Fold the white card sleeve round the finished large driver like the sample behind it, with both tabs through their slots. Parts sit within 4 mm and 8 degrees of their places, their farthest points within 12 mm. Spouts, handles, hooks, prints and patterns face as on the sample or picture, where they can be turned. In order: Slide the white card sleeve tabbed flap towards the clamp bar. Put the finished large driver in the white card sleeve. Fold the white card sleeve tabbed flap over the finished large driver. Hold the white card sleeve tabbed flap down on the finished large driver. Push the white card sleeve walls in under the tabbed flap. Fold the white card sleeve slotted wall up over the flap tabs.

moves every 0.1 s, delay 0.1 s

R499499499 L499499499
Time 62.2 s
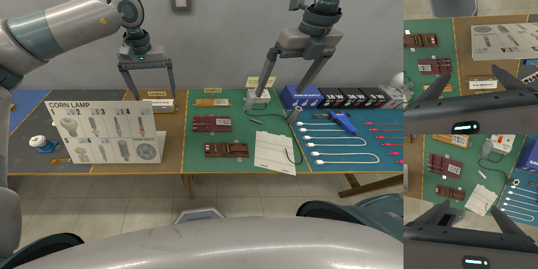C555 R560573347500600500599500512128e624479297 L453589360500600500401500488128e379537320

B500505498
B501517493
B502532487
L495500498 B503545482
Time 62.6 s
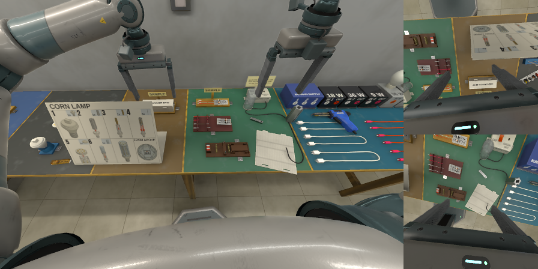C555 R559574347499600500599501512128e623479297 L452589360499600500401499488128e378537319

B503553480
B503554479
B503549481
B503539484
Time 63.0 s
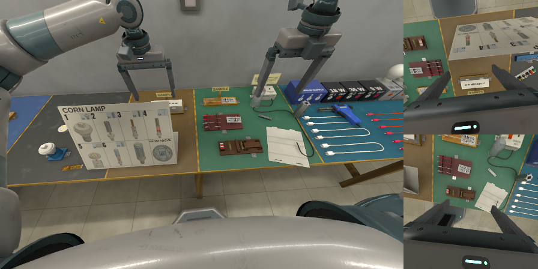C555 R560573347500600500599500512128e627479298 L453590360500600500401500488128e382537319

B502525490
hold
hold
hold
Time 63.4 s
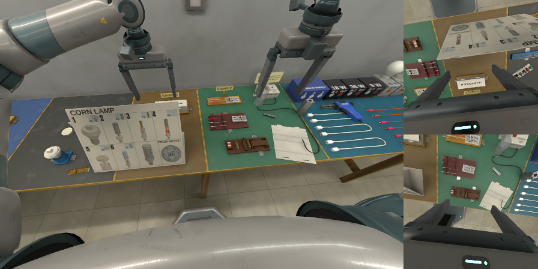C555 R561573347500600500599500512128e625479297 L454590360501600500401501488128e381537320

hold
hold
hold
hold
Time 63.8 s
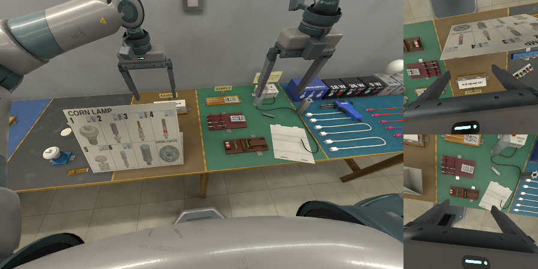C555 R560573347500600500599500512128e623479297 L453589360500600500401500488128e379537320

hold
hold
R506496494500502499500 L497500500500497499500
R512492490501505499500 L492501501500494499494
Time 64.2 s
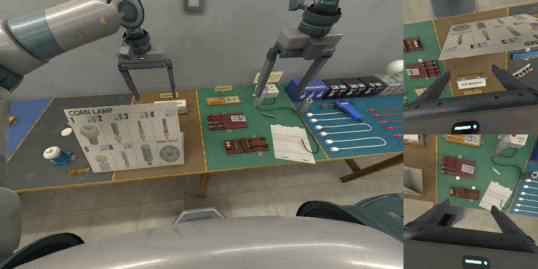C555 R560573347500600500599500512128e623479297 L453589360500600500401500488128e379537320

R523488485501510498500 L486503502499489497500
R533487480501515497500 L481504504499485496487
R545485474500521496500 L473506507498480495500
R553485467500525495500 L466507509498477495492
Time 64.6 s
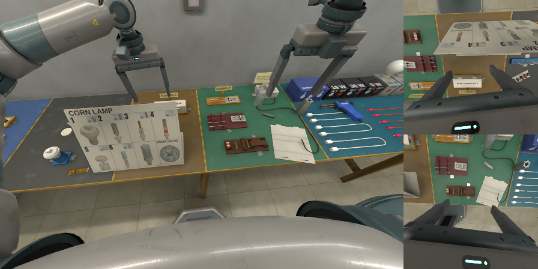C555 R569569342502600501600498499128e629479289 L448591362504600499404503474115e376539318

R556485460499528495500 L460508511497473494500
R555487455499529496500 L458509512497471493492
R552491452499528496500 L457510512497469493500
R548494452500526497500e535538449 L457510512497469493493
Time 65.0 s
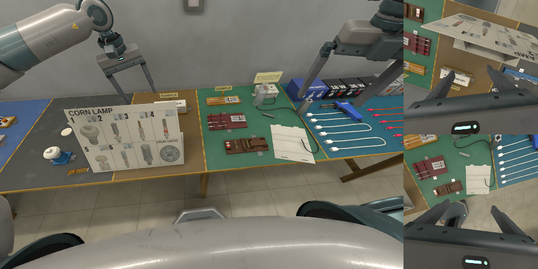C555 R589565329506600499594494465128e641484271 L434594366512599498418509443099e367542311

R540497457500522498500e534549460 L460509512498471494500
R533499463501517499500e529551468 L464508511498475494500
R527500469501513499497e521541472 L468507511499477495492
R522500474502509500500e513526468 L469507510498478495500
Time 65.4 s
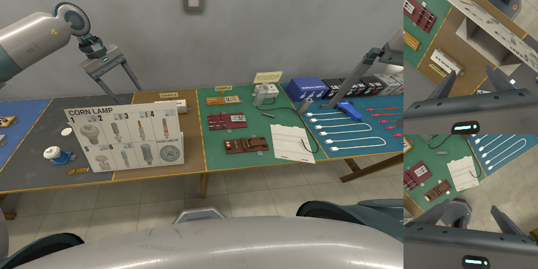C555 R602564315507600499582494443128e654501255 L420597370521598500443512419084e358546303

R519500478504506501500e504511462 L469507509498478495500
R517501481505503502500e499501454 L468507509498478495492
R517503485508500503500e496501448 L466507510498476495500
R518504489510497504500e494503445 L465508511498475495492
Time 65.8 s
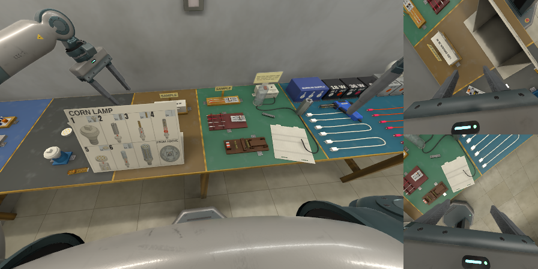C555 R609565308504600504578499437125e658509241 L409600374526596504468512406076e354548297

R519508498514492506500e493509442 L461508513498472494500
R520513508518488507500e494520445 L459509514498471493492
R520521523521484507500 L456509514498469493500
R519528536522482505500 L456510515497469493492
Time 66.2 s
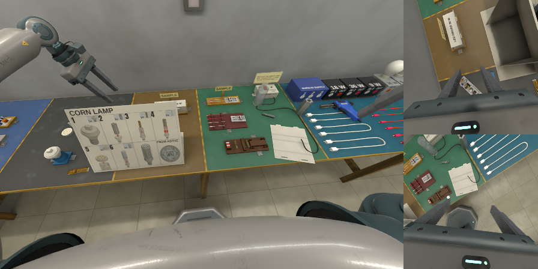C555 R616568309495597522583516447125e656512220 L395604379532594511503510401060e350551292

R514536546519483502500 L455510515497469493500
R508542552514484500500 L457512516498471494495
R499548553509486499500 L461514514498473495500
R493552550504488499500 L466516512498476495497
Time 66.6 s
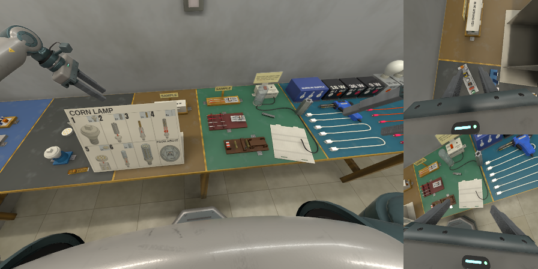C555 R621582325484590540591529470125e658524217 L380608385534592520540505408047e347553288

R488555546500490498500 L474520510499480496500
R485556543497492498500 L481524507499485497500
R483558540495493498500 L490528506500490498500
R482559539493495498500 L496532504
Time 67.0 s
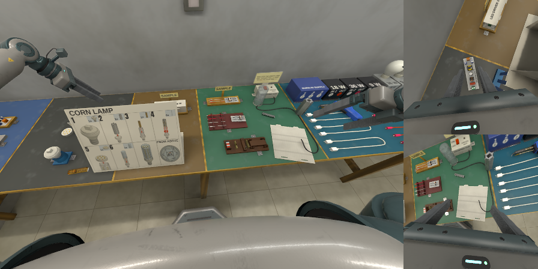C555 R617598340481590538594528481125e663531236 L371614388533591525559501419044e346556285

R483560538492496496500 L501531503
R486559538491497494500 L503527502
R491557540490497492500 L502520501e503505503
R496553543489498490500 L501514500e503504504
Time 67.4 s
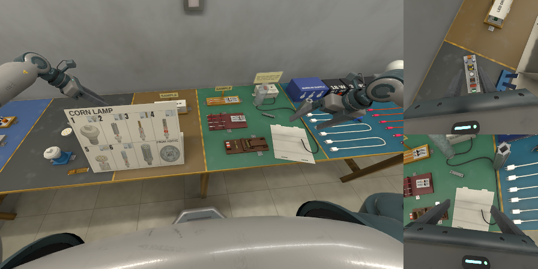C555 R611622356483595526597521485125e663543261 L371626389533591526562500422044e347561286

R501544541489499489500 L500507499e502502504
R505533536490500488500
R506521527492500489500
R505513519494500492500
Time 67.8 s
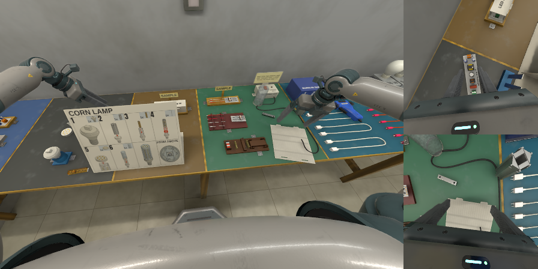C555 R611637368494599514598509485125e656559284 L371629389533591527562500422044e348562286

R504505511496500495500
R502501504
hold
hold
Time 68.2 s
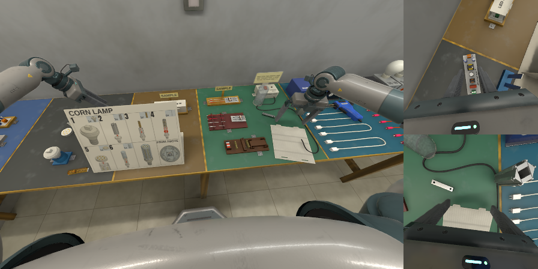C555 R613640374501600508599500485125e652563293 L371629389533591527562500422044e348562285

R500499499
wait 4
R500498498 L500498498
hold
hold
hold
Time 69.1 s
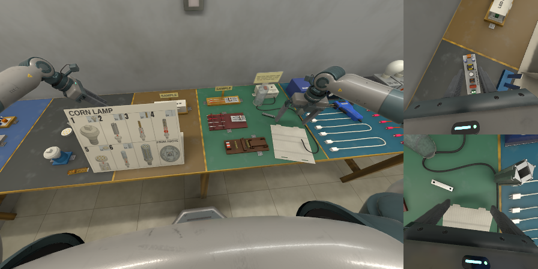C555 R613640374501600508599500485125e652563293 L371629389533591527562500422044e347562285

R499502499 L502503501
R499505499 L503509503
R498511498e498501504 L506517505
R498514498 L508523507
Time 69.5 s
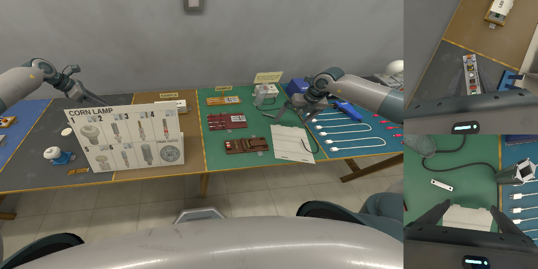C555 R612641374501600508599500485125e652563293 L372631390533591527562500422044e348562286

R498513498 L509524507
R499510499 L507521506
R500506499 L506517505
R500503499501500500496 L506515503
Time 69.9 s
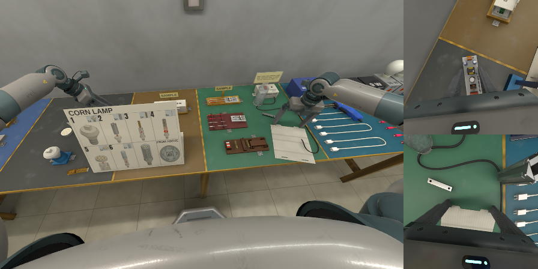C555 R612646373501600508599500485125e651564293 L374639392533591527562500422044e351566289

L505512502
R499501499500499500496 L504508502
R497501502500497500500 L502505501
R493501506500493500496 L501502500
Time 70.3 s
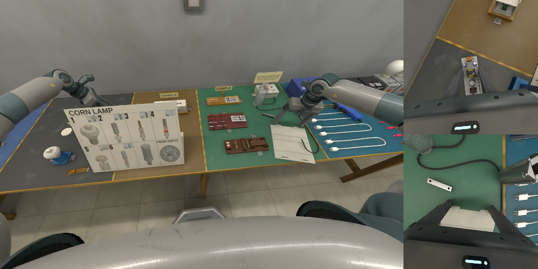C555 R612646373501600509599500485117e652564293 L376643394533591527562500422044e353568291

R488500511500488500500
R484500515500484500496
R482500518500482500500
R481500519500482500500
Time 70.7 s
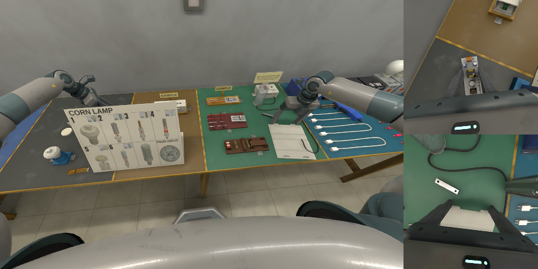C555 R608646377500600508600500500115e649565297 L376644394533591527562500422044e353569291

R482499519500481500500
R483499518501482500500
R485499515501484500500
R489499511500488500500
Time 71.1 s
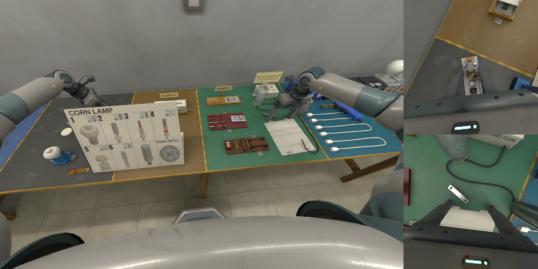C555 R601646384498600508597500523115e645568304 L376644394533591527562500422044e353569291

R494499506
hold
hold
hold
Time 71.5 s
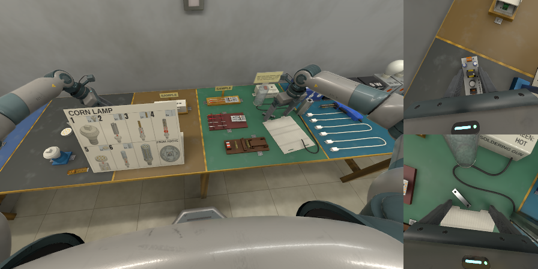C555 R599646386497600508595500530115e642568307 L376644393533591527562500422044e353569291

hold
hold
R499499499500500500510 L500499499500500500495
hold
L500499499500500500495
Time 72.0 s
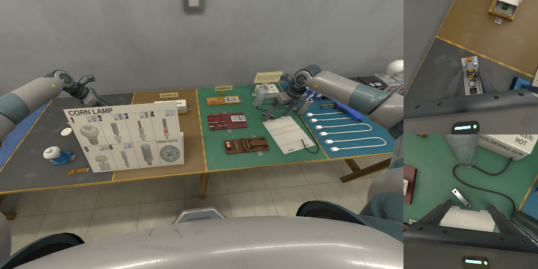C555 R599646386497600508595500530125e642568307 L376644394533591527562500422042e353569291

L500499499500500500495
L501499499500500500495
L501499499500500500495
L500499499500500500495
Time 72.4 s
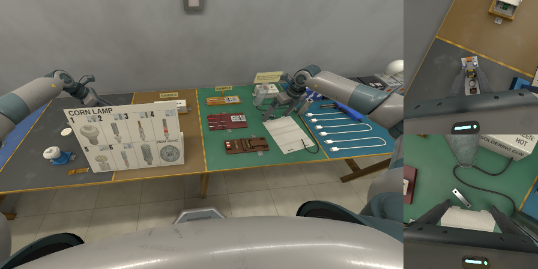C555 R599646386497600508595500530125e642568307 L376644394533591527562500422032e353569291

L500499499500500500495
L500499499500500500495
hold
R500496500 L500495499
R501491499 L500490499500500500495
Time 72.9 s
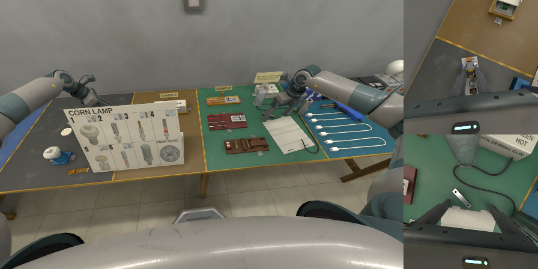C555 R599646386497600508595500530125e642568307 L376644394533591526562500422026e353569291

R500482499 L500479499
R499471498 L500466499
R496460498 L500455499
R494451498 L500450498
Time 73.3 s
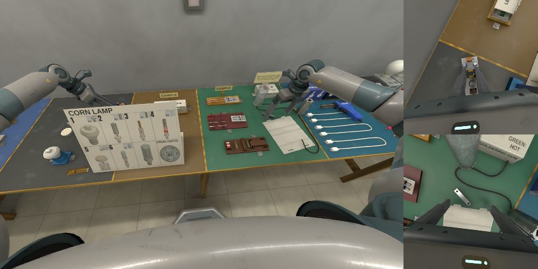C555 R599639386497600508595500530125e643567306 L376636394533591527562500422025e352566291

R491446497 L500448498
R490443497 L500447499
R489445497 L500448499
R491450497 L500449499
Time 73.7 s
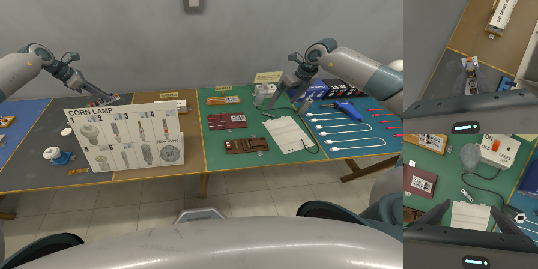C555 R596623386497600508595500530125e643561308 L376620393533591527562500422025e350559290

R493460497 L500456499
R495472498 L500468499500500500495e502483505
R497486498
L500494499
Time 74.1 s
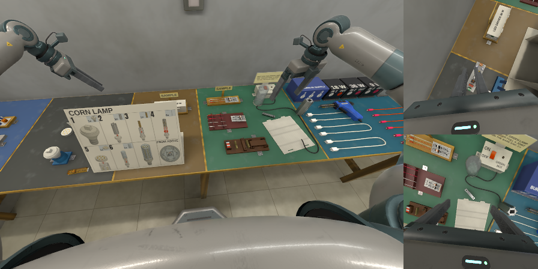C555 R593607385497600508595500530125e642556310 L376604394533591526562500422016e350552291

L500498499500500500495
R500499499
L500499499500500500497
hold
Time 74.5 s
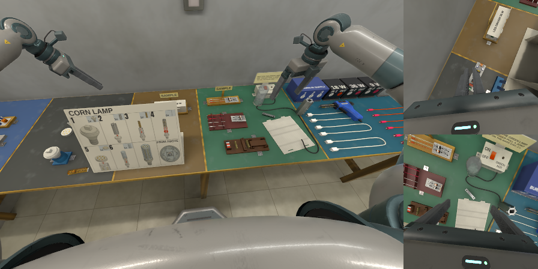C555 R593607385497600508595500530125e642556310 L376603394533591526562500422005e350550291

L500499499500500500539
L500503498500502500500
L500508497500506500500
L500519494500513500500
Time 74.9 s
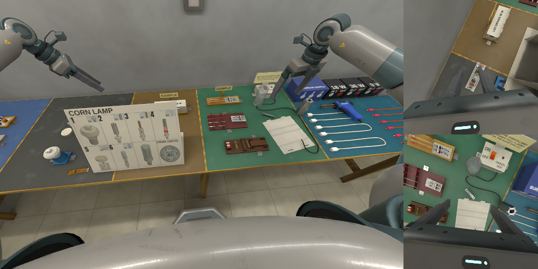C555 R593607385497600508595500530125e642556310 L376604393533591526561500421044e350550291

L500531492500521500500
L499541489500528500500
L499546488500531500500
L499547489500530500500
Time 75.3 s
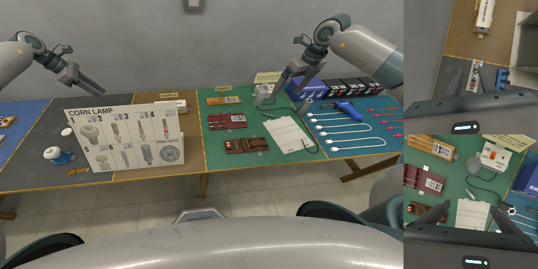C555 R593607385497600508595500530125e642556310 L376615391539591516539500408044e352555294

L502545490500526500500
L506543493501519500500
L511539495501511501500
L512534498
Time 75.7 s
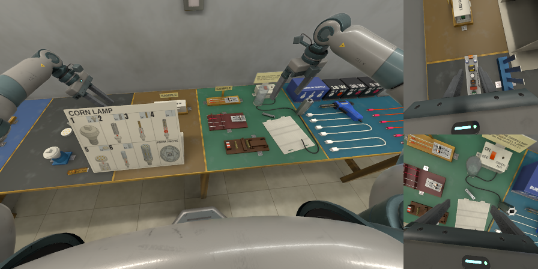C555 R593607385497600508595500530125e642556310 L377632388542590504510500400044e358562300

L513529499
L510522500500500500500
L508516499
L505509499
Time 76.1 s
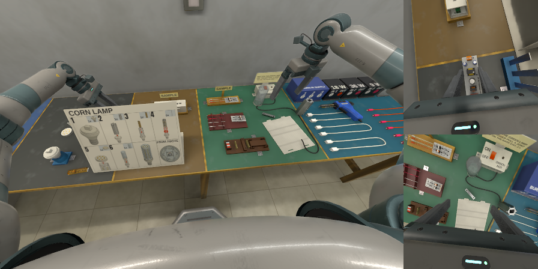C555 R593607385497600508595500530125e642556310 L381642388542591503508500400044e361568301

L503504499
hold
hold
L500499499500500500494
hold
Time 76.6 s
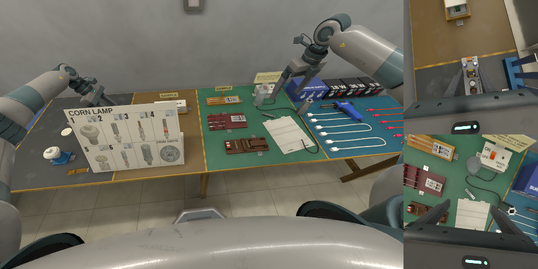C555 R593607385497600508595500530125e642556310 L382644388542591503508500400044e362569302

L500498499500500500494
L500498499500500500494
L500499499500500500494
L500499498500500500494
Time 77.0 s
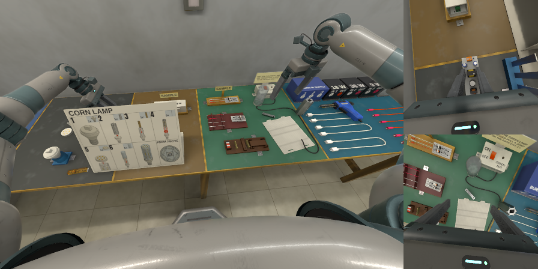C555 R593607385497600508595500530125e642556310 L382644388542591503508500400032e362569302

L501499498500500500494
L500499498500500500494
L500499499
L500499499500500500494
hold
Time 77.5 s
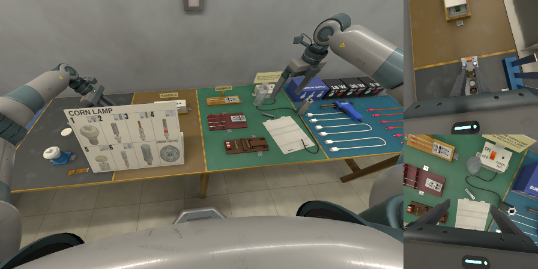C555 R593607385497600508595500530125e642556310 L382644388542591503508500400026e362569302

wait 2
L500495499
L500490499
L500479499
L500468499
L500457502
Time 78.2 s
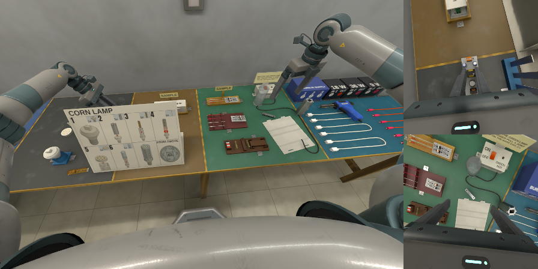C555 R593607385497600508595500530125e642556310 L382641388542591503508500400025e361568301

L499450504
L498446507
L498444509
L498445509
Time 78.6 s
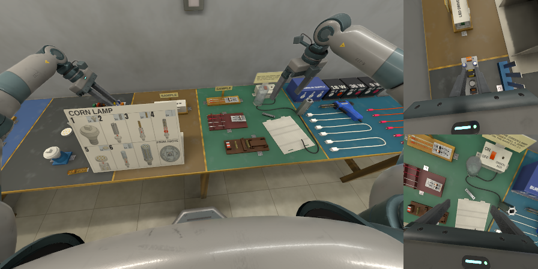C555 R593607385497600508595500530125e642556310 L381625390542591503508500400025e360561302

L499448509
L499457506
L499469504
L499481501
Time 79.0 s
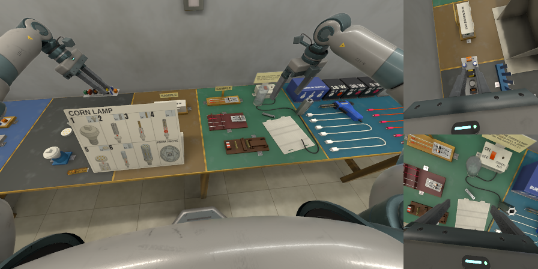C555 R593607385497600508595500530125e642556310 L381609393542591503508500400025e363552306

L500491500
hold
hold
hold
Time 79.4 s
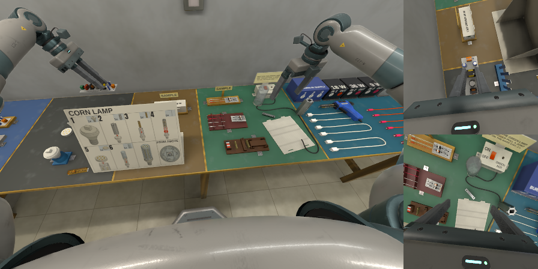C555 R593607385497600508595500530125e642556310 L381603394542591503508500400025e364549307

B499498500
B498491500
B496482500
B493472500
B491464500
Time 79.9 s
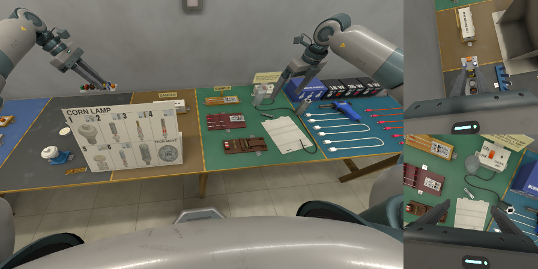C555 R594606385498600508595500530125e644556310 L381603394543590503508500400025e365549307

B489457500
B487450500
B486445500
B485440500
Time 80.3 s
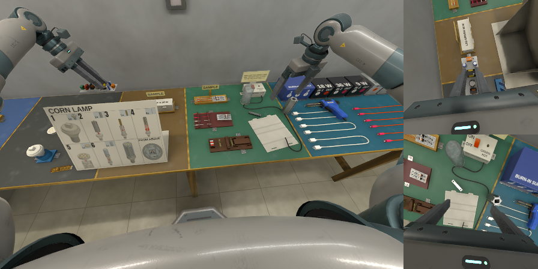C555 R593607385497600508595500530125e643556310 L381603394542591503508500400025e364549307

B484437500
B483434500
B483433500
B484433500
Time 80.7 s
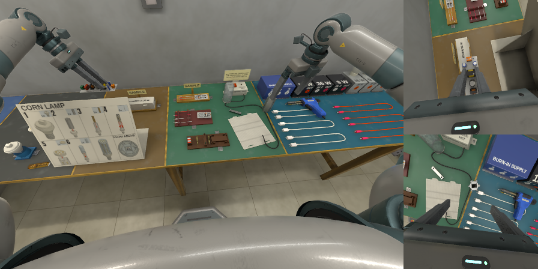C555 R593607385497600508595500530125e642556310 L381603394542591503508500400025e364549307

B484434500
B484437500
B485441500
B487446500
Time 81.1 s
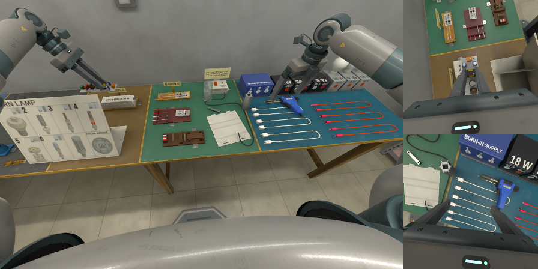C555 R593607385497600508595500530125e645556309 L380603394542591503508500400025e367549307

B488452500
B489459500
B491466500
B494475500
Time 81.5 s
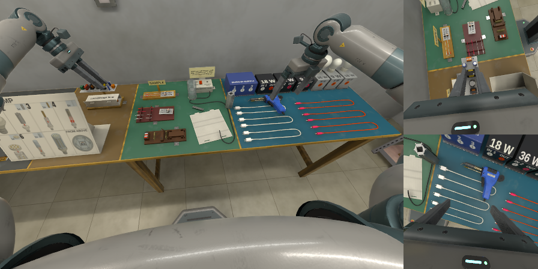C555 R593607385497600508595501530125e641556310 L380602394542591503508500400025e363549307

B496484500
B498493500
hold
hold
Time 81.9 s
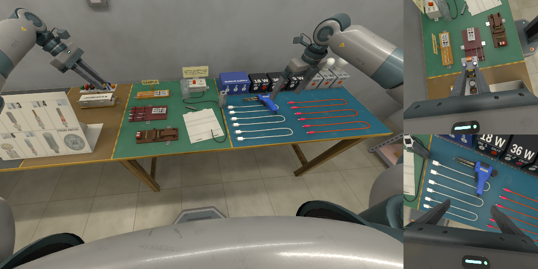C555 R593607385497600508595501530125e641556310 L380602394542591503508500400025e363549308

hold
hold
hold
hold
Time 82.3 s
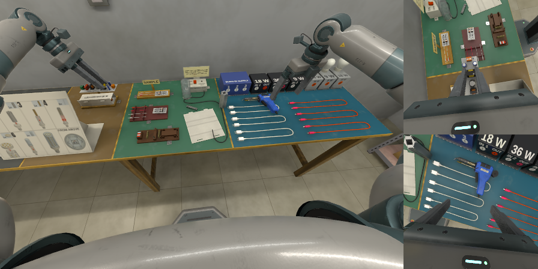C555 R593607385497600508595500530125e642556310 L381603394542591503508500400025e364549307

hold
hold
R493499501 L506499497
R485500503 L515498495500499500500
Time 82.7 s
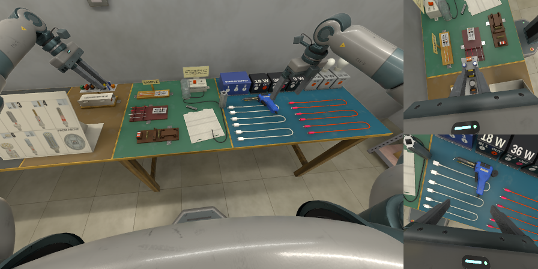C555 R593607385497600508595500530125e642556310 L381603394542591503508500400025e364549307

R470501507501500500500 L531498492500498500500
R458502510502500500500 L545498490500497500500
R447502512503500501500 L560499486500497500500
R443502514 L570499484500496499500
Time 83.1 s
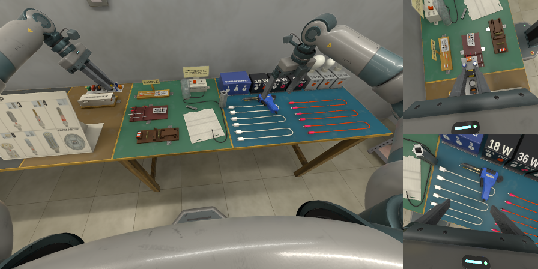C555 R582608388497600509595500530125e638557315 L392602392541591504510500401025e361550305

R441502515502501501500 L576498483500496499500
R441503515502501501500 L578498483500496499500
R441503515503500501500 L579498483500496499500
R441502514503500501500 L579498482500496499500
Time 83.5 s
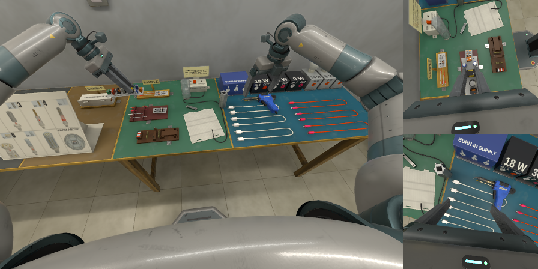C555 R564609392496599511596500530125e626559326 L415602387541591506515500401025e360553303

R441502514503500501500 L579498482500496499500e517500516
R441502514 L578499482500496499500
R443503514503500500500 L578499482500495499500
R447503513 L577499483500495499500
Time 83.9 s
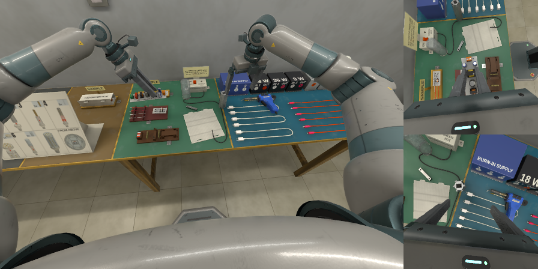C555 R540610398496599514596500529125e611561337 L447603381541591509521500402025e365553308

R458501510502500501500 L574502484500496500500
R471500507502500501500 L571506484500497500500
R485499503 L565511485500497500500
L560516486
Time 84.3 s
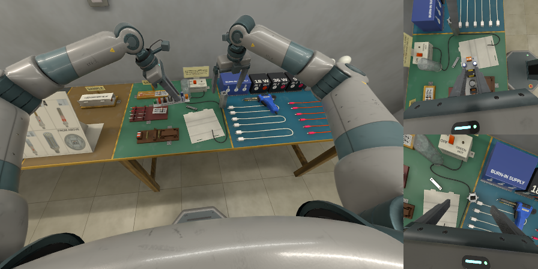C555 R526611402495599516596500529125e599562343 L473604376540591510525500403025e377554317

L553522488500498499500
L548528489
L543533490e531520513
L539536490e530521511
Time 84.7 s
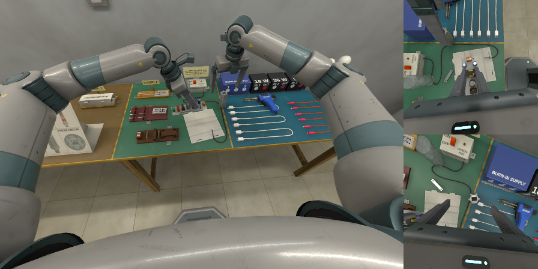C555 R525611402495598517596500529125e597562343 L492613372540591511528499404025e388558324

L536536491501499499500e528521509
L533535491
L526527493
L519519495
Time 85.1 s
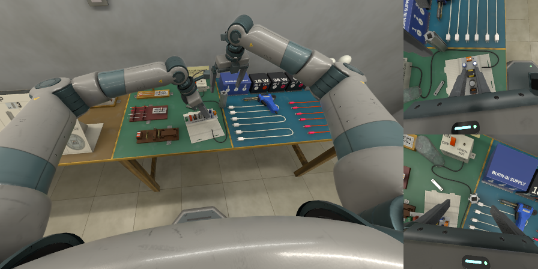C555 R525611402495598517596500529125e597561343 L505626370541591512528500404025e398565328

L510509497
hold
hold
hold
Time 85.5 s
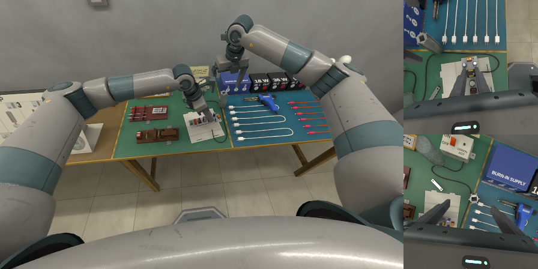C555 R525611402495598517596500529125e597561343 L509630369541590512528500404025e402568329

L498504499
L498511499
L497521498
L497526498
L497525498
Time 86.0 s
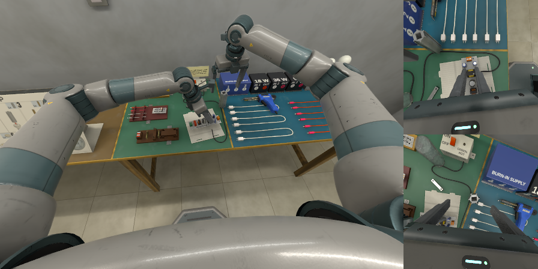C555 R525611402495598517596500529125e597561343 L508633369541590512528500404025e402570328

L498520499
L499513499
L500508499
L500503499
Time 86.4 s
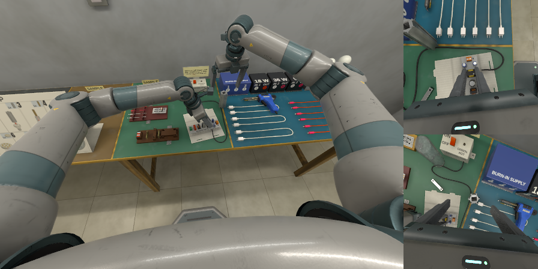C555 R525611402495598517596500529125e597561343 L508642369541590512528500404025e402575327

hold
hold
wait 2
L500500498
L500501497
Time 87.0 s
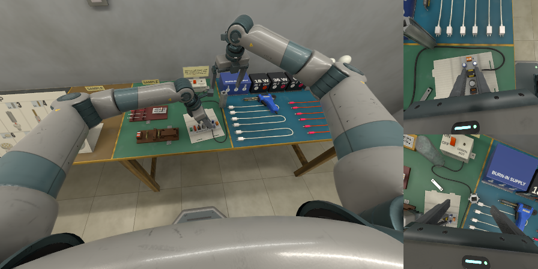C555 R525611402495598517596500529125e597561343 L508643369541590512528500404025e402576327

hold
R499499499 L500501498500500500510
R494501499
R487503499 L499500498
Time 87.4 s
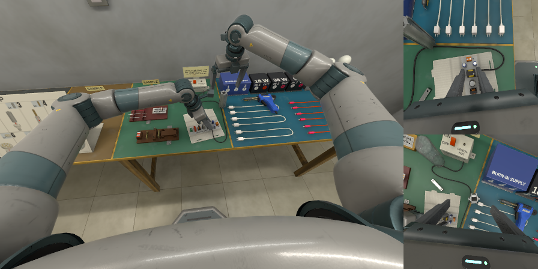C555 R525611402495598517596500529125e597561343 L508643368541591512528500404035e402576327

R475506498499500500500 L495498497
R463509498498500499500 L489496496501499498500
R453512498 L480494494501499496500
R448513498498500499500 L473492492502499494535
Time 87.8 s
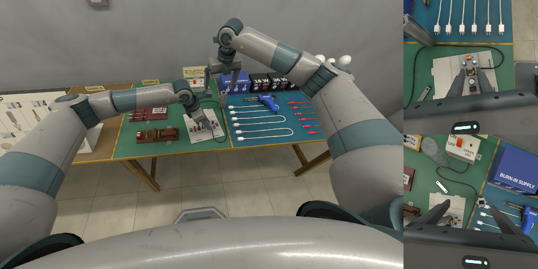C555 R516614402495599515596500529125e591562345 L506643368542590513529500404035e400576326

R447515498498500499500 L467493490502499493500
R451517498 L465496489502498493540
R459521498499500500500 L465499490502497492522
R470525498499500500500 L468503490502497493500
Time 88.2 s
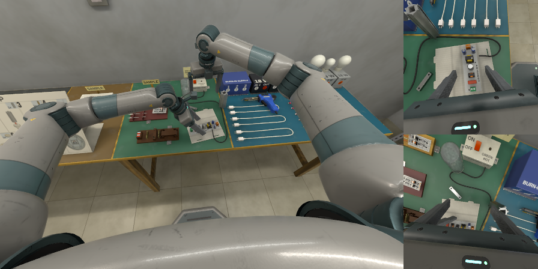C555 R498620401497599512596499529125e575564349 L495641365549586516531500405092e387578319

R482530498 L474504492501497494500
R489534497 L483502494501498496500e480502484
R495536497 L491500496
R496535498 L497500498
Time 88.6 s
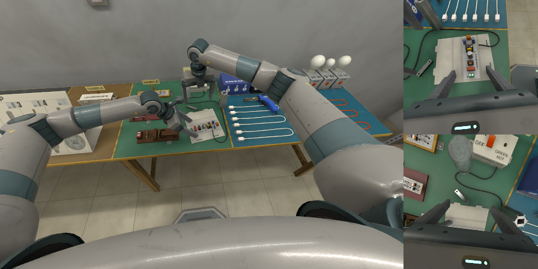C555 R491631401497599511596500529125e567569349 L486642362554582519534499406092e376581310

R497529498
R498521498
R499511498
R500504499
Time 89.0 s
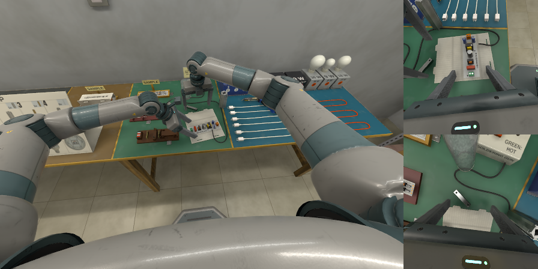C555 R490641400497599511596500529125e565575348 L485643362554582519534499406092e374581309

hold
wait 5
R502499499 L501499499
hold
hold
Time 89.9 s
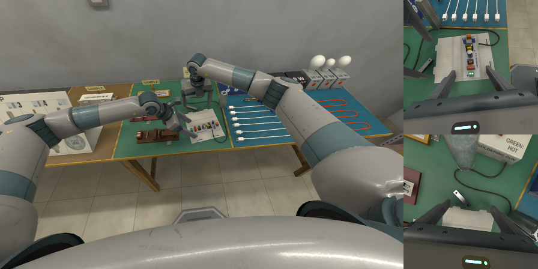C555 R490642401497599512596500529125e565575348 L486643362554582519534499406092e375581309

hold
R500501498 L501502499
R501503498499500500500 L501504499
R501507497498500499500 L501506499
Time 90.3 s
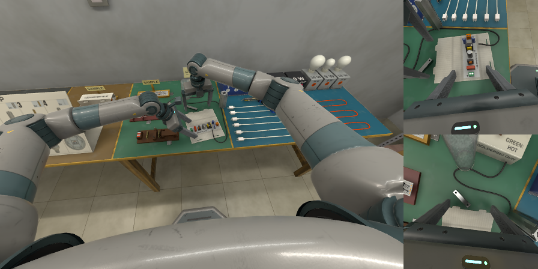C555 R490642400497599512596500529125e565575348 L486643362554582519534499406092e375581309

R502510497497500499500 L500505499
R501510497 L500504499
R501508498 L500504498
R500505499
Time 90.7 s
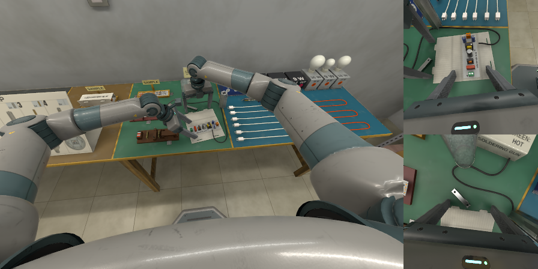C555 R491646400498600509596500529125e564577348 L486644362554582519534500406092e375582309

R500503499
hold
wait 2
R501502498499500499497
R501501497498500499500
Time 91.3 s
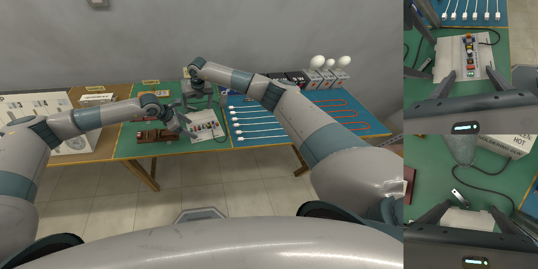C555 R490646400497600509596500529125e564577348 L486645362555582520534500406092e375582309

R501501497497500499497
R501501496
R501501496498500499500
hold
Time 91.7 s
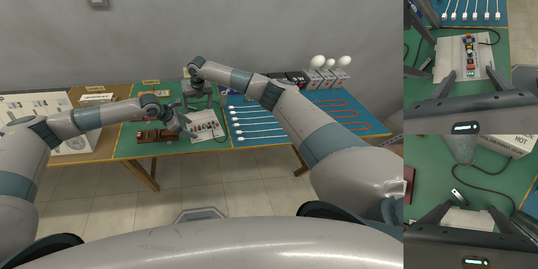C555 R491646400498600506596500529119e563577348 L486644362555581520534500406092e375582309

R501501497499500500497
R501501498e497505499
R501501498500500500497
hold
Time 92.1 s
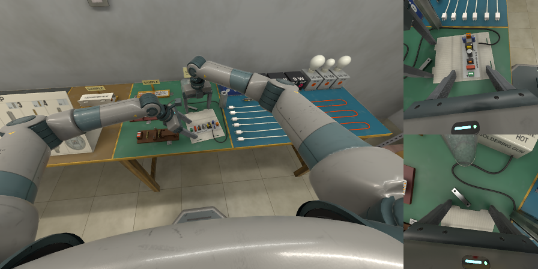C555 R491646399498600505596500529116e562577348 L486644362555581519534500406092e375582309

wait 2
R501499499
R501497499501500500500
R501493498503500501500
R501489498506500501500
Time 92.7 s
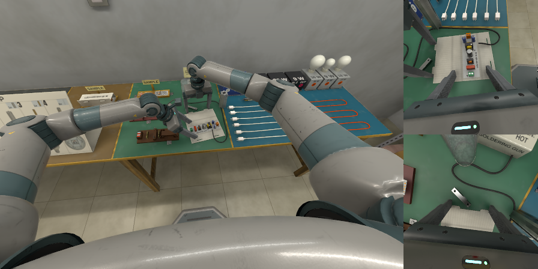C555 R491646399498600506596500529115e563578348 L486644362555581519534500406092e375582309

R501486497508500502500
R502484496509500503500
R502483495509500503500 L500504499
R502483494509500503500
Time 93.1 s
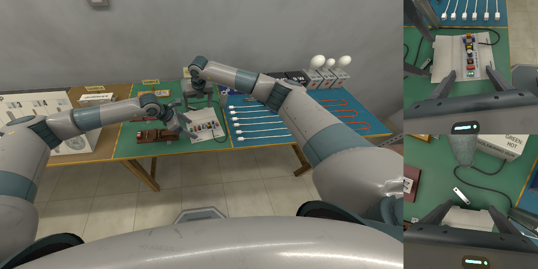C555 R491642399496599515596500529115e568577347 L486644362555581520533500406092e375582309

R502484493509500502500
R502486492508499502500
R502489493506499502500
R502492494504499502500
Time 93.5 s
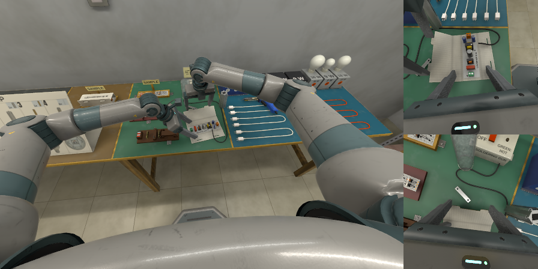C555 R491637397492596528596499529115e575577347 L486644362554581520534501406092e375582309

R501495496502500501509 L500501498499499500500
R500497499 L500496497500498501500
R499500502498500499500 L500494492502496501500
R499504506495500498500 L501493485503493502500
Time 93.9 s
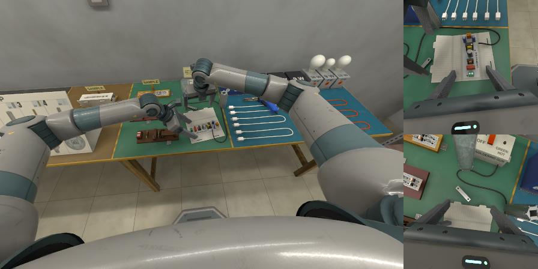C555 R492635396491595530596500529124e578577346 L486644362554582521535501406092e374582308

R498510507491500498500 L502495479503491501500
R498516508488500497500 L503497478502492501500
R498520507487500496500 L503500483502495501500
R498521505487500496500 L502503489502498501500
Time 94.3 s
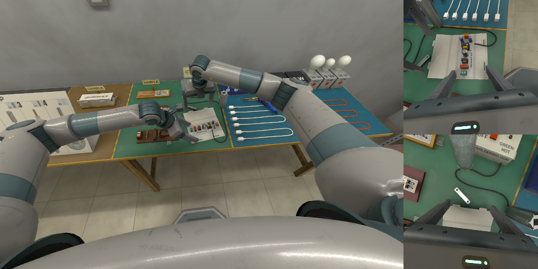C555 R491639399494598519596500529124e572576347 L487642355550582528544504410092e373584307

R499517503489500497500 L502504495502500501500
L501503498502501501500
R501503499 L501502499
hold
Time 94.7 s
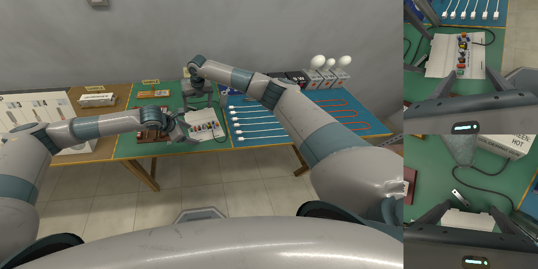C555 R491645400498600507596500529124e564576348 L487644353549582531544507410092e374586305

hold
hold
R502500495499500500500 L500500500
R503499491497500499500 L499501501499501500500
R503495490 L499503501498501499500
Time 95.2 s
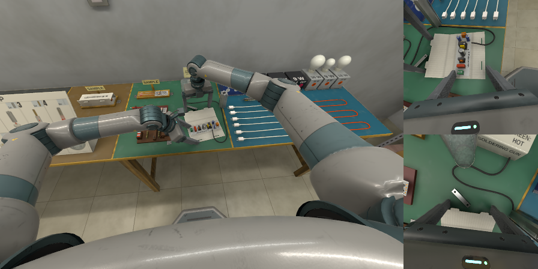C555 R490645400498600507596500529124e564576348 L487644354549582531544507410092e374586306

R502490491497500499500 L498504501496500498500
R502487492497500499500 L498506500496500498500
R502486491497500499500 L499506501497500499500
R503488488495500499500 Le502497503
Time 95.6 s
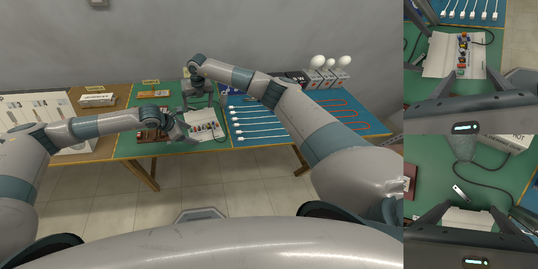C555 R491643397499600504596500528124e564575348 L487645354552581526543502410093e373586305

R504492483493500498500
R505501480490499497500
R505510477488499497500
R506518477489498497500
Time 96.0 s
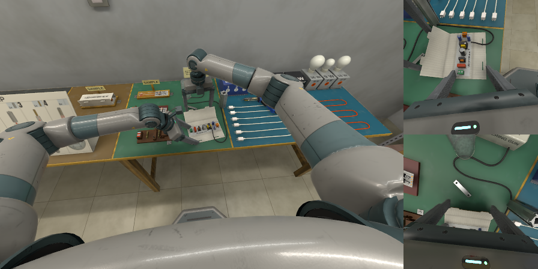C555 R492639393501600498596500527124e564573349 L487645354552581526543502410093e373585306

R507520478490498496500
R506515483 L500505501
R505510485497499498500
R504505487
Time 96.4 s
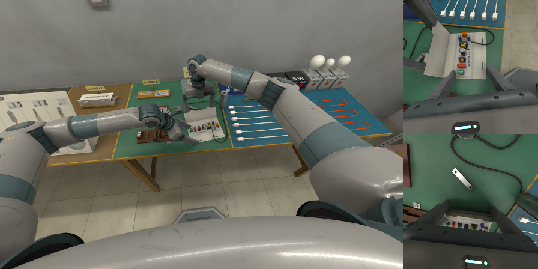C555 R494644387504599486596500528124e562576348 L487645354552581526543502410093e373585306

R503497490
R503492492501499500500e506501499
R503489491502499501500e508502499
R503487490505499501500
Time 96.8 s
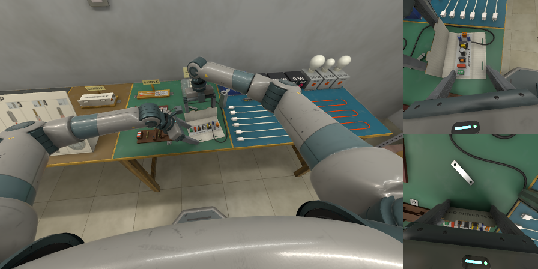C555 R495645383504599485596500528124e565578348 L487645354552581526543502410093e373585306

R503486490507499502500
R502485490509498503500
R502484491510498503500
R502479493509499502500
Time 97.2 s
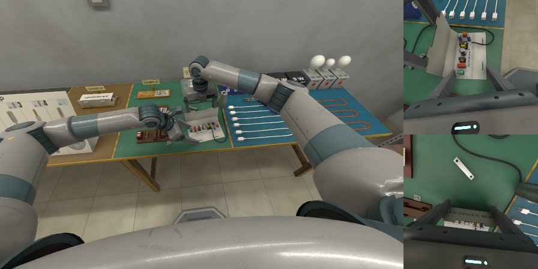C555 R496640381502600494596500527124e571578347 L487645354552581526543502410093e373585306

R502475494506499502500
R502475493504499501500
R503478491502499501500
R504486485 L499504499501498502500
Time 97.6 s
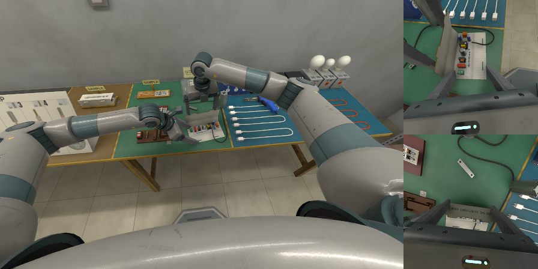C555 R497632378499600504596500528124e577575347 L487645354552581526543502410093e373585306

R506494481 L498502498504494503500
R507504478500500500500 L496501497505488504500
R507511478 L493501497504482504500
R505516480 L492502496503478503500
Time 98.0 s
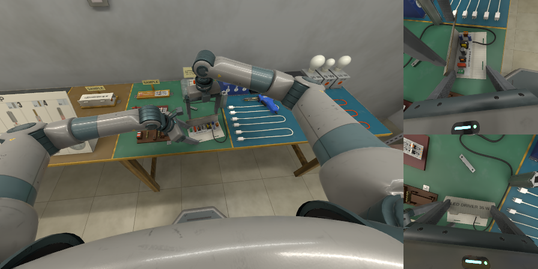C555 R498629373499600505596500528124e580574346 L486644354549581531548505412092e373586305

R504518484 L492502497502479502500
R503517490 L494502500501486500500
R502515494 L495502503500495500510
L496502506499502500500
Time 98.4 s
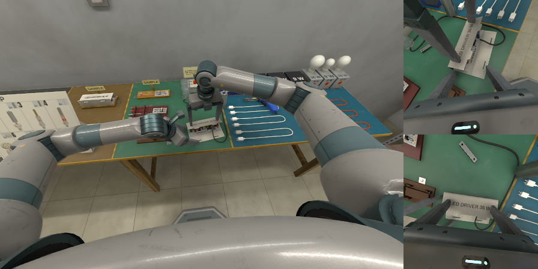C555 R500634367498600505596500528124e583578345 L484644353540582542566507425092e375593303

R501504499 L498502505499505500511
L498501507501506501500
L499501506501507501510
L502502507500512501500
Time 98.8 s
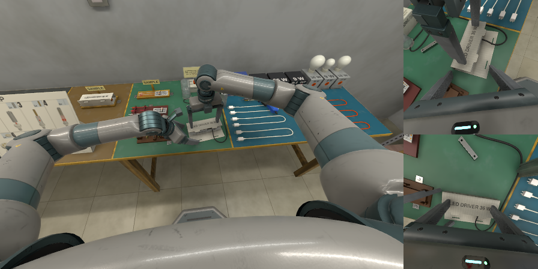C555 R500638366499600505596500528124e583579344 L483644355542582540564505423112e373591303

L507503506498518500500
L510502506498522499500e502477514
L510501505498523499500e504478515
L507499503499516500500
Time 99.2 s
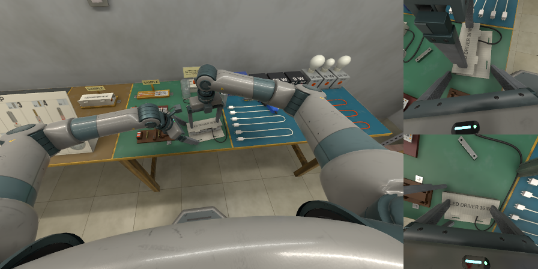C555 R500638366499600505596500528124e583579344 L484645357550582529548502412122e372585305

hold
L502498500
hold
L501499499501500500500
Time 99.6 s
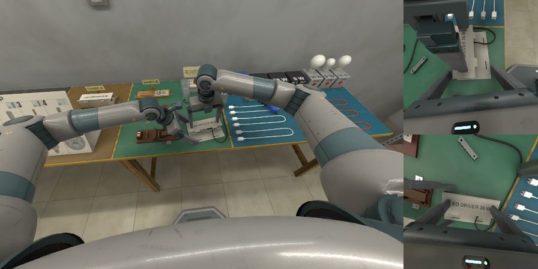C555 R500637366499600505596500528124e583579344 L486644358553582520535500406122e373581308

hold
L500500499500501500497
R500500498 L500500498500505500500
R500501498 L501500496499509499497
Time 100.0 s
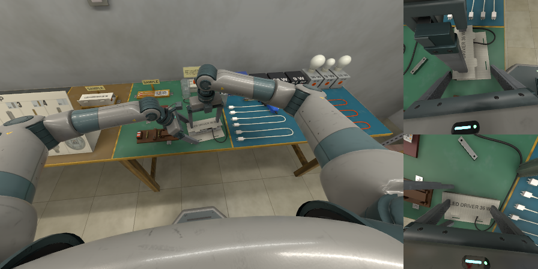C555 R500637366499600505596500528124e584579344 L486644358553582521535501406120e374581308

L502501495500508500500
L502502496501504500497
L501502496
L500502497500500500497
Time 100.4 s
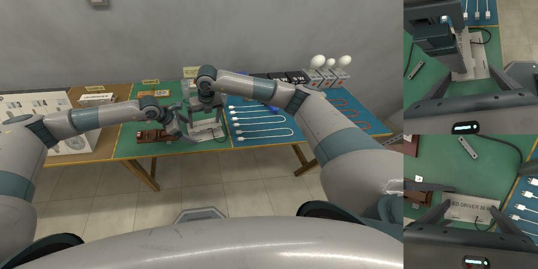C555 R500638366499600505596500528124e584579344 L487645357555582516527501404112e374580309

hold
R501500499 L500502498500500501497
hold
L500502499501500501497
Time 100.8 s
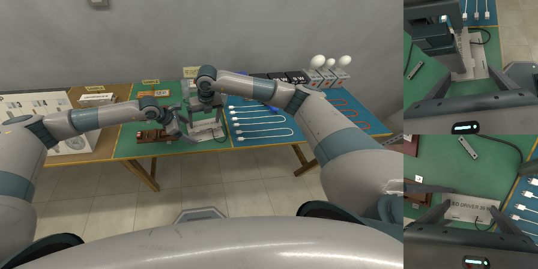C555 R500638366499600505596500528124e583579344 L487645356556582516527500404107e373581308

hold
R500499501 L500502501501500501497
R499499505 L499502504
R498499509 L497501509501500501497
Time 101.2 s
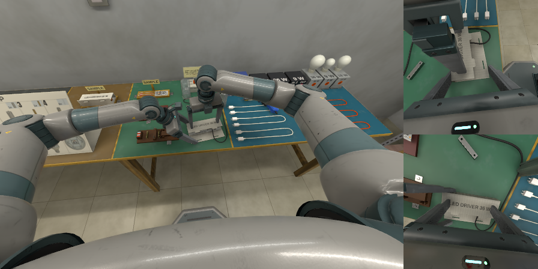C555 R500638366499600505596500528124e584579344 L487645356556582516527500404106e374581309

R497500512 L496501513
R496500514 L496500515
R496500515 L496500516500500500500
R496500515 L496500516
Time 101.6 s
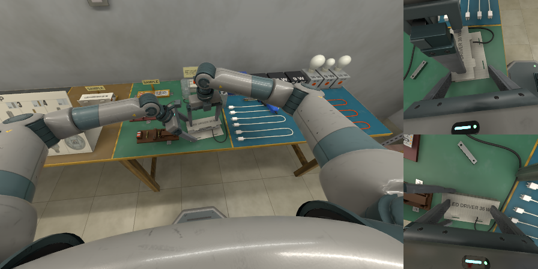C555 R499638370499600505596500528124e582579345 L486645360555582515527500404106e374580309

R497500515 L496500516
R497500513 L496500514
R497499512 L497500512500499500497
R498499508 L498499508499499500500
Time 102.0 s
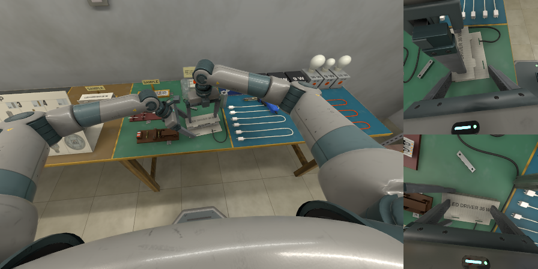C555 R498638375499600505596500528124e579577346 L484645366556582515526500404106e375579310

R499499504 L499498504497499500500
L500496502494500499500
L500494501491500498500
L500493501489500497500
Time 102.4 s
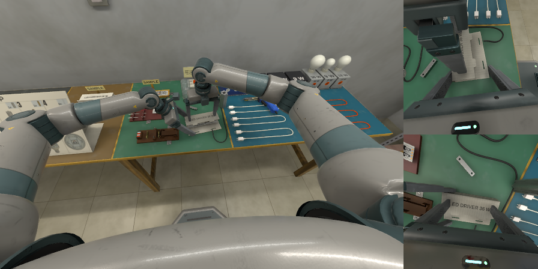C555 R497638378499600505596500528124e578577346 L483644368556582513527497404106e376579311

L500492502488499497497
L500492502489499497497
L500494502491500497497
L500495501494500498497
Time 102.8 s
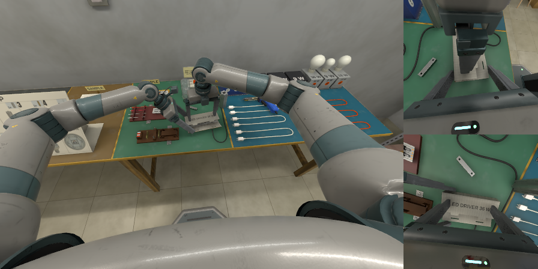C555 R497638378499600505596500528124e578577346 L483642369559581501526482405102e379579313

hold
L501499499500500500517
L501500498504500501500
L500503498509500503500e495495498
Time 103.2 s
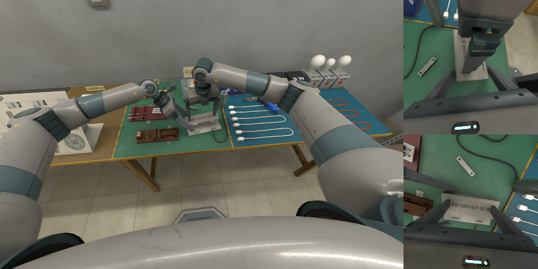C555 R497638377499600505596500528124e578577346 L483641369561579497526476406114e380579314

L501506496513500504500
L501507496515500504497
L501507496514500504500
L501505497511500503500
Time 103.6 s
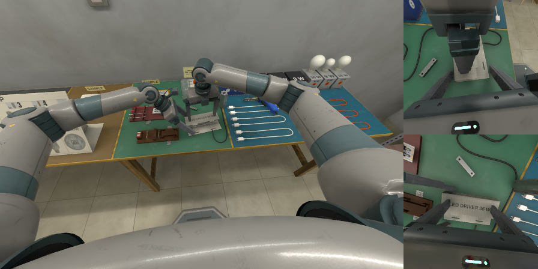C555 R497638378499600505596500528124e578577346 L483643368557582508527490404113e377578312

hold
hold
hold
hold
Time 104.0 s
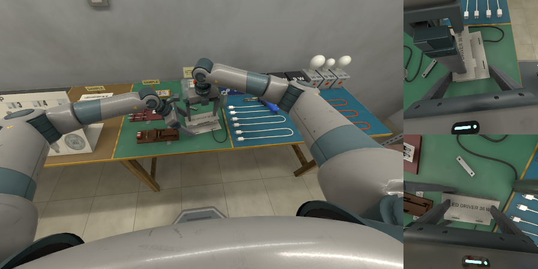C555 R497638378499600505596500528124e578577346 L483645368555582516527500404113e376578311

R500499501 L500501499500500500497
R500498501 L500503499501500500500
R500498501 L500503499501499500497
hold
L500502499500500500497
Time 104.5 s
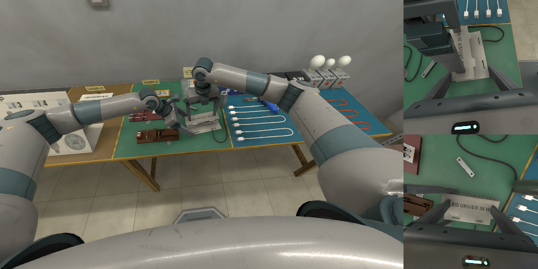C555 R497638378499600505596500528124e578577346 L483645368555582516527501404107e376578311

hold
L500502499500500501497
hold
L500500499498500500497
L500498499496500499500
L500496500494500499500
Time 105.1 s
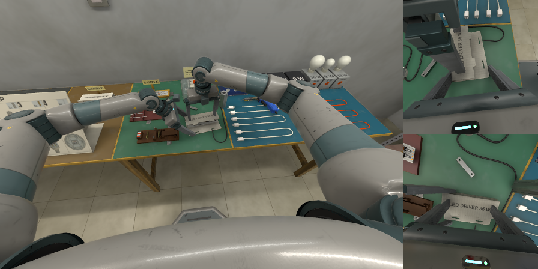C555 R497637378499600505596500528124e578577346 L483645368555582516527500404106e375578311

L500495501492500498497
L500494502490500498497
L499493503489500497497
L499493504489500497497
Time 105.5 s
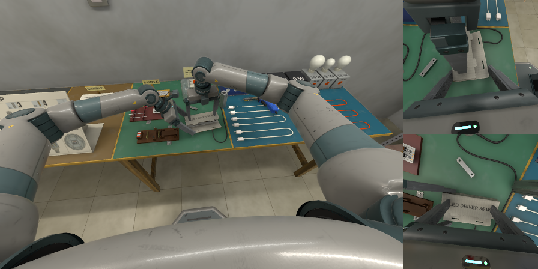C555 R497637378499600505596500528125e578577346 L483643368557582508527490404104e377578312

L499494504490500497497
L499495504492500498497
L500495504493500498497
L500496503493499498497
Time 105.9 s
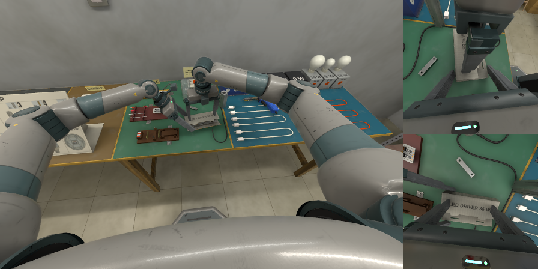C555 R497637378499600505596500528124e578577346 L483642370560580497526477406100e380578314

L500496502494499498497
L500496502494499498497
L500497502495500499497
L500497502495500499497
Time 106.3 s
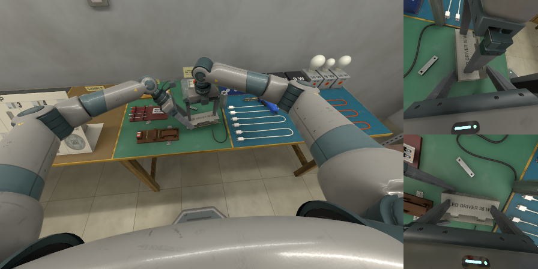C555 R497637378499600505596500528124e578577346 L482640371562578491526469409095e382579315

L500498502496500499497
L500498502496500499497
L500498502496500499497
L500498501497500499497
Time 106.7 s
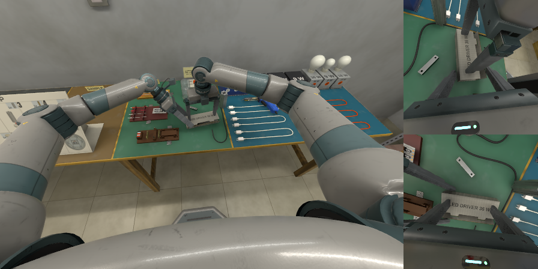C555 R497637378499600505596500528124e578577346 L482640372563576486525463411090e384579317

L501498500499500499497
L501499499500500500497
L501499499500500500497
L501499499500500500497
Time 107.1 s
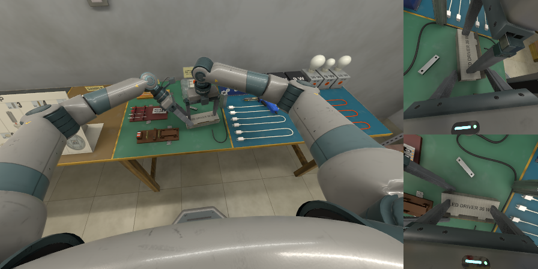C555 R497637378499600505596500528124e578577346 L482640372564575484525460412085e385579317

L501499499500500500497
L500499499501500500500
L500500499504500501497
R500501500 L500502499508500502500
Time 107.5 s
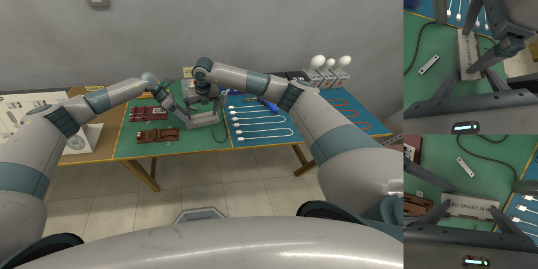C555 R497637378499600505596500528124e578577346 L482640372564575484525460412081e385579317

R500501499 L500506498512500504500
R500501499 L500508498516500505500e488495494
R500501499 L500510499519500505500e486494493
R500501500 L500510499520500505497
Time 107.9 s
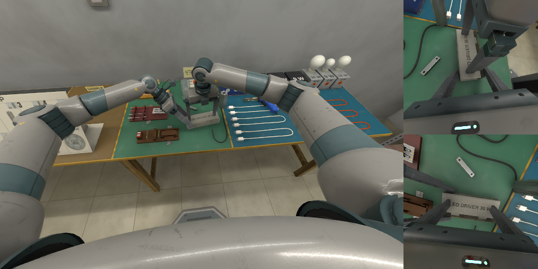C555 R497638378499600505596500528124e578577346 L482641372561579494526473408079e382578316

L500508500518500505500
R500502500 L500505500515500504497
L500503501510500503500
L500501500505500501497
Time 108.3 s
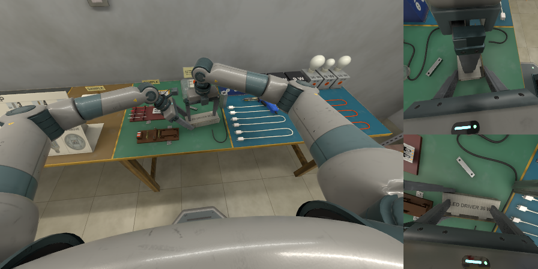C555 R497638378499600505596500528124e577577346 L482644372556582513527496404073e377576313

hold
L500500500500500500497
hold
R501502499 L500500500499500500497
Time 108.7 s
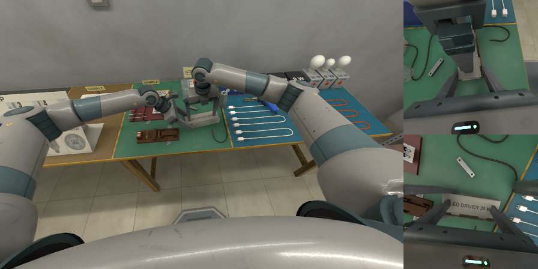C555 R497638378499600505596500528124e577577346 L482644373555582516528501404068e376576313

hold
L501500499500501500497
hold
L501500499500500500497
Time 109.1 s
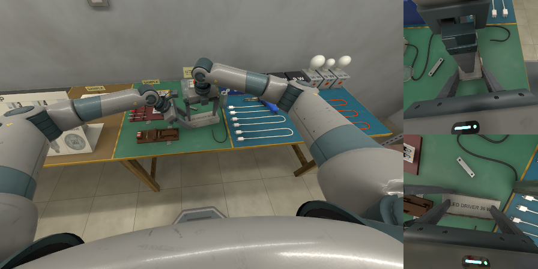C555 R497638378499600505596500528124e577577346 L482644373555582516528500404064e377576313

hold
hold
L501499499500500500527
hold
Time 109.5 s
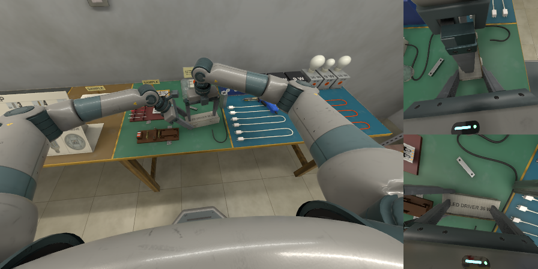C555 R497638378499600505596500528124e577577346 L482644373555582516528500404063e377576313

hold
L500499499
R501501500
R502497500 L496496498
R503492500501500500495 L491492497
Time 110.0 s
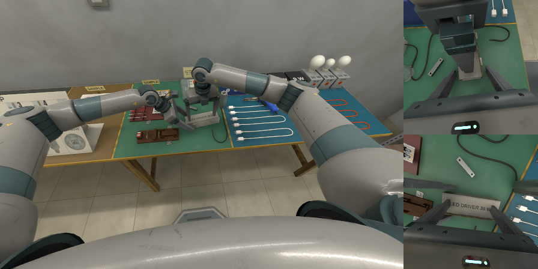C555 R497638378499600505596500528124e577577346 L482644373555582516527500404090e376576313

R505482500e502495501 L482486494
R506472500500500500496 L474481492
R507466501500500500500 L469478490
R508465501500500500496 L468477490
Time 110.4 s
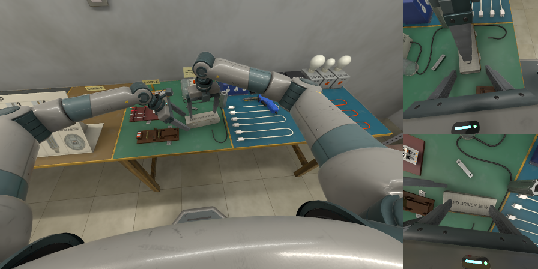C555 R498632378499600505596500528115e579575346 L475639371555582516528500404090e372574309

R508465501 L468477490
R508467501e505478504 L470478491
R506473500e503479504 L475482492
R504480500 L483487494
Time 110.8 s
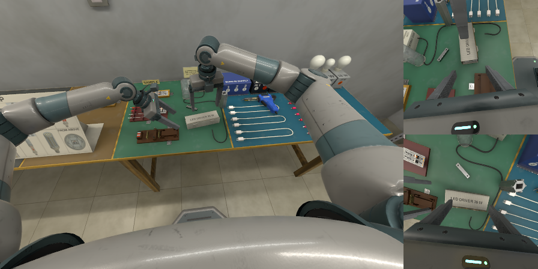C555 R501620379498600505596500528111e581568347 L464632368555582516528501404090e363569302

R503489500 L491492496
hold
hold
hold
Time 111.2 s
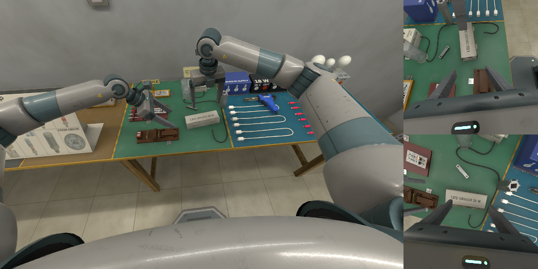C555 R502616380499600505596500528111e582564348 L460629367555582516528500404090e359567299

hold
hold
hold
hold
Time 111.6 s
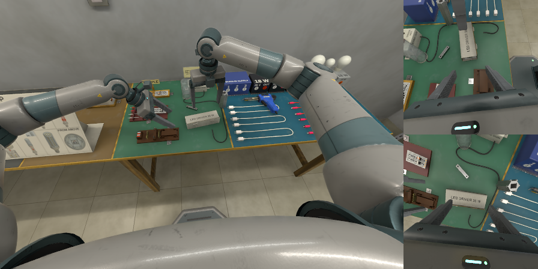C555 R502616380499600505596500528111e582564348 L460629367555582516528500404090e359567299

hold
hold
hold
hold
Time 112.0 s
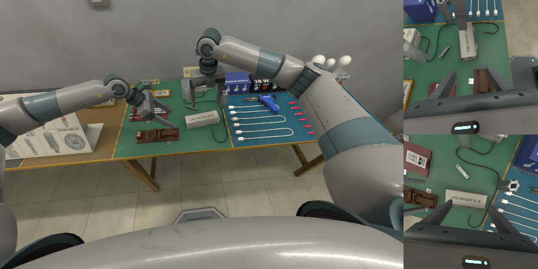C555 R502616380499600505596500528111e582564348 L460629367555582516528500404090e359567299

done
